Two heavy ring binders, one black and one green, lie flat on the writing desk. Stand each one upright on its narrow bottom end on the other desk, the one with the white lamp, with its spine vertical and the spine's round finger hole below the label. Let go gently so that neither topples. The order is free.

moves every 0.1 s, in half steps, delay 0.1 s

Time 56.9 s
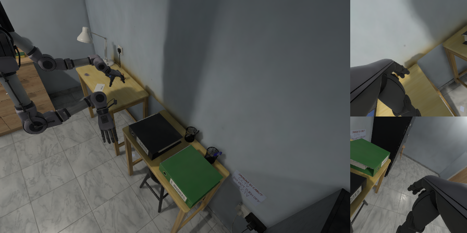C545 R432713424505600505544502410096t515488623i526605624m505606625r484606622l460602603e349677401 L406725563499600501423500436096t515512623i526395624m505394625r484394622l460398603e311666520

hold
R518494508502496493500 L502488520506494495500
R546484521504490483500 L506472548516486488500
R562476530504486478500 L509458570523480484500
R566472532504486475500 L510450574525480480500
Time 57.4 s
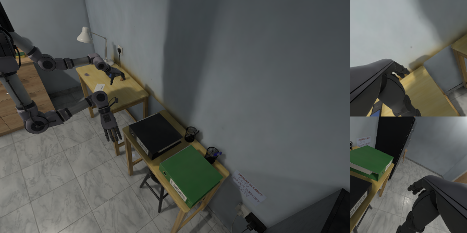C545 R438711427513599507549500413096t515488623i526605624m505606625r484606622l460602603e350677402 L407721570505600509428509431096t515512623i526395624m505394625r484394622l460398603e311666520

R563472532504484475500 L508446571525480480500
R562470533504484475500 L505444568525482480500
R560468534504484475500 L506436567525484477500
R559464536503484473500 L505432565527484476500
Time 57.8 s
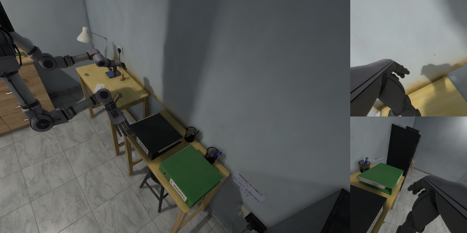C545 R453705434529595512558493419096t515488623i526605624m505606625r484606622l460602603e355676406 L409709586517595528441532426096t515512623i526395624m505394625r484394622l460398603e310666522

R555464534501484475500 L501434564527486476500
R553460535503482476500 L497436562524486476500
R550458538503482476500 L492436563524484476500
R550456538501482475500 L487436563527484476500
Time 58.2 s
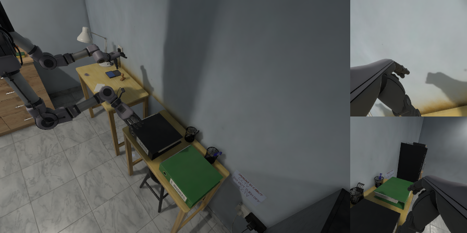C545 R465696442543588518566483426096t515488623i526605624m505606625r484606622l460602603e359676409 L410695601529583547458555428096t515512623i526395624m505394625r484394622l460398603e310666524

R546456539501482475500 L483438561527484476500
R543456539501482477500 L478440560524486476500
R542454540501482477500 L477436558524486476500
R540452542500482476500 L474436558527488476500
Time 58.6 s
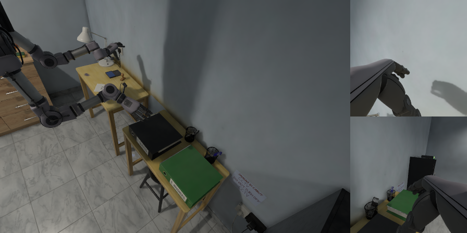C545 R476686451555580525571472435096t515488623i526605624m505606625r484606622l460602603e363675412 L406681614537567564477574437096t515512623i526395624m505394625r484394622l460398603e310665527

R535452541498480477500 L473432554528490475500
R532452541498480477500 L472430549528494475500
R530452543498480477500 L472424544528496475500
R527452545498480477500 L472424538530498476500
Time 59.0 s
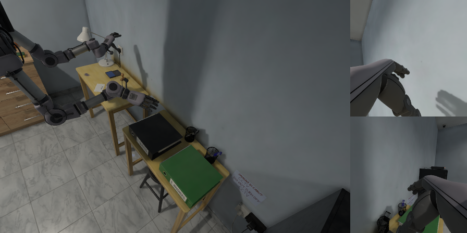C545 R484676460564570533573458446096t515488623i526605624m505606625r484606622l460602603e367674415 L401665626543545578495588452096t515512623i526395624m505394625r484394622l460398603e310664530

R523452547497480479500 L473422533530502476500
R522450545497480479500 L475420526529506479500
R519452545497480479500 L478416517531510480500
R517452546497478479500 L484416509529514482500
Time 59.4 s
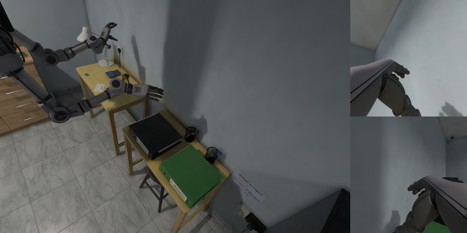C545 R489665470568560541573446458096t515488623i526605624m505606625r484606622l460602603e371672418 L395647633551520584509595472096t515512623i526395624m505394625r484394622l460398603e310663533

R513454547495478480500 L490420501528518483500
R509454546495480480500 L492424494526520487500
R506456546495480480500 L498428486525522491500
R505456547493478480500 L504430478524526494500
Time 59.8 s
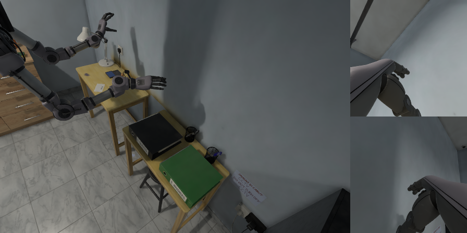C545 R491655480570551550569434472096t515488623i526605624m505606625r484606622l460602603e376671421 L394630632563498578516598489096t515512623i526395624m505394625r484394622l460398603e310662535

R503460545494478481500 L511436471521528497500
R500460545494478481500 L515442465521530500500
R498462545492478483500 L519452461517532504500
R496462547492478483500 L523456457515534508500
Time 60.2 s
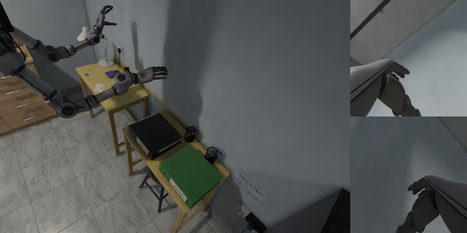C545 R492647489568545557563424484096t515488623i526605624m505606625r484606622l460602603e379668424 L396617626576488564516599500096t515512623i526395624m505394625r484394622l460398603e311661538

R492466545492478483500 L526464455512532511500
R491468543491476481500 L529474452509532516500
R488468543492476483500 L534484451506532519500
R488470543491478484500 L537494451503532521500
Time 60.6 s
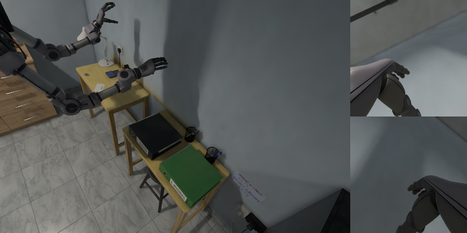C545 R490638501563540566553415501096t515488623i526605624m505606625r484606622l460602603e383666427 L403609615591492541506600506096t515512623i526395624m505394625r484394622l460398603e311659541

R485474543491478484500 L538504452500530524500
R484476539489476485500 L536512454497528527500
R481478539489476485500 L536522457497526530500
R482480537488476484500 L535530458496524531500
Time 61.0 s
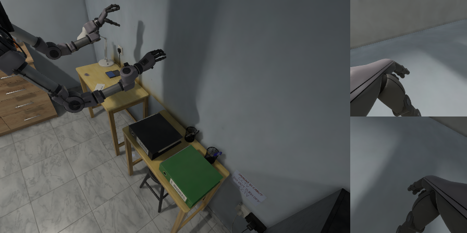C545 R487633509557538573543410513096t515488623i526605624m505606625r484606622l460602603e387663430 L411611605597507524492600505096t515512623i526395624m505394625r484394622l460398603e311658544

R480482537489476485500 L532538463491520532500
R478484536488476487500 L529544466490518533500
R478486533488478487500 L526550472490514533500
R476488533488476487500 L522554477488512535500
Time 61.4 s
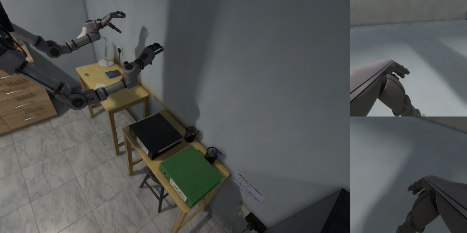C545 R482629518547539579527408529096t515488623i526605624m505606625r484606622l460602603e391660432 L419621596594533508467594502096t515512623i526395624m505394625r484394622l460398603e310656547

R480492523491482490500 L515542487489508526500
R492498510496492496500 L504520496
hold
L500500500
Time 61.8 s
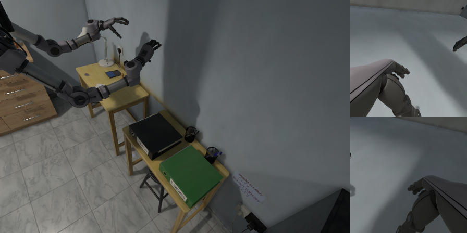C545 R478628522542541581518409536096t515488623i526605624m505606625r484606622l460602603e393657434 L421628593588547502453588499096t515512623i526395624m505394625r484394622l460398603e310655549

hold
B499498500
B495492500
B490484500
B486476500
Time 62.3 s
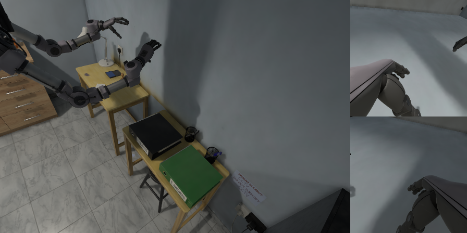C545 R479628521541540582518409536096t515488623i526605624m505606625r484606622l460602603e394657433 L421628592588547502453588499096t515512623i526395624m505394625r484394622l460398603e310655547

B481469500
B477462500
B473456500
B470451500
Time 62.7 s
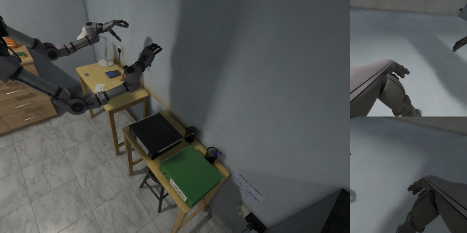C545 R481628507542540581518409536096t515488623i526605624m505606625r484606622l460602603e396657418 L423628578588547502453588499096t515512623i526395624m505394625r484394622l460398603e312655533

B467447500
B465443500
B464441500
B463438500
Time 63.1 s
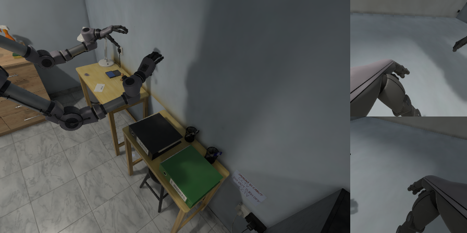C545 R484628481542541581518409536096t515488623i526605624m505606625r484606622l460602603e399657393 L427628552588547501453588499096t515512623i526395624m505394625r484394622l460398603e316655507

B462438500
B464441500
B465443500
B467446500
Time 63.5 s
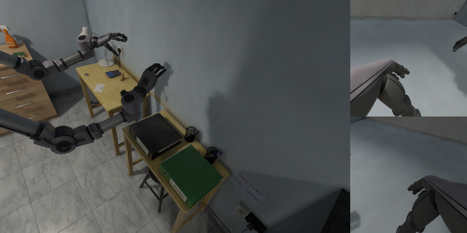C545 R488628454542541581518409536096t515488623i526605624m505606625r484606622l460602603e403657362 L431628525588547502453588499096t515512623i526395624m505394625r484394622l460398603e320655477

B469449500
B472454500
B475460500
B479466500
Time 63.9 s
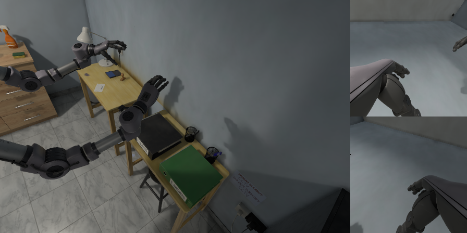C545 R492628424542541581518409536096t515488623i526605624m505606625r484606622l460602603e407657336 L435628495588547502453588499096t515512623i526395624m505394625r484394622l460398603e324655451

B483472500
B488480500
B492488500
hold
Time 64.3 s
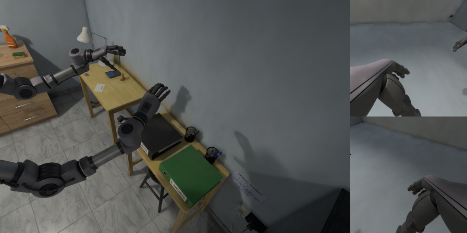C545 R494628410542541581518409536096t515488623i526605624m505606625r484606622l460602603e409657322 L437628481588547502453588499096t515512623i526395624m505394625r484394622l460398603e326655437

L499498501501500501500
hold
L500500500
hold
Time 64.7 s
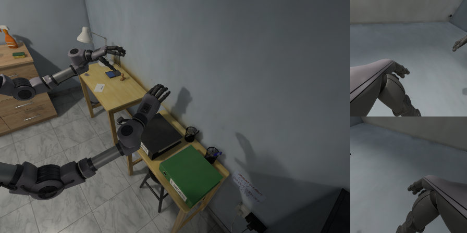C545 R494628409542540581518409536096t515488623i526605624m505606625r484606622l460602603e409657321 L436628480588547502453588499096t515512623i526395624m505394625r484394622l460398603e325655436

hold
hold
R500506500 L500506500
R500514500e500514500 L500516500e500514500
R500526500e500528500 L500526500e500528500
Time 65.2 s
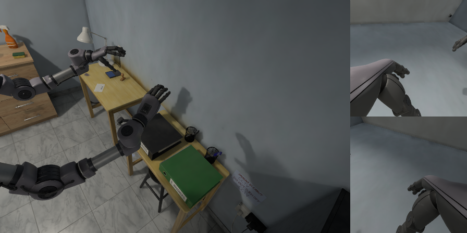C545 R494628409542540581518409536096t515488623i526605624m505606625r484606622l460602603e409657321 L436629480588547502453588499096t515512623i526395624m505394625r484394622l460398603e326655436

R500534500e501538499 L500534500e501538501
R500540500e500542500 L500540500e500542500
R500548500e497544500 L500548500e499546499
R500556500e496546501 L500554500e499546496
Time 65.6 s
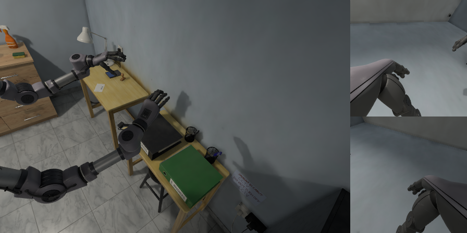C545 R494637409542540581518409536096t515488623i526605624m505606625r484606622l460602603e409665321 L436637480588547502453588499096t515512623i526395624m505394625r484394622l460398603e326662436

R500548500e499544501 L500548500e499544499
R500546500e500544500 L500548500e499544499
R500542500e500542500 L500542500e500542500
R500542500e500542500 L500540500e500542500
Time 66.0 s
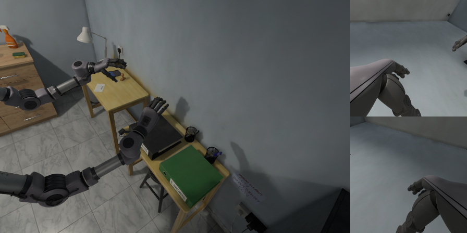C545 R494647409542541581518409536096t515488623i526605624m505606625r484606622l460602603e408674321 L436648480588547502453588499096t515512623i526395624m505394625r484394622l460398603e325672435

R500542500e500542500 L500542500e500542500
R500538500e500540500 L500540500e500540500
R500538500e500540500 L500538500e500540500
R500540500e500540500 L500540500e500540500
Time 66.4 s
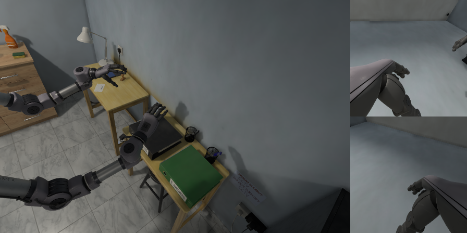C545 R494656409542541581518409536096t515488623i526605624m505606625r484606622l460602603e408683321 L436656480588547502453588499096t515512623i526395624m505394625r484394622l460398603e325681435

R500542500e500542500 L500542500e500542500
R500542500e500542500 L500542500e500542500
R500544500e500544500 L500544500e500544500
R500540500e500540500 L500540500e500542500
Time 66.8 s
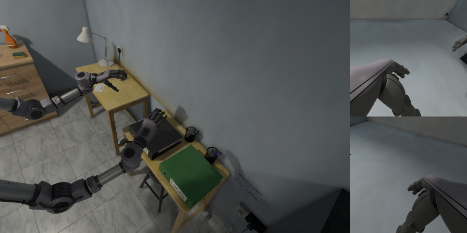C545 R494665409542541581518409536096t515488623i526605624m505606625r484606622l460602603e408692321 L436666480588547502453588499096t515512623i526395624m505394625r484394622l460398603e325690435

R500540500e500540500 L500540500e500540500
R500540500e500540500 L500540500e500540500
R500540500e500540500 L500540500e500540500
R500540500e500540500 L500540500e500540500
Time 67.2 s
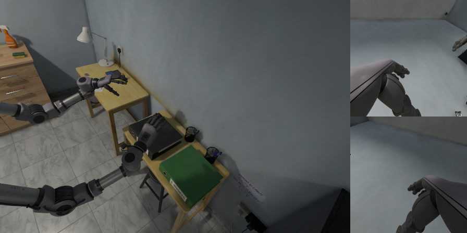C545 R494674409542541581518409536096t515488623i526605624m505606625r484606622l460602603e408701321 L436674480588547502453588499096t515512623i526395624m505394625r484394622l460398603e325698435

R500540500e500540500 L500540500e500540500
R500540500e500540500 L500540500e500540500
R500538500e500540500 L500538500e500540500
R500536500e503540500 L500536500e501540501
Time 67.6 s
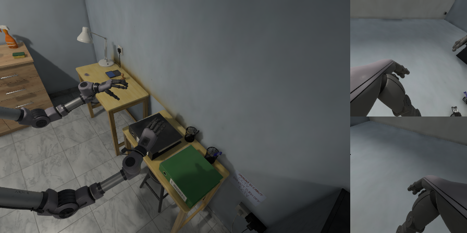C545 R494681409542541581518409536096t515488623i526605624m505606625r484606622l460602603e408709321 L436682480588547502453588499096t515512623i526395624m505394625r484394622l460398603e325707435

R500532500e504540499 L500532500e501540504
R500524500e504532499 L500524500e501532504
R500514500e503518500 L500514500e501518501
hold
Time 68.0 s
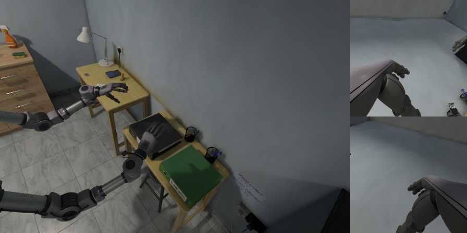C545 R494688409542541581519409536096t515488623i526605624m505606625r484606622l460602603e409718321 L436689480588547502453588499096t515512623i526395624m505394625r484394622l460398603e326715436

hold
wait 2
R500502500
L500502500
R500508500e500508500 L500508500e500508500
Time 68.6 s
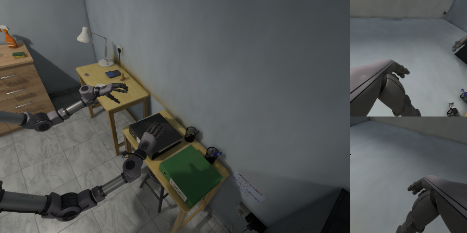C545 R494688409542541581518409536096t515488623i526605624m505606625r484606622l460602603e409718321 L436689480588547502453588499096t515512623i526395624m505394625r484394622l460398603e326716436

R500518500e500518500 L500518500e500518500
R500528500e500528500 L500528500e500528500
R500534500e500536500 L500534500e500536500
R500544500e500542500 L500542500e500542500
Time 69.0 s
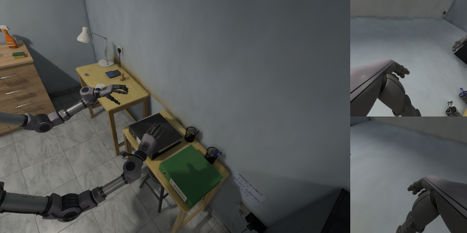C545 R494692409542541581518409536096t515488623i526605624m505606625r484606622l460602603e409721321 L436693480588547502453588499096t515512623i526395624m505394625r484394622l460398603e326719436

R500550500e497544500 L500550500e499544499
R500554500e496544501 L500554500e499544496
R500548500e499542501 L500548500e499542499
R500542500e500542500 L500542500e500542500
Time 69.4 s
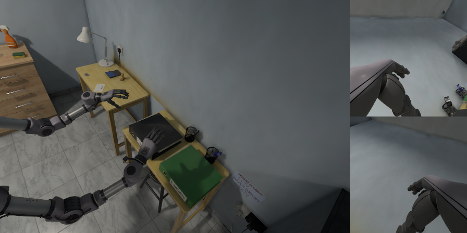C545 R494702409542541581518409536096t515488623i526605624m505606625r484606622l460602603e408731321 L436703480588547502453588499096t515512623i526395624m505394625r484394622l460398603e325728435

R500540500e500542500 L500540500e500542500
R500540500e500542500 L500540500e500542500
R500540500e500540500 L500540500e500540500
R500540500e500542500 L500542500e500542500
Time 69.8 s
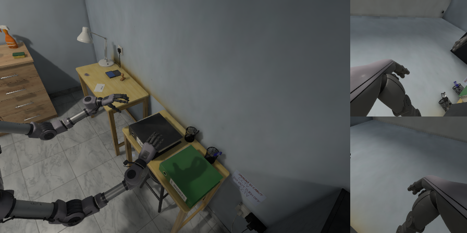C545 R494711409542541581518409536096t515488623i526605624m505606625r484606622l460602603e408740321 L436712480588547502453588499096t515512623i526395624m505394625r484394622l460398603e325737435

R500542500e500542500 L500544500e500542500
R500542500e500542500 L500542500e500542500
R500540500e500540500 L500538500e501540501
R500542500e500540500 L500540500e500540500
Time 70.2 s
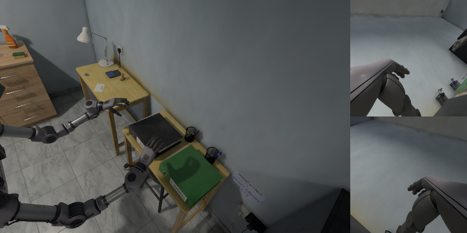C545 R494719409542541581518409536096t515488623i526605624m505606625r484606622l460602603e408748321 L436720480588547502453588499096t515512623i526395624m505394625r484394622l460398603e325746435

R500540500e500540500 L499540501e500540500
R500542500e500540500 L500542500e500540500
R500538500e500540500 L500538500e500540500
R500538500e500540500 L500540500e500540500
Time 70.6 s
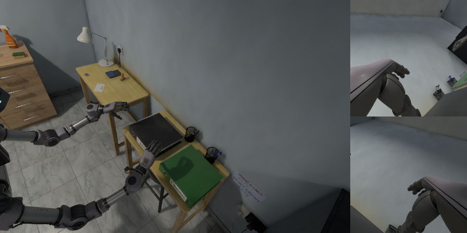C545 R494729409542541581518409536096t515488623i526605624m505606625r484606622l460602603e408757321 L436729480588547502453588499096t515512623i526395624m505394625r484394622l460398603e325755435

R500538500e500540500 L500538500e500540500
R500540500e500540500 L500540500e500540500
R500542500e500542500 L500542500e500542500
R500542500e500542500 L500542500e500542500
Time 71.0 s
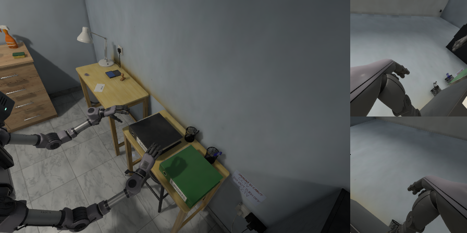C545 R494736409542540581518409536096t515488623i526605624m505606625r484606622l460602603e408766321 L436737480588547502453588499096t515512623i526395624m505394625r484394622l460398603e325763435

R500540500e500540500 L500540500e500540500
R500538500e500540500 L500538500e500540500
R500532500e503538500 L500532500e501538501
R500524500e504534499 L500524500e501534504
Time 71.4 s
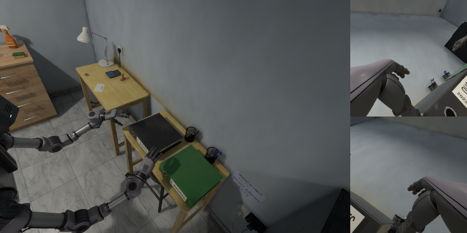C545 R494746409542540581518409536096t515488623i526605624m505606625r484606622l460602603e408774321 L436746480588547502453588499096t515512623i526395624m505394625r484394622l460398603e325772435

R500514500e504520499 L500514500e501520504
hold
hold
hold
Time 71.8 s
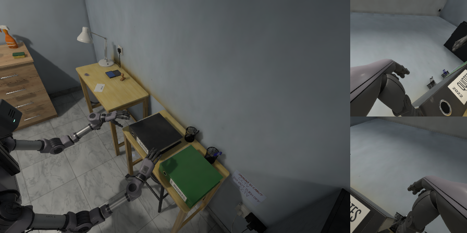C545 R494749409542541581518409536096t515488623i526605624m505606625r484606622l460602603e409779321 L436750480588547502453588499096t515512623i526395624m505394625r484394622l460398603e326777436

R500502500 L500502500
hold
R507506510 L510506508
R521518538 L531518529
R534526561 L550526547
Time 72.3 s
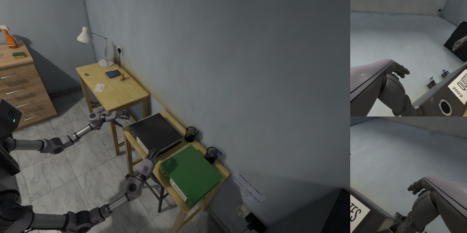C545 R494750410542541581518409536096t515488623i526605624m505606625r484606622l460602603e409779322 L437750480588547502453588499096t515512623i526395624m505394625r484394622l460398603e326776436

R540524569 L560524548
R532520560 L558518531500500500500
R512514546 L545512502
R491508535 L534508481
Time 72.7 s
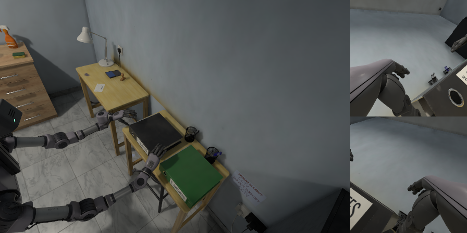C545 R502755423541540582518408536096t515488623i526605624m505606625r484606622l460602603e412771336 L448755489588547501453588499096t515512623i526395624m505394625r484394622l460398603e336764440

R479504530 L526506472
R475502523 L517502471
R473500503 L497502470t504498501
R464502484t509502502 L478504463t508496502
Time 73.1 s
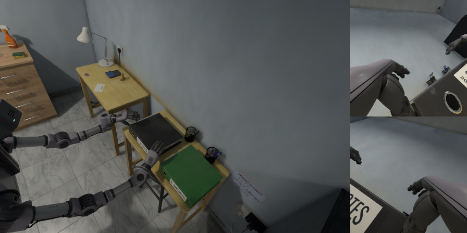C545 R499755429542541581518409536096t509487622i526605624m505606625r484606622l460602603e410770340 L453756486588547502453588500096t510515622i526395624m505394625r484394622l460398603e340762438

R453504469t512502502 L461504457
R447504465t514504503 L453506451t512493504
R447502465t516504503 L453504451t513493504
R449502468t517504503 L459504454t515492504
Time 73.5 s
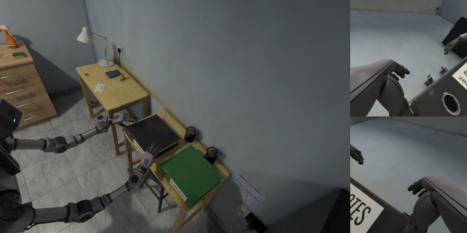C545 R493755424542541581517409537096t506486621i526605624m505606625r484606622l460602603e406778333 L448755480588548503452588501096t506516621i526395624m505394625r484394622l460398603e333772433

R456502472t519504503 L464504460495500497500t516492504
R469502471t520505503 L466504474t518491504
R496502463t520505502 L463504504t519491504
R505508458507502502500t518505502 L453500513500500497500t519491503
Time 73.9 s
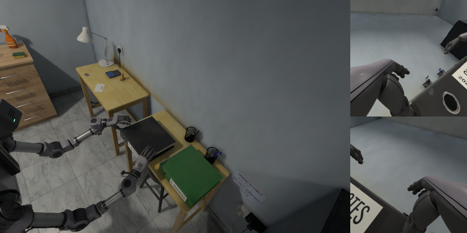C545 R485755417542541581517409538096t509486622i526605624m505606625r484606622l460602603e402784324 L439756473588548503452588501096t507515621i526395624m505394625r484394622l460398603e326780430

R482520457516508497500t512504501 L437488492514500501500t514493502
R454532461522514491500t507502500 L424482469527500506500t504498501
R441540470522516488500t497498500 L421484460532500509500t492505499
R441542486523518487500t495496499 L431488462535500509500t489506498
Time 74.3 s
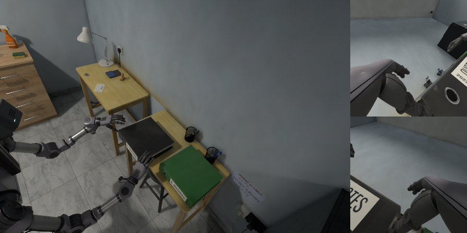C545 R483757408546535582516406531096t528491624i526605624m505606625r484606622l460602603e394790319 L429754473587548506451587507096t528506625i526395624m505394625r484394622l460398603e316785431

R450540510523518487500t493495499 L452492471535502509500t490505498
R459538529523518487500t490498499 L471500480534502507500
R461536538522518486500 L488506487534502507500
R466532531516516488500t495500500 L498510489528502507500t499501500
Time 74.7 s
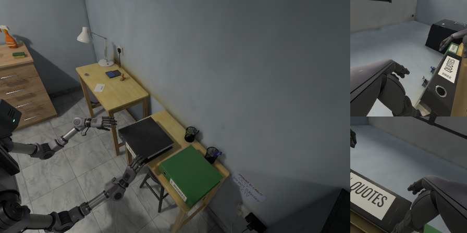C545 R472765407558516580509401514096t522488623i526605624m505606625r484606622l460602603e375796326 L416752466584551519446579529096t517511623i526395624m505394625r484394622l460398603e306789431

R479520516509510495500 L499506493515502505500
hold
hold
hold
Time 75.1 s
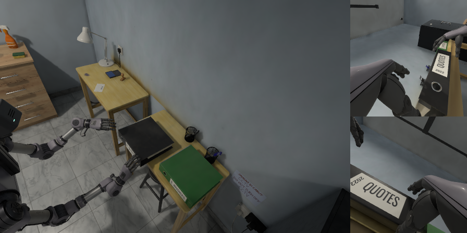C545 R466770412566504575504400502096t515488623i526605624m505606625r484606622l460602603e368796333 L414753464582551526443571542096t515513623i526395624m505394625r484394622l460398603e306789431

hold
hold
R499500501
R500500503
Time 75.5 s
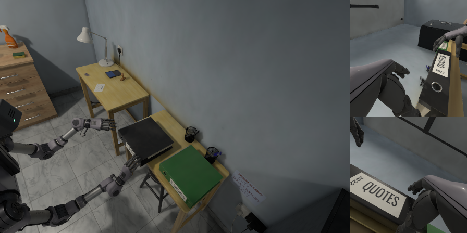C545 R467770412566504575504400503096t515488623i526605624m505606625r484606622l460602603e368796333 L414753464582551526443571541096t515513623i526395624m505394625r484394622l460398603e306789431

L501500501
hold
L499500501
L499500499501500499500
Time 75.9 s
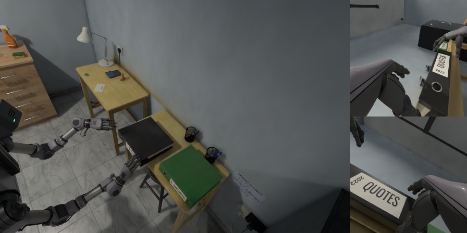C545 R467770413566505575504400503096t515488623i526605624m505606625r484606622l460602603e368796333 L415753464582551526443571541096t515513623i526395624m505394625r484394622l460398603e306789431

R512500513500500497500 L500504497508500500500
R527500530 L500508494517500504500
R532498533 L500508494524500506500
R528498528 L499508493524502506500
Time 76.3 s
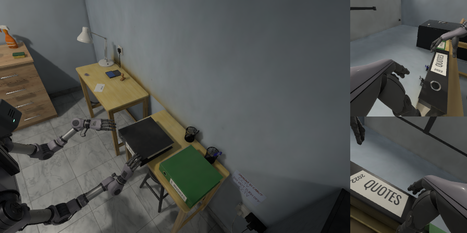C545 R469770415566504575503400503096t515488623i526605624m505606625r484606622l460602603e371794336 L414754464582550529442568546096t515513623i526395624m505394625r484394622l460398603e306789430

R515502514 L497508494515502505500
hold
hold
Rt500502501i500499500m500499500r500499500l500499500
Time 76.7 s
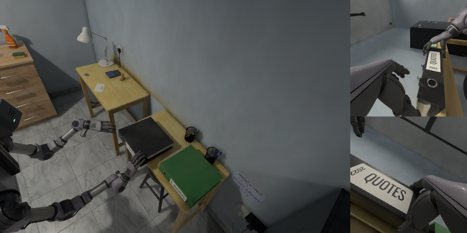C545 R473770419566504575503400502096t515488623i526606624m505606625r484606622l460602603e376792339 L414756463580548535441560554096t515513623i526395624m505394625r484394622l460398603e305790430

Rt500505501i500496501m500495500r500496500l501497502
Rt500509501i499493501m500492500r501492500l501495503
Rt499510501i499491501m500490500r501490500l502493504
Rt499511500i499490500m500489500r501489500l502493503
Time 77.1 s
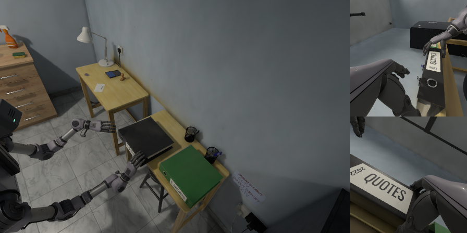C545 R473770419566504575503400503094t516493624i526601625m505602625r484602622l461600605e375792339 L414755463580548534441560554096t515513623i526395624m505394625r484394622l460398603e305790430

Rt500511500i499490500m500489500r501489500l502493503
Rt500511500i499489500m500489500r501489500l502492502
Rt500505500i500498500m500499500r500499500l501495502
Rt501523500i499491501m500496500r500498500
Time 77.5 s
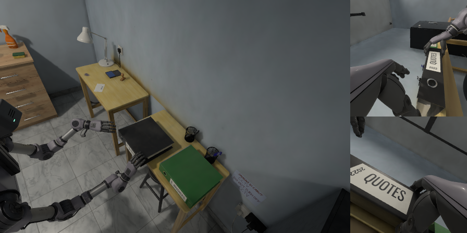C545 R473770419566503575502400503073t515503624i525591625m505591625r485591622l463590609e375792339 L414755463580548534441560554096t515513623i526395624m505394625r484394622l460398603e305790430

R500502500t502540494i499482500m500491499r500496500
R500498500t503547491i498476499m500487499r500494500l500499500 L500500500501500499500
R500480503495500497500i498475499r500493500 L499502499508500500500
R498456504486500491500t504545490i498474498m500485498l500499500 L499506496517500504500
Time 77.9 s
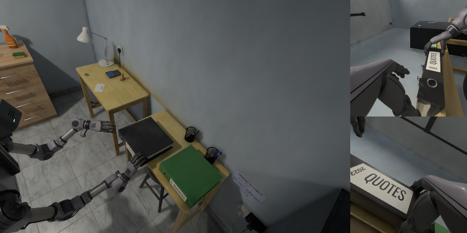C545 R473770419566504575503400503071t515506625i525592626m505592625r485592622l464587610e375792339 L414755463581548535441560554096t515513623i526395624m505394625r484394622l460398603e305790430

R500432508481500485500r500493500 L499508493524500506500
R499418511475500482500 L502510493525502504500
R496410514473498479500 L502510493524502506500
R493406517470498476500 L500510494524500506500
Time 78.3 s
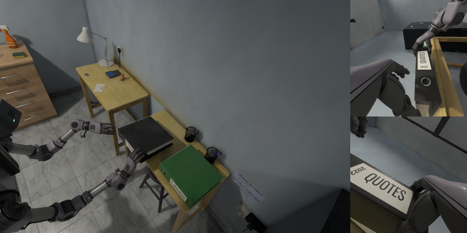C545 R472761420566507575495401513070t515505625i525591625m505591625r485591621l464586610e378791338 L413757462579545541440551561096t515513623i526395624m505394625r484394622l460398603e305790428

R492408518470498473500 L499508493524500506500
R490414519472498474500 L499510493524502506500
R490418522470498476500 L500510494524502506500
R487418525470498476500 L500510494524500506500
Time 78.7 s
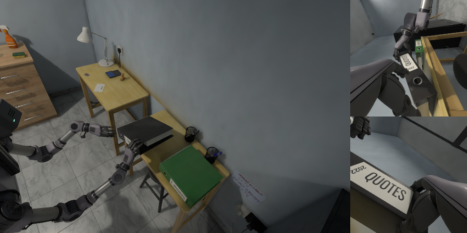C545 R470741425567512573477410536070t516505625i525591625m505591625r485591622l464586610e387788337 L413759461578540548438535570096t515513623i526395624m505394625r484394622l460398603e305791427

R486426529472498474500t501546490m500487499r500493500 L502510493524500506500
R483430532472498474500 L499510493524502506500
R480436534470498476500 L497510494524502506500
R477440537470498476500 L499510496524500506500
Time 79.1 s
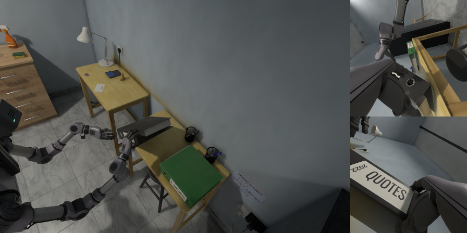C545 R467726431569515571461425554070t517506625i525591625m505591625r485591622l464586610e399781338 L413761460577534555438519576096t515513623i526395624m505394625r484394622l460398603e305792424

R475446538470500476500 L500510494524500506500
R472454541470500476500t499545490i498475499 L502510493524502506500
R468458545470500473500 L515504492517502504500
R463466549470500473500 L534498493
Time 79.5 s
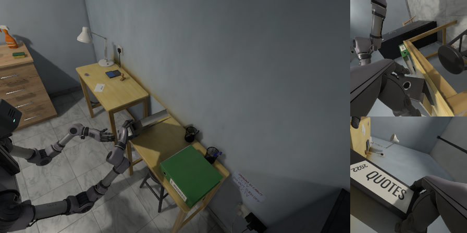C545 R461715439571518568449446567070t517506625i525592625m505591625r485591622l464586610e405772346 L413763458576527560438503578096t515513623i526395624m505394625r484394622l460398603e305793421

R462470553469500474500 L547492493
R460476555469500474500 L550492493500500500500
R455486554470498476500t498545490i498474499 L548492494
R449492557470498476500 L547494493
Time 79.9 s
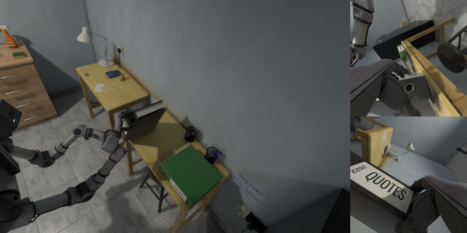C545 R454710450574518565441472575070t516506625i525592625m505592625r485591622l464586610e403764357 L421762457576525560438500578096t515513623i526395624m505394625r484394622l460398603e314792417

R449498554474500477500 L547494493
R456504547478500479500 L546494494
R472504528485500486500 L531496496
R489500512 L513498496
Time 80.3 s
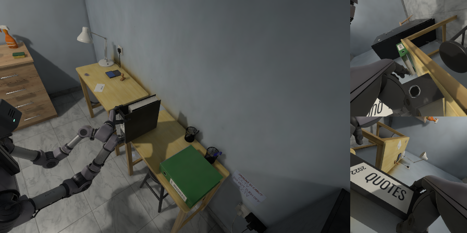C545 R443710461576517563437496578070t514506624i525592625m505592625r485592621l464586610e395759368 L431761456576525560438500578096t515513623i526395624m505394625r484394622l460398603e322788415

R499496501
hold
hold
hold
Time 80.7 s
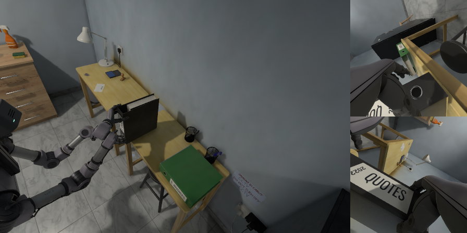C545 R441710462576517562437500577070t514506624i525592625m505592625r485592621l464586610e394758370 L432761455576526560438500578096t515513623i526395624m505394625r484394622l460398603e324788415

L503498503
hold
L503498503
Rt502544490i498474498m500485498
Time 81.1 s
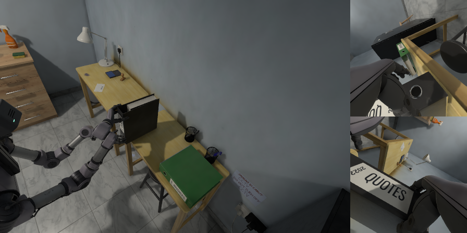C545 R441710462577517562437500578070t514506624i525592625m505592625r485592621l464586610e394758370 L433761455576525560438500578096t515513623i526395624m505394625r484394622l460398603e324788415

hold
hold
L523498514499500501500
L543498526497500503500
L542496529
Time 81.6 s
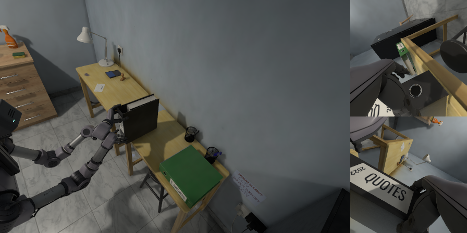C545 R441710462577518562437500578070t514506624i525591625m505592625r485592621l464586610e394758370 L434761456576526560438500578096t515513623i526395624m505394625r484394622l460398603e325786416

L529498523
L514500512
hold
Rt503545490i498475498
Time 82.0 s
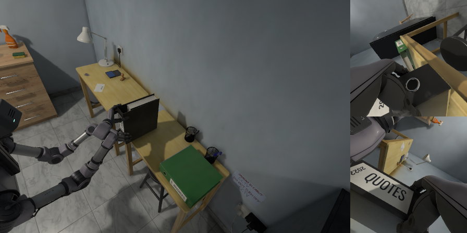C545 R442710462577517562437500578070t514506624i525591625m505592625r485592621l464586610e394758370 L441760461575527560438500578096t515513623i526395624m505394625r484394622l460398603e329782420

Lt500498501i500501501m500502500r500502500
Lt500495501i500505501m500505500r500505500
Lt500492501i499508501m500508500r501508500
Lt499490501i499509500m500510500r501510500
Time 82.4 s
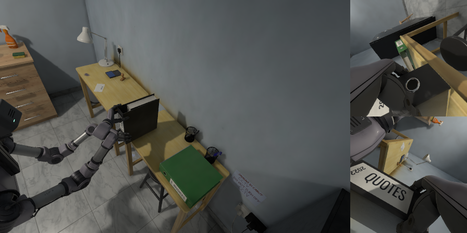C545 R442710462577517562437500578070t514506624i525591625m505592625r485592621l464586610e394758370 L441760461575527560438500578096t516510624i526397625m505396625r484396622l460398603e329782420

Lt499492501i500497499m500511500r501511500
Lt500501500i501493498m500511500r501511500
Lt500503500m500511500r501511500
Lm500511500r501510500
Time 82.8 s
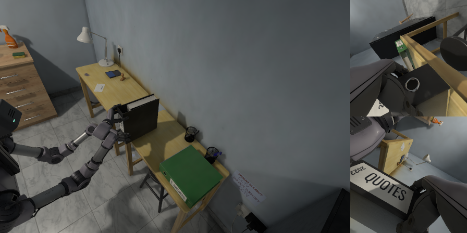C545 R441710462577517562437500578070t514506624i525592625m505592625r485592621l464586610e394758370 L440760461575527560438500578085t515504624i526398625m505410625r485411622l460397603e329782420

Lt500481502i499510503m500501500r500497500
Lt501460499i499520503m500503499r499494500l500502501
R503494500 L501494501t503447494i498526503m500507498r499495500
R501474501 L503476500t502456494i499520501m500514498r500506500l500503502
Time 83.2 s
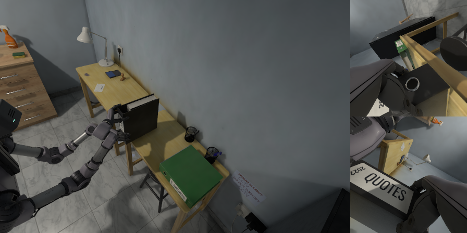C545 R442710462576517562437500578070t514506624i525591625m505592625r485592621l464586610e394758370 L440760461575527560438500578074t516497625i525406627m505410625r485409622l460398603e329782420

R501450501 L504452499t502458493m500517497r500506500l500504502
R499426501 L504428502i499517500l500504502
R497418500 L505420506t501457493i499515501r500505500l500505502
R497440500 L505442506t500457493i499514501m500516498l500505502
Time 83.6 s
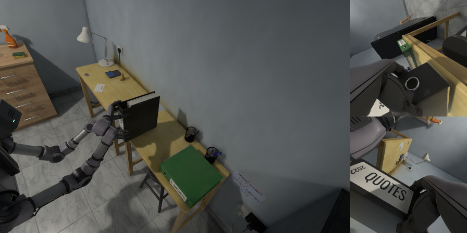C545 R442700462577518562437501578070t514506624i525592625m505592625r485592621l464586610e397752371 L440751460575527560438500578071t517497625i524410627m505411625r485411622l460399604e332780422

R497474500t504544490i498474499r500492500 L504476504
hold
Lt499456493i500513500m500515498l500505503
R497492497 B500501500
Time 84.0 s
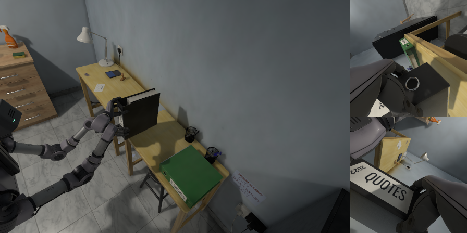C545 R442696462577518562437501578070t514506624i525592625m505592625r485592621l464586610e399747373 L440746460575527560438499578071t517497625i524410627m505412625r485411622l461400604e334777424

B500504500
Li500513501r500505500l499502501 B501511500
Lt499457493i500513501l499501501 B501519500
Li500513501l499502501 B501527500
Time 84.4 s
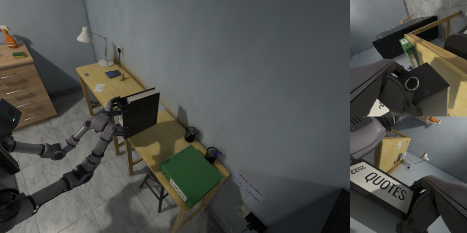C545 R441696463577518562437501578070t515506624i525592625m505592625r485592621l464586610e398747374 L439746461575527560438500578071t516497625i524410627m505411625r485411622l461400604e333777426

Li500513501l500504502 B501534500
Lt498457493i500513501l500504502 B502541500
Li500513501l500503502 B502547500
Li500513501l499502501 B502553500
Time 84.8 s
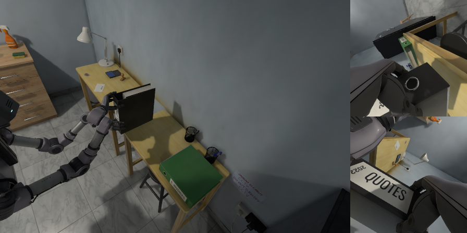C545 R431696476577518562437501578070t515506624i525592625m505592625r485592621l464586610e390747385 L429746475575527560438500578071t516497625i524410627m505411625r485411622l461399604e324777437

Li500513501l499503501 B503559501
Li500513501l500504502 B503562501
Li500513501l499502501 B503565500
Li501514501l499501500 B503569500
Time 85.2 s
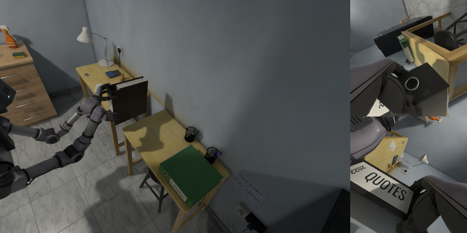C545 R418696494577518562437501578070t515506624i525592625m505592625r485592621l464586610e375747405 L416746493575527560438500578071t516497625i524409627m505411625r485411622l461400604e310777456

Li501513501l499502501 B503571500
Li501513501r500505500l499502501 B503572500
Li501514501l499501501 B503573500
Li501513501l499502501 B503572501
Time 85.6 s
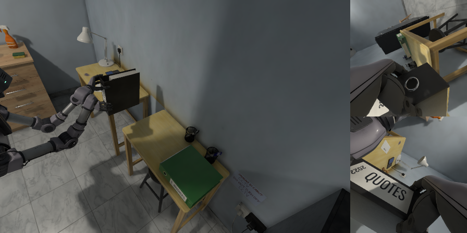C545 R397696522577518562437501578070t515506624i525592625m505592625r485592621l464586610e357747429 L395746520575528560438500578071t515497625i524409627m505411625r485411622l460398603e291777480

Li501513501l499503502 B503570501
Li501513501l499504502 B503569500
Li501513501l499503502 B503567500
Li501513501l499502501 B503563500
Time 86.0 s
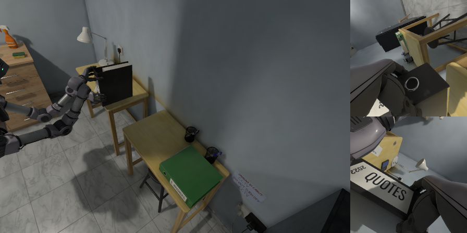C545 R379696546577518562437501578070t515506624i525592625m505592625r485592621l464586610e339747453 L377746544575527560438500578071t515497625i524409627m505411625r485411622l460399604e273777505

Li501513501r500505500l499503501 B503557500
Li501513501r500505500l499504502 B502552500
Li501513501r500505500l499504502 B502546500
Li501513500r500505500l499504502 B502540500
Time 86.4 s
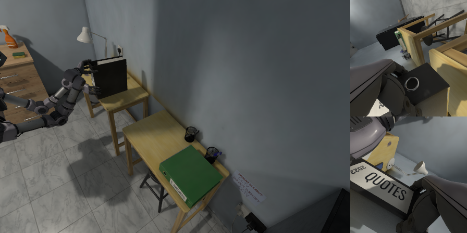C545 R365696565576518562437501578070t515506624i525592625m505592625r485592621l464586610e324747474 L363746564575527560438500578071t515497625i524410627m505411625r485411622l460398603e258777525

Lt498457493i501513500r500505500l499504502 B501533500
Li501512501r500505500l499504502 B501526500
Li501512501r500505500l499504502 B501519500
Li501512501r500505500l499503501 B501510500
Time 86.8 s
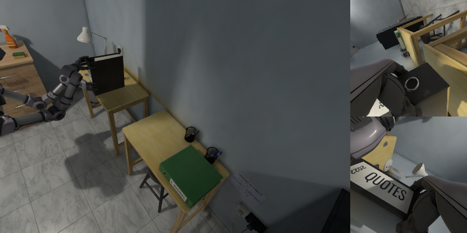C545 R357696575576518562437501578070t515506624i525592625m505592625r485592621l464586610e315747486 L355746574575527560438500578071t515497625i524410627m505411625r485411622l460399604e249777537

Li501512501r500505500l499503501
Li502512501r500505500l499504502
Li502512501r500505500l499505502
Li502512501r500505500l499504502
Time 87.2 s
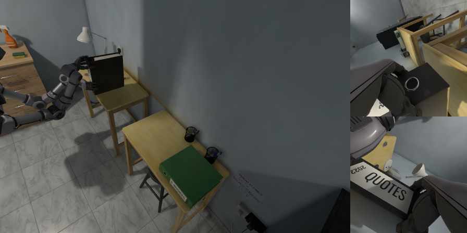C545 R356696577577518562437501578070t515506624i525592625m505592625r485592621l464586610e313747488 L354746575575527560438500578071t515497625i524410627m505411625r485411622l460399604e248777539

Li502512501r500505500l499504502
Li502512500r500505500l499504502
Li502512500r500505500l499503502
Li502512501r500505500l498503501
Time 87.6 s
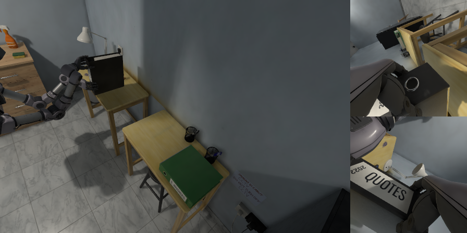C545 R356696577576518562437501578070t515506624i525592625m505592625r485592621l464586610e314747488 L354746576575527560438500578071t515497625i524410627m505411625r485411622l460399604e248777539

Li502512501r500505500l498503501
Li502512501r500505500l498501501
R503498503500500500500 L503500503i502513501r500505500l498500500
R509506510 L511508512i502513501r500505500l498501501
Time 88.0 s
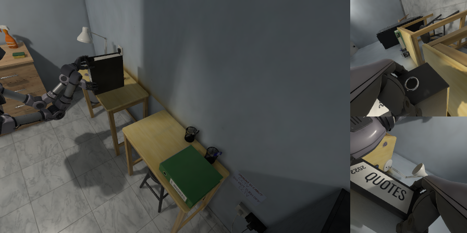C545 R356696577577518562437501578070t515506624i525592625m505592625r485592621l464586610e314747488 L354746576575527560438500578071t515496625i524409627m505411625r485410622l460398603e248777539

R517514519503500497500 L524516524501500499500i502512501r500505500l498504502
R523522528 L532522536503500497500i502512501r500505500l498503502
R524528530 L533528537i502513501r500505500l498503501
R523534528506500497500 L534534534503500497500i502513501r500505500l498503501
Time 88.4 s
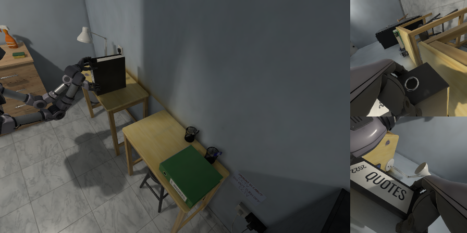C545 R359700581577518562437502578070t516506624i525592625m505592625r485592622l464586610e314747487 L357750579575527560438500578071t515496625i524409627m505411625r485410622l460398603e248776540

R523536525 L532536533502500496500i502512501r500505500l498504502
R515532516 L524534524i502512501r500505500l498505502
R504522507 L512522513i502512500r500505500l498504502
R499516501 L505516506i502512500r500505500l498504502
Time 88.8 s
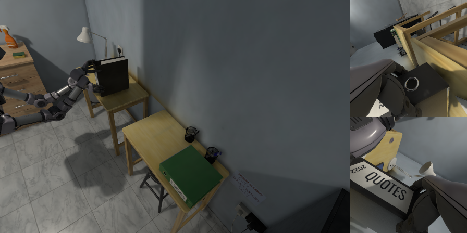C545 R364708586577517562437501578070t516506624i525592625m505592625r485592622l464586610e314748486 L363759585576525560438500578071t515497625i524410627m505411625r485411622l460398603e249774542

R497512500t501544490i499474498r500492500 L504514504i502512501r499505500l498504502
R500512500501500499500 L503512503i503511501r499505500l498503501
R501512501 L501512501500500500500i503512501r499505500l498503501
R501512501 Li503512501r499505500l498504502
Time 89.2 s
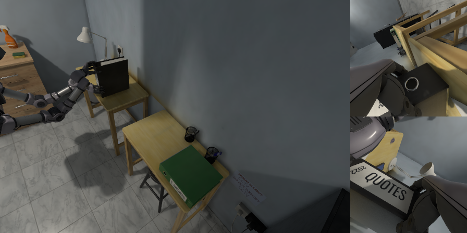C545 R364711586577515562437501578070t514506624i525592625m505592625r485592622l464586610e313751486 L363761586576524560438500578071t514497625i524410627m505411625r485410622l460397603e248775542

Ri499475499r500492500 L499512499i503512501r499505500l498505502
Li503512501r499505500l498504502
Li503512501r499505500l498504502
R495512497t503538493i499478499m500488498r500493500 Lt500458494i503512501r499505500l498504502
R493512495t501517500i500491501m500495500r500497500 Li503512501r499505500l498503501
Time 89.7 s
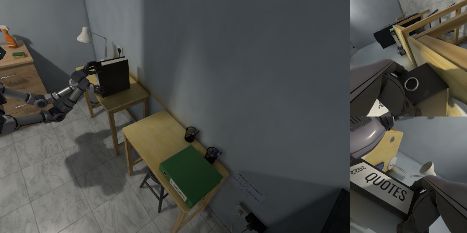C545 R365711587577515562438500578070t514506624i525591625m505592625r485592622l464586610e312752486 L364761586576524560438500578071t514497625i524410627m505411625r485410622l460398603e248775542

Rt500499500i500501500m500501500r500501500 Lt501458494i503512501r499505500l497503501
R492512494l500501500 Li503512501r499505500l498504502
R492512494r500501500 Li503512501r499505500l498505502
R492508494t501500500i500501500m500501500r500501500l500502500 Li503512501r499505500l498505502
R492506494t501499500i500502500m500502500r500502500l499503499 Lt501463496i502510501m500514499r499504500l498503501
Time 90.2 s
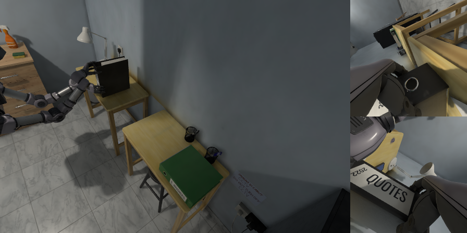C545 R364712586577515562437500578075t513504624i525593625m505594625r485593621l464587610e312752486 L364761586576524560438500578071t514497625i524410627m505411625r485410622l460398603e248775542

R489504491t501495500i501506500m500506500r500505500l499505498 Lt500484500i501504500m500506500r500502500l499501501
R489504491t501489499i501508500m500509500r499508500l498508497 Lt500499500i500499500m500499500r500499500l500499500
R489504491t501489500i501509499m500510500r499508500l498508497 L490510492t499500500
R488504489t501490499m500507500r499507500l497513494 L490510492t500500501i500499500m500499499r500499500
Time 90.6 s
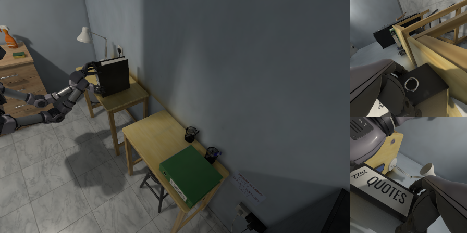C545 R363712585577515562437501578082t514501624i525598625m505598625r485597622l463589609e311754485 L364761586576524560438500578073t514498625i524410627m505411625r485410622l460398603e248775542

R484500485t501493499r500505500l498511494 L490506492t501500501i500499501m500499500r500499500
R480500483t500497499l499506497 L493502495t501501500i500498501m500498500r500497500
R474498477i500501500l500501499 L495500494t501506499i501494499m500492500r499493500
R466500471 L493500495t502511498i501491497m500488500r499488500
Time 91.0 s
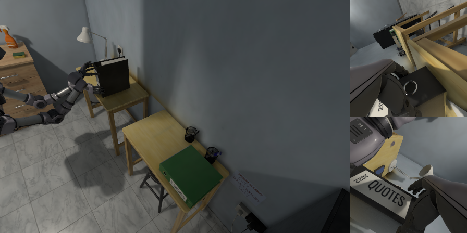C545 R360712582577515562437501578096t515488623i526605624m505606625r484606622l460602603e309756485 L362763585576525560438500578078t513500625i525406627m505409625r485409622l460397603e247777541

R471500467 L490500492t502512498i501489496m500487500
R483500467l500499501 L488500492t501507498i501489496r499492500l500501500
R492498467l500498501 L486500488t500502500i501493498
R495500467l500499501 L484498485
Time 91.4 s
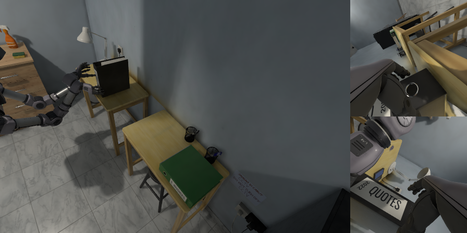C545 R354712575577515562437501578096t515488623i526606624m505606625r484606622l460602603e305761484 L360763583576525560438500578096t515512623i526398626m505395625r484396622l460398603e246778540

R493500466l500501500 L474500477l500502501
R492500464 L463502471
R492500464 L445500474
R493500466 L426500486
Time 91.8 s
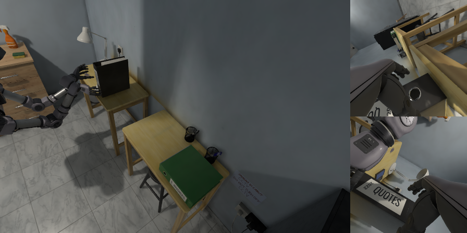C545 R352712568577515562437501578096t515488623i526606624m505606625r484606622l460601604e305765481 L355763579576524560438500578096t515512623i526394624m505394625r484394622l461400604e242783536

R493500468 L414500497
R492500470 L412500498
R494500478 L439500498
hold
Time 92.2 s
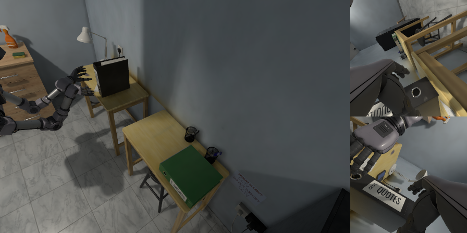C545 R351712561577515562437501578096t515488623i526606624m505606625r484606622l461601604e306768478 L338762577576524560438500578096t515512623i526394624m505394625r484394622l461400604e229790536

hold
R503498500
hold
hold
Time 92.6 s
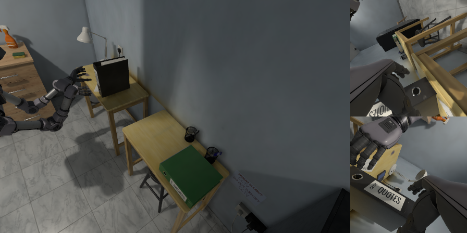C545 R351712560577515562437501578096t515488623i526606624m505606625r484606622l461601604e306768477 L335762577576524560438500578096t515512623i526394624m505394625r484394622l461400604e227791536

L497502500
R501500499 L497502497
hold
hold
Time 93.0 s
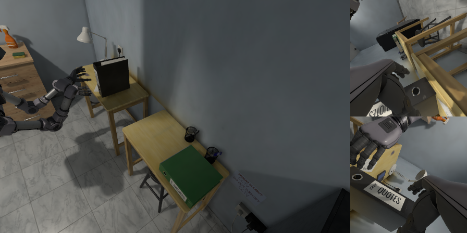C545 R350712560577515562437501578096t515488623i526606624m505606625r484606622l461601604e306768477 L335763577576525560438500578096t515512623i526394624m505394625r484394622l461400604e226791536

hold
hold
B500497500
B500492500
R500500497 B500487500
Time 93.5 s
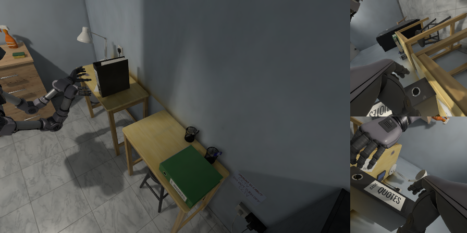C545 R351712559577515562437501578096t515488623i526606624m505606625r484606622l461601604e307768477 L335763576576525560438500578096t515512623i526394624m505394625r484394622l461400604e226791535

B499482500
B499477500
B499472500
B499467500
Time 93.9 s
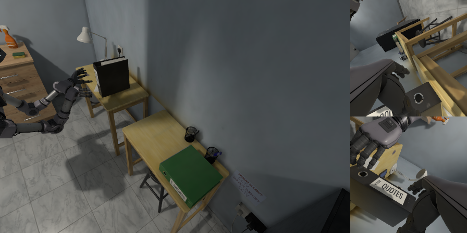C545 R355712554577515562437501578096t515488623i526606624m505606625r484606622l461601604e311768471 L339763570576525560438500578096t515512623i526394624m505394625r484394622l461400604e231791530

B499463500
B499458499
B499455499
B498450500
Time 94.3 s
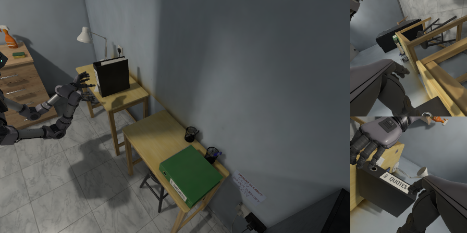C545 R365712541577515562437501578096t515488623i526606624m505606625r484606622l461601604e321768459 L349763558576525560438500578096t515512623i526394624m505394625r484394622l461400604e240791518

B498447500
B498442500
B498440500
B498436500
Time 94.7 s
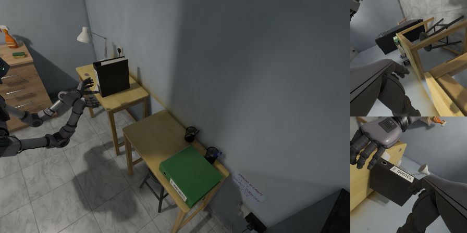C545 R378712523577515562437501578096t515488623i526606624m505606625r484606622l461601604e334768441 L363763540576525560438500579096t515512623i526394624m505394625r484394622l461400604e254791500

B498434499
B498430499
B498428500
B498426500
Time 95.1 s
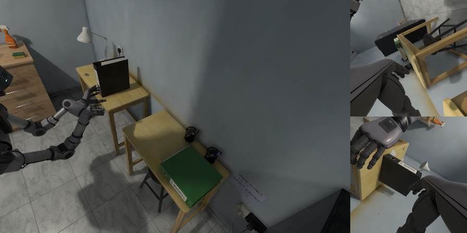C545 R396712501577515562438501578096t515488623i526606624m505606625r484606622l461601604e352768418 L380763517576525560438500579096t515512623i526394624m505394625r484394622l461400604e271791477

B498426500
B498426500
B498425500
B498423499
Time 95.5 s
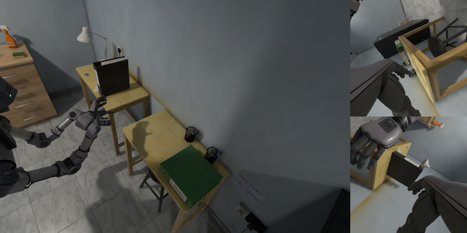C545 R415712475577515562437501578096t515488623i526606624m505606625r484606622l461601604e371768394 L399763492576525560438500579096t515512623i526394624m505394625r484394622l461400604e291791452

B498424499
B497423500
B497424500
B498425500
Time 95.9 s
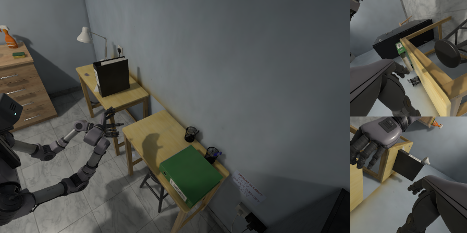C545 R433712453577515562438501578096t515488623i526606624m505606625r484606622l461601604e391768368 L417763469576525560438500579096t515512623i526394624m505394625r484394622l461400604e311791426

B498427499
B498429499
B498431500
B498435500
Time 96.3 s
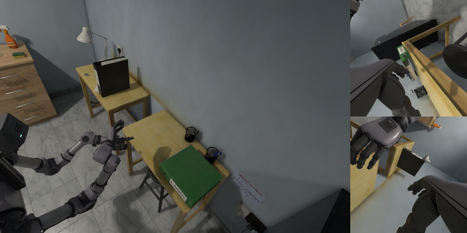C545 R455712424577515561438501578096t515488623i526606624m505606625r484606622l461601604e410768342 L439763441576524560438500579096t515512623i526394624m505394625r484394622l461400604e330791401

B498438500
B498440500
B498442500
B498446499
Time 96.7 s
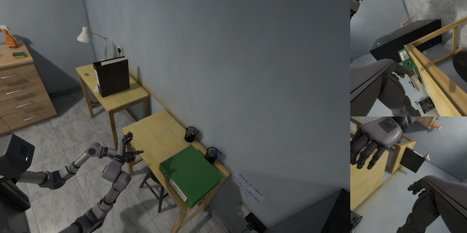C545 R471712402577515561438501578096t515488623i526606624m505606625r484606622l461601604e427768320 L455763419576525560438500579096t515512623i526394624m505394625r484394622l461400604e347791379

B499450499
B499454500
B499458500
B499462500
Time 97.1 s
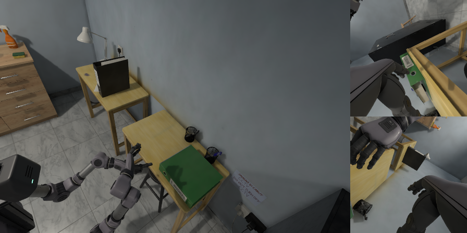C545 R485712385577515561438501578096t515488623i526606624m505606625r484606622l461601604e440768303 L469763402576525560438500579096t515512623i526394624m505394625r484394622l461400604e360791362

B499467500
B499472500
B499477500
B499482500
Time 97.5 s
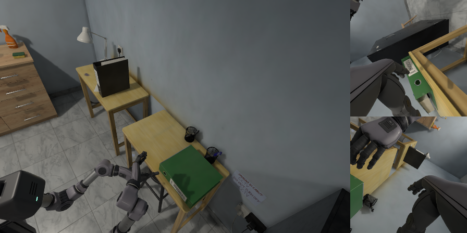C545 R494712373577515561438501578096t515488623i526606624m505606625r484606622l461601604e449768291 L478763390576525560438500579096t515512623i526394624m505394625r484394622l461400604e369791351

B500487500
B500492500
hold
hold
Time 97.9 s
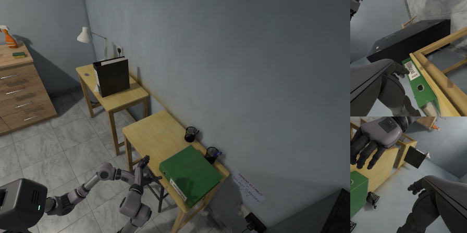C545 R497712368577515561438501578096t515488623i526606624m505606625r484606622l461601604e453768287 L482763385576525560438500579096t515512623i526394624m505394625r484394622l461400604e373791346

R501502499501500501500 L500500503497500500500
R519512488509500513500 L504494507486500496500
R542524475514502525500 L511488512473498494500
R553528469518502532500 L516486515466498493500
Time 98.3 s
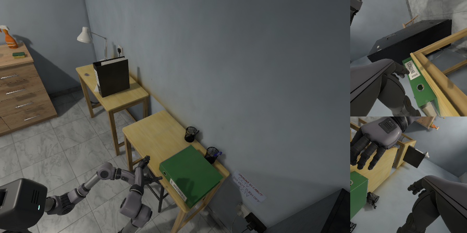C545 R498713368577517562438497578096t515488623i526606624m505606625r484606622l461601604e454769285 L481763386577526559438504579096t515512623i526394624m505394625r484394622l461400604e373791347

R551528470520502531500 L516486515465500491500
R551530470520504531500 L513484518465500491500
R548530470520504531500 L510486518466498493500
R550530469520502531500 L512486516465498494500
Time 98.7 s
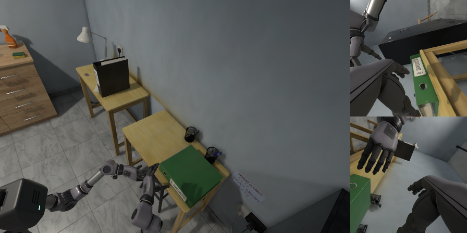C545 R509720361573526563443472577096t515488623i526606624m505606625r484606622l461601604e462773272 L485760389578536551439527574096t515512623i526394624m505394625r484394622l461400604e375788351

R551530470520502531500 L515488516466498493500
R551530470518502532500 L515486516466498493500
R550528471518504532500 L513488518466498493500
R551530470520504531500 L512486519466498493500
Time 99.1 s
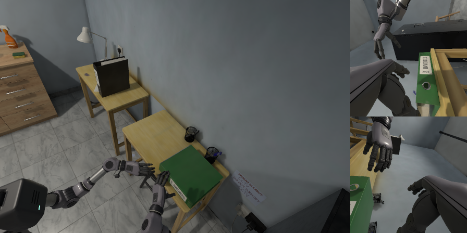C545 R519725355568532566452451573096t515488623i526606624m505606625r484606622l461601604e466776261 L487758392579543543440546565096t515512623i526394624m505394625r484394622l461400604e377785354

R551530470520504531500 L513488518466498493500
R551532467520502531500 L513486518465498491500
R551530467520502531500 L513488518465498491500
R553532469520504531500 L513488518466498493500
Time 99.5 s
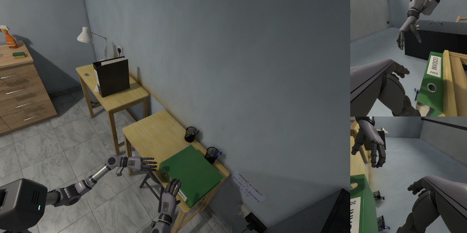C545 R530733348559539571469430564096t515488623i526606624m505606625r484606622l461601604e468777253 L491754396582548531443566548096t515512623i526394624m505394625r484394622l461400604e380782357

R550530471520504531500 L512488516466498493500
R551532470518504532500 L513488518465498491500
R551530470517504531500 L513488518466498493500
R551532470520504531500 L515488516466498493500
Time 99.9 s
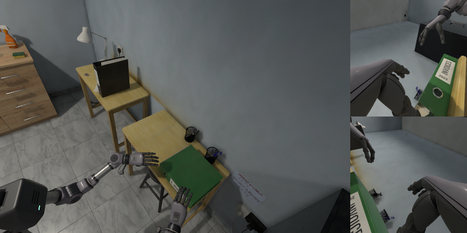C545 R541739342551541575489416553096t515488623i526606624m505606625r484606622l461601604e469778248 L493752399585550519447580529096t515512623i526394624m505394625r484394622l461400604e382780358

R550530471520504531500 L513488518466498493500
R551532470520504531500 L513488518464498492500
R547528471517502528500 L512488516468498494500
R529518482510502518500 L508494509480500496500
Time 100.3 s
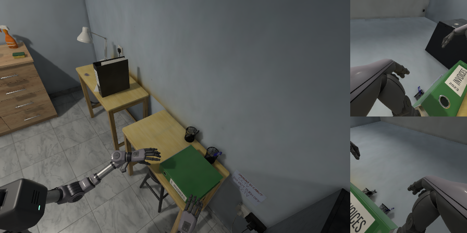C545 R550745336544541580508410543096t515488623i526606624m505606625r484606622l461601604e470778246 L496750402587549508451586509096t515512623i526394624m505394625r484394622l461400604e385778360

R510506493
hold
hold
R500500500500500500500
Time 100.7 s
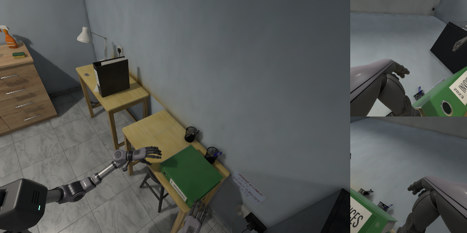C545 R556748333540541582518409536096t515488623i526606624m505606625r484606622l461601604e470777246 L497748403588547502453588498096t515512623i526394624m505394625r484394622l461400604e386777360

hold
L501500499
L503498500
L503498500
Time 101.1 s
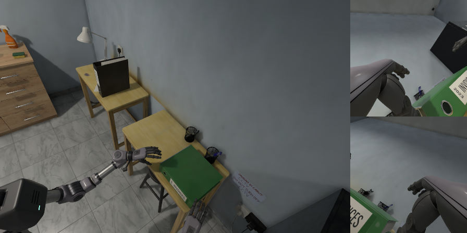C545 R556748333540541582518409536096t515488623i526606624m505606625r484606622l461601604e470777246 L497748403588547502453588499096t515512623i526394624m505394625r484394622l461400604e386777360

hold
hold
R521514527 L527516518
R541528552500502500500 L553532538
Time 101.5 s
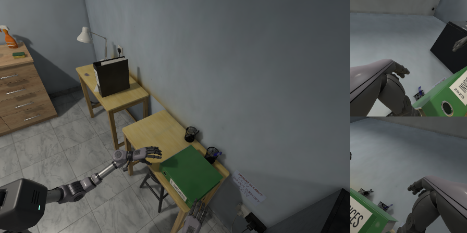C545 R556748333540541582518409536096t515488623i526606624m505606625r484606622l461601604e470777246 L498748403588547502453588499096t515512623i526394624m505394625r484394622l461400604e387776360

R550526565 L568530546500502497500
R545520562500502500500 L566520537
R523516549 L555516513
R497510538 L539510489
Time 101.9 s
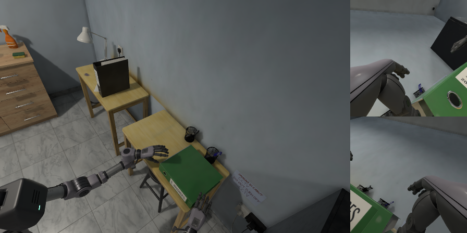C545 R564753344541540582518408536096t515488623i526606624m505606625r484606622l461601604e474768260 L509754411589546501454589499096t515512623i526394624m505394625r484394622l461400604e398764363

R480506532 L530506476
R476502527 L524502470
R473498508t503500500 L503500470
R467500490t508501501 L483502467t507496502
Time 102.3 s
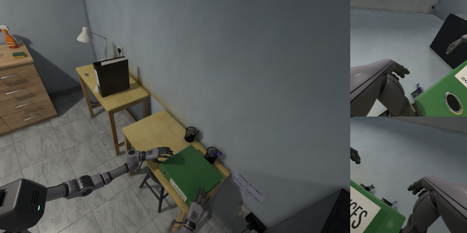C545 R563755352542541581518409537096t508487622i526606624m505606625r484606622l461601604e473767265 L517755409588547502453588500096t509515621i526394624m505394625r484394622l461400604e403759361

R455502474t512503502 L464504457t511495503
R445502463t514503503 L453504451496500498500t514494503
R442502463t516504503 L453504451t516493504
R447502465t518504503 L454504452t517493504
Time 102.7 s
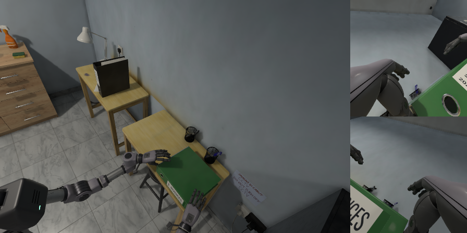C545 R557755348542541581517409537096t506486621i526606624m505606625r484606622l461601604e468775258 L512755403588547503453588501096t506516621i526394624m505394625r484394622l461400604e396770357

R452502471t519505503 L460502455t519493504
R460502474t520505502 L465504464t520492504
R485502465t521505502 L464504492t521491504
R507504456505500503500t521506502 L455502513496500498500t521490504
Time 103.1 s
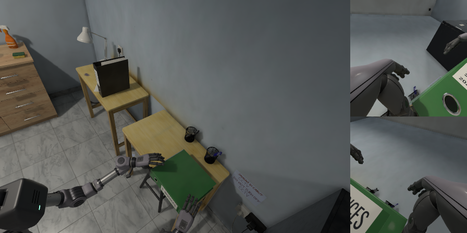C545 R548755340542541581517409538096t509486622i526606624m505606625r484606622l461601604e464782249 L502755396588547503452588501096t508515621i526394624m505394625r484394622l461400604e389779353

R491514454513506499500 L441492500508500500500t517492502
R460528458520512493500 L426482472522500504500t508495501
R441540467522516488500t501500500 L420484462531500507500t493503499
R439542480523518487500t498499499 L426488462532500509500t489507498
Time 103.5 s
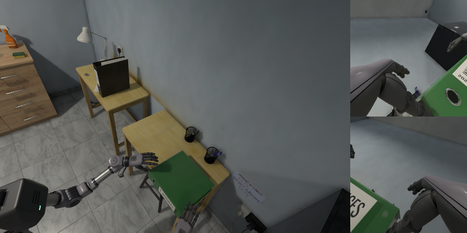C545 R546757331546534582515406530096t528492624i526606624m505606625r484606622l461601604e458788243 L491753395587548507452587508096t530505625i526394624m505394625r484394622l461400604e379784354

R447540504523518487500t497498499 L446492470535502509500t488506498
R458538525523518487500t491497499 L466496477535502509500t492504499
R460536536523518487500t490496500 L484504482535502509500
R461534535519518488500t492497500 L494510487531502507500
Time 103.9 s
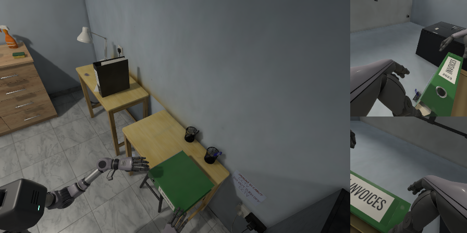C545 R535764329557518580509402515096t525491623i526606624m505606625r484606622l461601604e439795249 L479752389585550518447580527096t518511623i526394624m505394625r484394622l461400604e369789354

R475522520512512492500 L499506493520502504500
R493508507t498500500 L500502497
hold
hold
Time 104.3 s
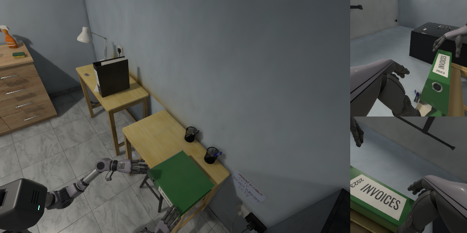C545 R529769335566504575504400502096t516488623i526606624m505606625r484606622l461601604e431795257 L477753387583550526444571542096t515512623i526394624m505394625r484394622l461400604e369789354

hold
hold
hold
L499500501
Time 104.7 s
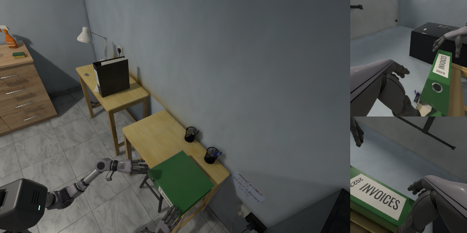C545 R530769335565504575504400502096t515488623i526606624m505606625r484606622l461601604e431795257 L478753387583550526444572542096t515512623i526394624m505394625r484394622l461400604e369789354

hold
hold
hold
R516504518 L499504496510500502500
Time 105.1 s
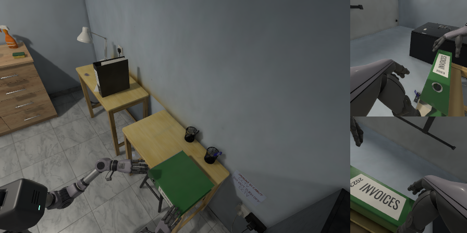C545 R530769335565504575504400503096t515488623i526606624m505606625r484606622l461601604e431795257 L477753387583550526444572542096t515512623i526394624m505394625r484394622l461400604e368789354

R531506534500502500500 L499508493521500505500
R534504534 L502510493524500506500
R526502525500502500500 L500508494524502506500
R512502511 L499506496514502504500
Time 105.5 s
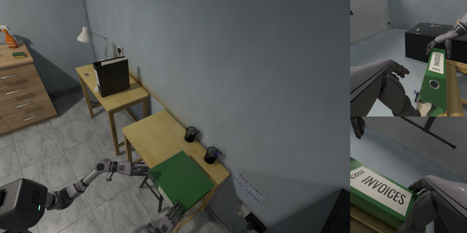C545 R535770341566504575503400502096t515488623i526606624m505606625r484606622l461601604e436793261 L477754386581548533442563551096t515512623i526394624m505394625r484394622l461400604e368790353

R503500503
hold
Rt500501501i500498501m500498500r500498500l500498501
Rt500505501i499495501m500495500r500495500l501496502
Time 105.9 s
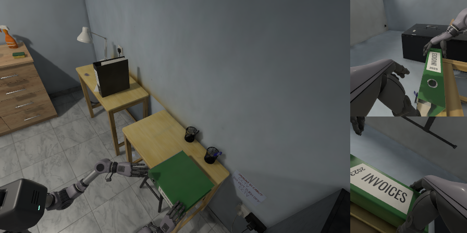C545 R536770342566504575503400502096t515488623i526606624m505606625r484606622l461601604e438791263 L477755386581548534441560554096t515512623i526394624m505394625r484394622l461400604e368790353

Rt500508501i499492501m500492500r501491500l501493503
Rt500505502i499490501m500490500r501490500l502493503
Rt500502501i499490500m500489500r501489500l502493503
Ri500502500m500489500r501489500l501493501
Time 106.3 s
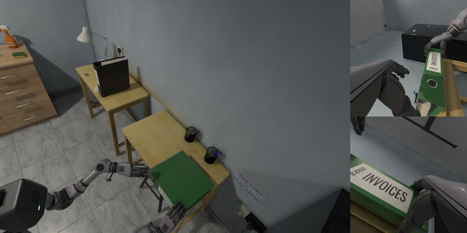C545 R536771342566504575504400503093t515490623i525598626m505598625r485598622l463592608e438792263 L477755386581548534441561554096t515512623i526394624m505394625r484394622l461400604e368790353

Rm500489500r501489500
Rt500511503i500496500m500500499r500499500l500501500
Rt500529504i499483501m500497500r500498500
Rt501546501i498475500m500493499r500495500
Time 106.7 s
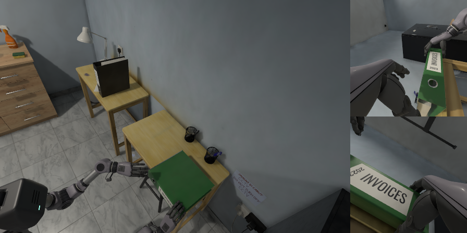C545 R536770342567504575503400502085t515493625i525594626m505592625r485591622l463587609e438791263 L477755386581548534441561554096t515512623i526394624m505394625r484394622l461400604e368790353

R500496500499500499500t502546499i498477499m500487499 L500502500503500500500
R501476501492500494500t502541498i498475499m500484499r501491500 L500504497510500502500
R500452506484500491500t501537497 L500508494520500504500
R498430510478498488500r501491500 L502510493524500506500
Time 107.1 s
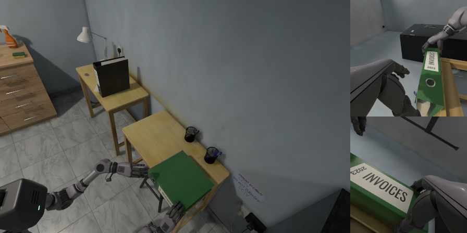C545 R536769342567504574501400504073t516505626i525593626m505593625r485593621l463588609e438791263 L477756386580547536441558556096t515512623i526394624m505394625r484394622l461400604e368790352

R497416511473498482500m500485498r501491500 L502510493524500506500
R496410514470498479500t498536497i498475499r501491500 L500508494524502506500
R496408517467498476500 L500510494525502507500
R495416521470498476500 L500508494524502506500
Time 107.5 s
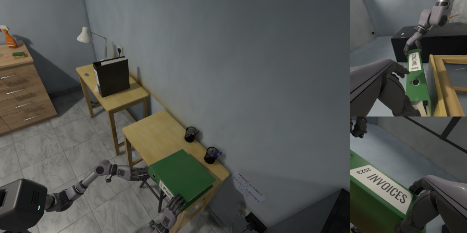C545 R535751344567510573487404524072t516503626i525591626m505589625r486588622l463588609e442790262 L477758384579543544439543566096t515512623i526394624m505394625r484394622l461400604e368791351

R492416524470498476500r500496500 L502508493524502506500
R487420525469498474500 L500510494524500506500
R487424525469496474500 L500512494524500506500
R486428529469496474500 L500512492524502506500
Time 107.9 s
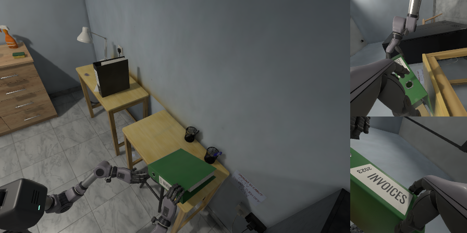C545 R533734350569513571471415544072t516503626i525591626m505589625r486588622l463588609e453785261 L477760383577538551438528573096t515512623i526394624m505394625r484394622l461400604e369791349

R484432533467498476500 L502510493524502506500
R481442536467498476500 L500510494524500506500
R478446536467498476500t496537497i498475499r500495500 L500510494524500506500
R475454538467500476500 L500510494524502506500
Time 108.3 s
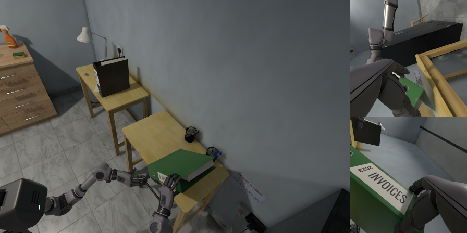C545 R529721357570516570456433559072t518503626i525591626m505589625r486587622l463588609e463777264 L476762382576531557437512577096t515512623i526394624m505394625r484394622l461400604e369792346

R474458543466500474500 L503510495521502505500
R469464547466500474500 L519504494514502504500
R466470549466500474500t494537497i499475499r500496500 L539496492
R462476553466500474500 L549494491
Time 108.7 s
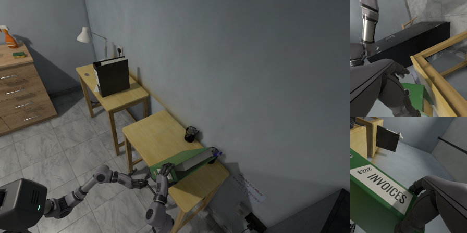C545 R522712366572518567445455571072t517503626i525591626m505589625r486587622l463588609e467769272 L479763381576526560438500579096t515512623i526394624m505394625r484394622l461400604e371793342

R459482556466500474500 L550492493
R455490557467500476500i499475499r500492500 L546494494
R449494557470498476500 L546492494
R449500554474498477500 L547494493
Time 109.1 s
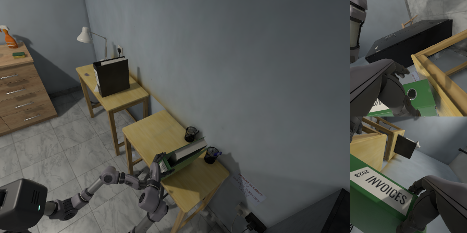C545 R513709377576518563439483578072t512503626i525591626m505590625r485589622l463589609e464761284 L489762379576526560438500579096t515512623i526394624m505394625r484394622l461400604e380790340

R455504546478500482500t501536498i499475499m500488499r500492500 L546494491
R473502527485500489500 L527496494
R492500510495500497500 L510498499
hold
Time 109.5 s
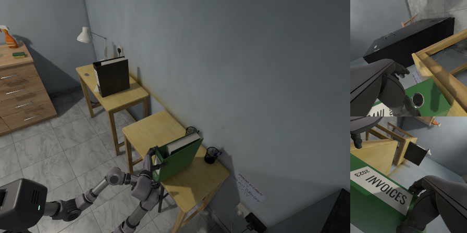C545 R506710385577517561438500578072t512503626i525591626m505590625r485589622l463589609e457758292 L496761378576526560438500579096t515512623i526394624m505394625r484394622l461400604e387786338

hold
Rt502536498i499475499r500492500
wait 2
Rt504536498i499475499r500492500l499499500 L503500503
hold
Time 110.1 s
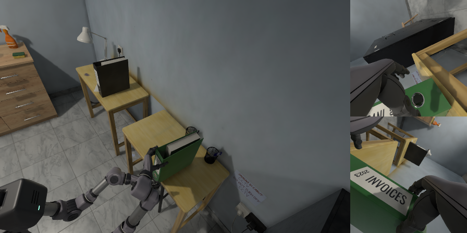C545 R506710385577517561438500578072t513503626i524591626m505590625r485589622l463589609e457757293 L496761378576526560438500579096t515512623i526394624m505394625r484394622l461400604e387786338

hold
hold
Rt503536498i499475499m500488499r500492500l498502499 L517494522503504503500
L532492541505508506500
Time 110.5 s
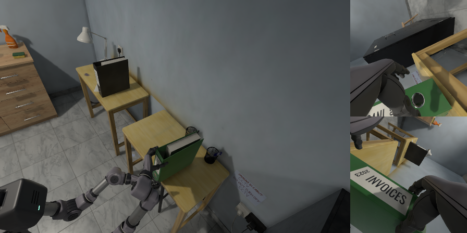C545 R506710385577517561438500578072t514503626i524591626m505590625r486588622l464586610e457757293 L497761378576526560438500579096t515512623i526394624m505394625r484394622l461400604e387786338

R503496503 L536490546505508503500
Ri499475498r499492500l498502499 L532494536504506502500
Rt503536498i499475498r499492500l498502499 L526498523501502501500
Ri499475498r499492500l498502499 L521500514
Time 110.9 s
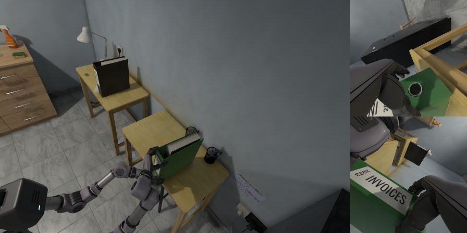C545 R506710385577517561438500579072t514503626i524591626m505589625r486588622l464586610e457758293 L503759386578526557443496582096t515512623i526394624m505394625r484394622l461400604e391780347

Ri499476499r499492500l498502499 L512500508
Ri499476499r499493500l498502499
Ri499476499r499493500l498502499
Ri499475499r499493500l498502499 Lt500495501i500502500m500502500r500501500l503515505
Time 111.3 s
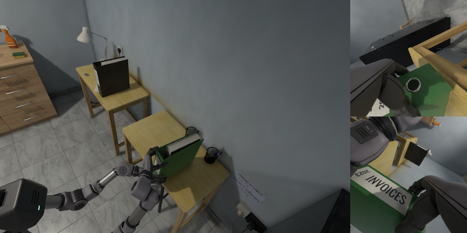C545 R506710385577517561438501578072t515503626i524591626m505589625r486588622l464586610e457757293 L506760388578526557442495582096t515513623i526394624m505394625r484394622l461400604e393778349

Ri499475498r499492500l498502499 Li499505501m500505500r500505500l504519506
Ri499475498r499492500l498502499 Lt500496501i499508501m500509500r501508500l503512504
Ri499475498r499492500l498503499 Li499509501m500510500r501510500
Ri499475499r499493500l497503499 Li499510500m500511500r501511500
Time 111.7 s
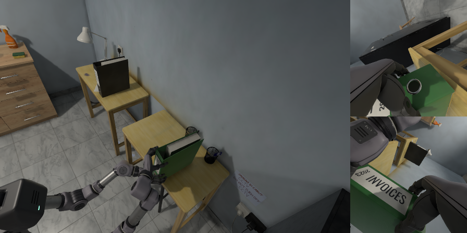C545 R506710385577517561438500578072t515503626i524591626m505589625r486588622l464586610e457757293 L506760388578526557443495582096t515512623i525401625m505400625r484400622l463412608e393778349

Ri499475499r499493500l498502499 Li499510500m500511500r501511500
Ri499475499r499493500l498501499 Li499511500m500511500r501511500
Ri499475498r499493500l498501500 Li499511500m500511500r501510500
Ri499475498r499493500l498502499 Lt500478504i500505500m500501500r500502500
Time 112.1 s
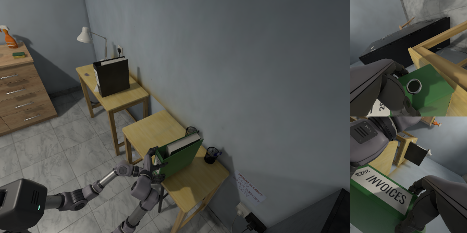C545 R506710385577517561438500578072t515503626i524591626m505589625r486588622l464586610e457758293 L506760388578526557443495582085t515512623i524412626m505412625r486412622l463412608e393778349

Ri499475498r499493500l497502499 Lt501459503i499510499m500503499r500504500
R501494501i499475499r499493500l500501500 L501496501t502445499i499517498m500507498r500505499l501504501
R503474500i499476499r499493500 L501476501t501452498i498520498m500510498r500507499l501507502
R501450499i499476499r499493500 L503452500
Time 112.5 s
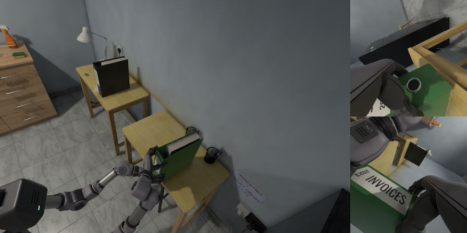C545 R506710385577517561438501578072t515503626i524591626m505589625r486588622l463589609e457757293 L506759388578527557443494582073t517501625i524414625m505413625r486413622l463409607e393778349

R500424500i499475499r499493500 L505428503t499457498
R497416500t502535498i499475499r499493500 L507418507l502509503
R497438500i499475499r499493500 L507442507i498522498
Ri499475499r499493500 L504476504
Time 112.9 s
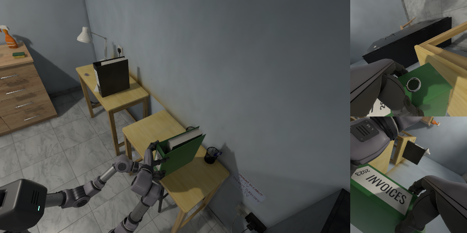C545 R506698385577518561438501578072t515503626i524591626m505590626r486588622l463588609e461748295 L506748388578527556443494582072t517501625i524414625m505413625r486413622l463409607e397773352

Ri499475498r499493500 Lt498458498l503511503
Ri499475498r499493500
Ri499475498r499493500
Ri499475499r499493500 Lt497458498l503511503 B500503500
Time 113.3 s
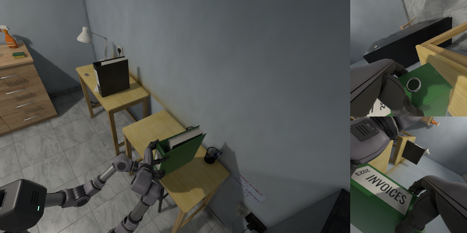C545 R506696385577518561438501578072t515503626i524591626m505590626r486588622l463588609e462746295 L505745387578527556443493582072t517501625i524414626m505413625r486414622l463409608e397772353

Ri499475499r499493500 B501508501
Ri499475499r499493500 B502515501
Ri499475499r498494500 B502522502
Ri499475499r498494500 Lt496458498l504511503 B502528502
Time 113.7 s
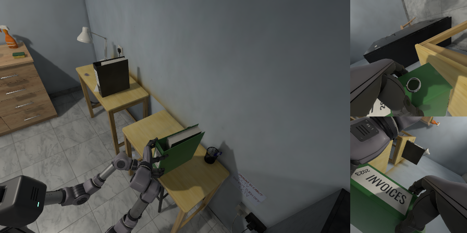C545 R505696388577518561438501578072t515503626i524591626m505590626r486588622l463588609e460746298 L504745390578527556443494582072t517501625i524414626m505413625r486414622l463409608e396772355

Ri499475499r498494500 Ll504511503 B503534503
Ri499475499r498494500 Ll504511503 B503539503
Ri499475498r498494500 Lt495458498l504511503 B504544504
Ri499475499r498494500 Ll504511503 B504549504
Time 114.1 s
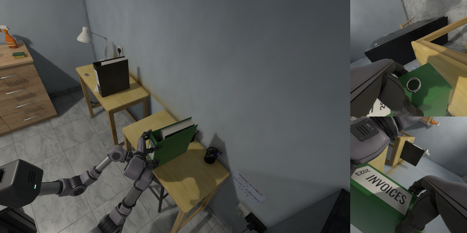C545 R496696400577518562437501578072t515503626i524591626m505590626r486588622l463588609e452746310 L495745403578527557442494581072t517501625i524414626m505413625r486414622l463409608e387772367

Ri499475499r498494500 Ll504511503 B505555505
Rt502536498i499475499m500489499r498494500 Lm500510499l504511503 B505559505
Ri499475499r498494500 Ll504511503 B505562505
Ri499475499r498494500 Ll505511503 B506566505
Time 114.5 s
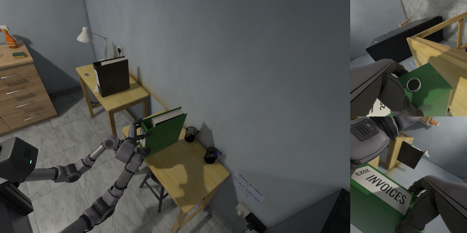C545 R479696424576518563436501577072t515503626i524591626m505590626r486588622l463588609e439746330 L478745426577527558441494580072t516501625i524414626m505414625r486414622l463409608e373772386

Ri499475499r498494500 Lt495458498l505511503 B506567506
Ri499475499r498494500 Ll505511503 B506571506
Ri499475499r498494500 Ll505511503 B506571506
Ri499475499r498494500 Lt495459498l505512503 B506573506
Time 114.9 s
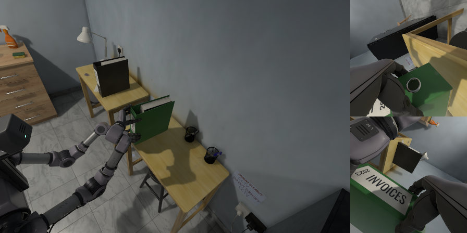C545 R459696451575518564435501576072t515503626i525591626m505590626r486588622l463588609e421746356 L458745453576527560440494579072t516502625i524414626m505414625r486414622l463409608e354772410

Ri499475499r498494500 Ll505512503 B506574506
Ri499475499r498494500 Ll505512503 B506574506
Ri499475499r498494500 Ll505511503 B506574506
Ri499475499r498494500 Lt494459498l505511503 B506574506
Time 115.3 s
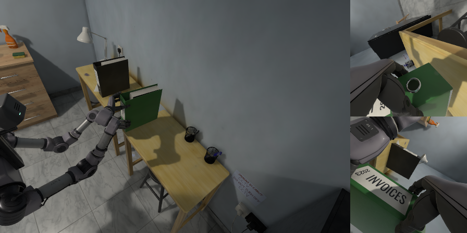C545 R441696475574518565433501575072t515503626i525591626m505590626r486588622l463588609e402746382 L440745477575527561438494578072t516502625i524414626m505414625r486414622l463409608e334772436

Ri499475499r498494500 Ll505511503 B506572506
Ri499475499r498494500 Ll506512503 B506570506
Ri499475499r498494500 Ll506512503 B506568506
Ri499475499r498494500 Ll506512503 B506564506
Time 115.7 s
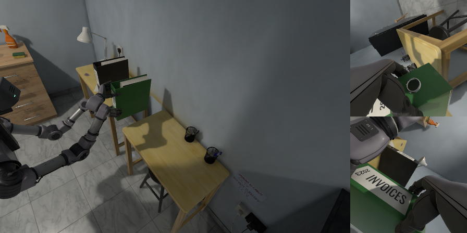C545 R417696505572518567432501573072t515503626i525591626m505590626r486588622l463588609e382746409 L416745507573527562437494577072t515502625i524415626m505414625r486414622l463409608e313772461

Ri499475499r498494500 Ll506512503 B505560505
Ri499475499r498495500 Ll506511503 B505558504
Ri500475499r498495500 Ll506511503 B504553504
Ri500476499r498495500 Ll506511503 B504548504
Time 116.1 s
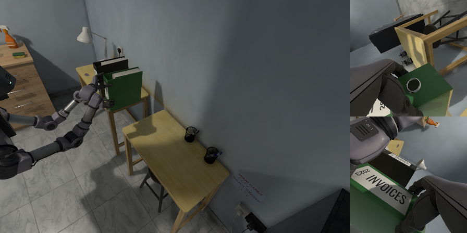C545 R401696524571518568431501572072t515503626i525591626m505590626r486588622l463588609e365746431 L400745526573527563436494576072t515502625i524415626m505414625r486414622l463409608e295772482

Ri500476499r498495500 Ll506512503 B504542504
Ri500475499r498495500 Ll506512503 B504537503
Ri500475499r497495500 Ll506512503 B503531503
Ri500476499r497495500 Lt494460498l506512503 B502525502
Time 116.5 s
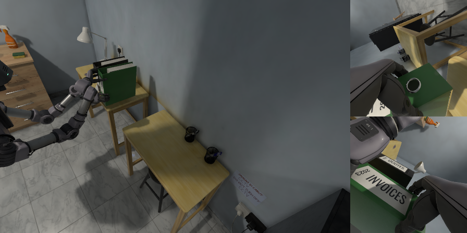C545 R386696542571518569430501572072t515503626i525591626m505590626r486588622l463588609e353746446 L385745544572527564435494576072t515502625i524415626m505414625r486414622l463409608e283772497

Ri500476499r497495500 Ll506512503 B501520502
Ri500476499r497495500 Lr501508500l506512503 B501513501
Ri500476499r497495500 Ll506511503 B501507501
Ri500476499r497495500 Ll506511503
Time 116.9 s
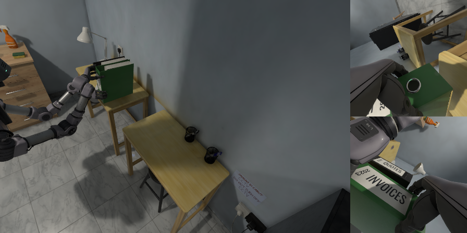C545 R381696548570518569430500571072t515503626i525591626m505590626r486588622l463588609e347746453 L379745550572527564434494575073t515502624i524415626m505414625r486414622l463410608e276772503

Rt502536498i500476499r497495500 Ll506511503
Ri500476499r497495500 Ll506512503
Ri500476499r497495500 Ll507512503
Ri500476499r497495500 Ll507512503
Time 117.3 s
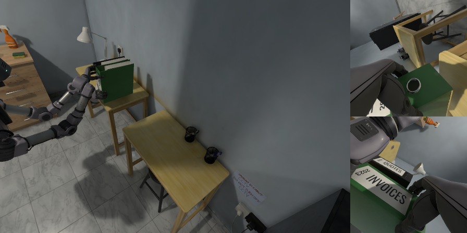C545 R381696548570518569430501571072t515503626i525591626m505590626r486588622l463588609e347746454 L380745550572527564434494575073t515502624i524415626m505414625r486414622l463409608e276772504

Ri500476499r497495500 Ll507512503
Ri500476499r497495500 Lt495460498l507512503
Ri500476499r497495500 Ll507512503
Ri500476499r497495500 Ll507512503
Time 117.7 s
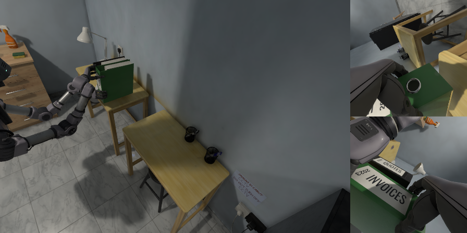C545 R381696548570518569430501571072t515503626i525591626m505590626r486589622l463588609e347746454 L380745550572527564434494575072t515502624i524415626m505414625r486414622l463410608e276772504

Ri500475499r497495500 Ll507511503
R503500506500500500500i500476499r497495500 L505502506500500500500l507511503
R509516519497500497500i500476499r497495500 L515518516497500497500l507511503
R514532530497500494500i500476499r497495500 L525534528496500493500l507511503
R516546536497500494500i500475499r497495500 L532546536496500493500t495460499l507511503
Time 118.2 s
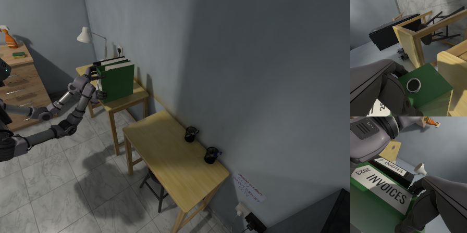C545 R382698550570518569430502571072t515503626i525591626m505590626r486588622l463588609e347746454 L381747551572527564435494576072t515503624i524416626m505415625r486415622l463410608e276772504

R515550535497502494500i500475499r497495500 L531552534496500493500l507511503
R507538520i500475499r497495500 L520540522l507511503
R500524506i500475499r497495500 L508524512l507511503
R496516498i500475499m501489500r497495500 L504518504500498497500t496459499l507511503
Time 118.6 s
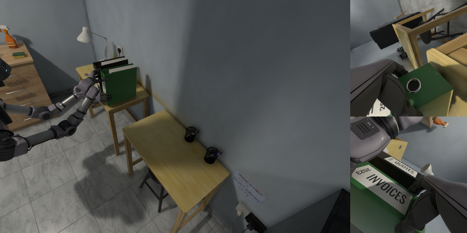C545 R385708556571517568430506572072t516503626i525591626m505590626r486588622l463588609e345748454 L386758556573527563435498576073t515503624i524416626m505415625r486415622l463409608e276771505

R500514500t501536498i500475499r497495500 L503516503l507512503
R501514501i500476499r497495500 L501514501l507512503
R504512502500500500500i500475499r497495500 L500514503l507512503
R504510502i500475499r497494500l500501500 Ll507511503
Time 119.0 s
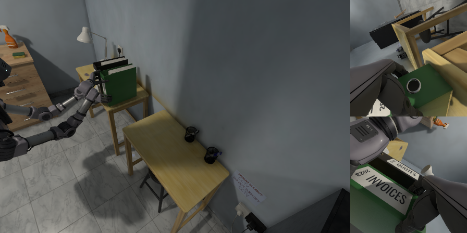C545 R385711556571516568430506571072t514503626i525591626m505590626r485589622l463589609e344751453 L386760557573525563435499576073t515503624i524416626m505415625r486415622l463410608e275772504

Ri500475499r497494500 L499512499l507511503
Ri500475499r497494500 Ll507511503
Ri500475499r497494500 L496512496499500501500l507511503
Rt504536498i500475499r497494500 Ll507512503
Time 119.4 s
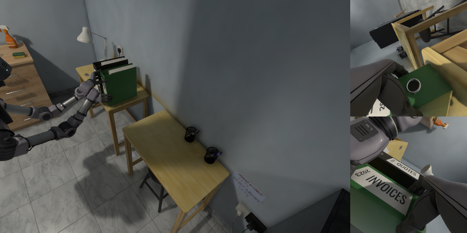C545 R385711557571516569430505571072t513504626i525591626m505590626r485589622l463589609e344752453 L387760558573525564435499576073t515503624i524416626m505415625r486415622l463409608e275772504

Ri500475499r497494500 Ll507512503
Rt503526500i500482500m500492499r499496500 Lt497459499l508512503
R499510493t501507501i500495501m500497500r499499500 Ll507511503
Rt500499500i500501500m500501500r500501500 Ll507511503
R496510493l500501500 Ll507511503
R495510491l500502499 Lt498459499l508512503
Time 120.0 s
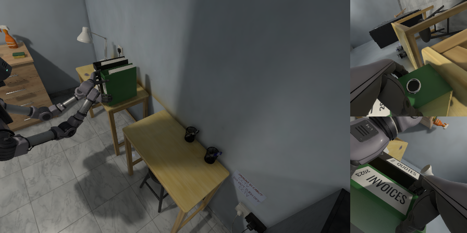C545 R385711557571516569430505571076t513502626i525594626m505592626r485591622l463589609e344752453 L387760558573525564434499575073t515503624i524416626m505415625r486415622l463409608e275772504

R492510491t500499500i500499500m500500501r500501500 Ll508512503
R492510491t500497500i500502501m500502500r500503500l499503499 Lt498471501i499514499m500506499r500505500l505505502
R492508488t501491498i501508499m500509499r499510500l498508497 L493512493t499492501i500504500m500502500r500501500l501502501
R492506488t501490498i501510498m500515498r499516499l497512494 Lt500501500i500499500m500499500r500499500l500499500
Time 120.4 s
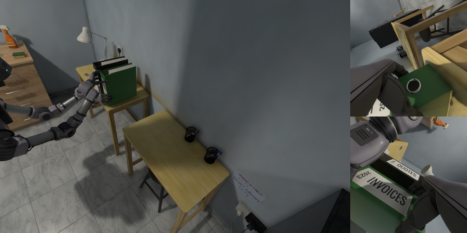C545 R384712556571516568430505571079t513500626i525596626m505594627r485593622l463591608e343753453 L387761558573525564434499575073t515503624i524416626m505415625r486415622l463409608e275773504

R491506490t501491498i501509497m500515498l498509496 L495510491
R488502489t501494498i500505499m500507499r500505499 L493506493t501500501i500499500m500499500r500498500
R482502486t501497499i500501500m500499500 L493504493t501499501i500499500m500498500l500501500
R478500482 L493502495t501501501i500497500m500496500r500496500l500498499
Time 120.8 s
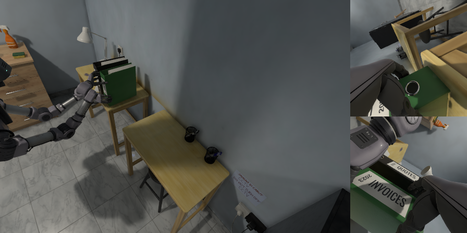C545 R382712554571517568430506571096t514490623i526607623m505610625r484608621l460602603e342755452 L386762557573525563435499576078t514507624i524414626m505414625r486414622l462407608e275773504

R472502474i500498501 L493500493t501504499i501490500m500491500r499491500l498493497
R468500470t500499500 L492500491t501506498i501485499m500485500r499487499l498491496
R475502466 L491500490i501486499m500484500r499485499l498492496
R486500467 L489500491t500502500r499488499
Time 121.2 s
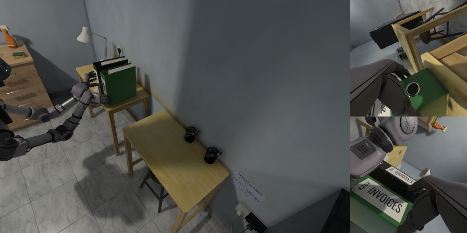C545 R376712548571517568430506571096t515488623i526606624m505607625r484606621l460603603e337759452 L384762555573526563435499576095t515512623i525401626m505402626r485403622l461400604e274775503

R493500466 L486500488i500496499
R493498466 L480500483
R493500466 L470500476
R493500466 L459500472
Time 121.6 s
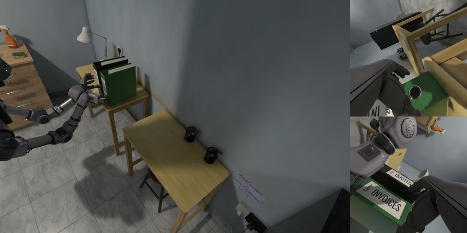C545 R374712540571517568430506571096t515488623i526605624m505607625r484606621l460603603e336763450 L380762552573525563435499576096t515512623i526397625m505394626r484394621l460398603e272778501

R493502466 L439500480
R492500467 L421500490
R492500467 L412500495
R493500471 L421500496
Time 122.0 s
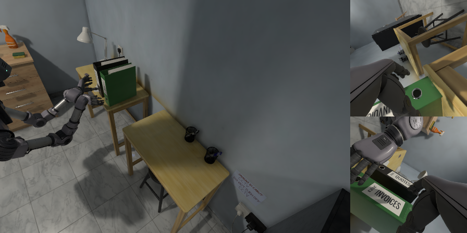C545 R372712533571517568430506571096t515488623i526605624m505607625r484606621l460603603e336766447 L366762548573525563435499576096t515512623i526397625m505394626r484393621l460398603e263785498

R497500481 L453500496
L486500499
L501498501
hold
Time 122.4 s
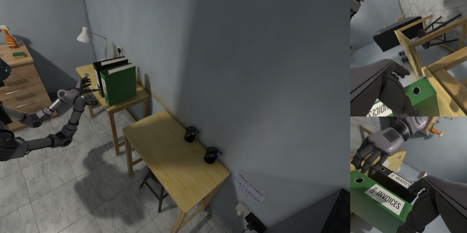C545 R372713530571517568430506571096t515488623i526605624m505607625r484606621l460603603e337768446 L358762547573525563435499576096t515512623i526397625m505394626r484393621l460398603e254789499

hold
hold
hold
L499500501
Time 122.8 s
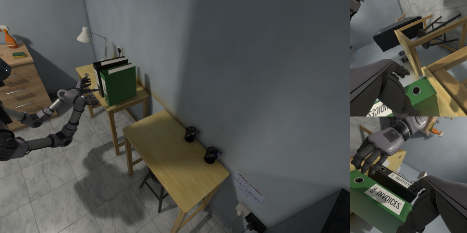C545 R372713530571517568430506571096t515488623i526605624m505607625r484606621l460603603e336768446 L358762548573526563435499576096t515512623i526397625m505394626r484393621l460398603e254789499

hold
hold
R500500500
hold
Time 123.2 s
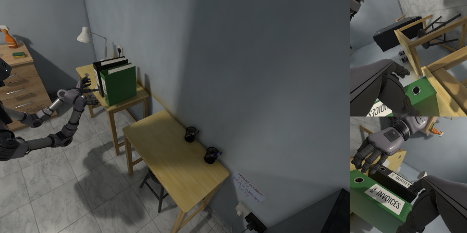C545 R372712530571517568430506571096t515488623i526605624m505607625r484606621l460603603e336768446 L358762548573525563435499576096t515512623i526397625m505394626r484393621l460398603e253789499

hold
hold
hold
hold
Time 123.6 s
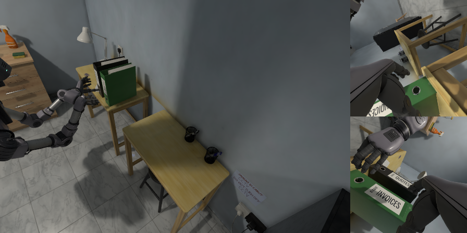C545 R372712530571517568430506571096t515488623i526605624m505607625r484606621l460603603e337768446 L358762548573525563435499576096t515512623i526397625m505394626r484393621l460398603e253789499

hold
hold
hold
hold
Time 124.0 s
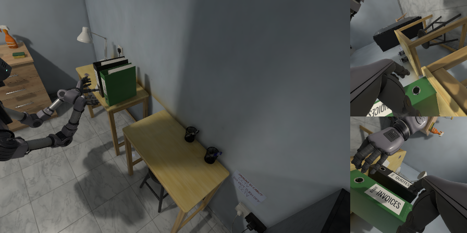C545 R372712530571517568430506571096t515488623i526605624m505607625r484606621l460603603e337768446 L358762548573525563435499576096t515512623i526397625m505394626r484393621l460398603e253789499

done
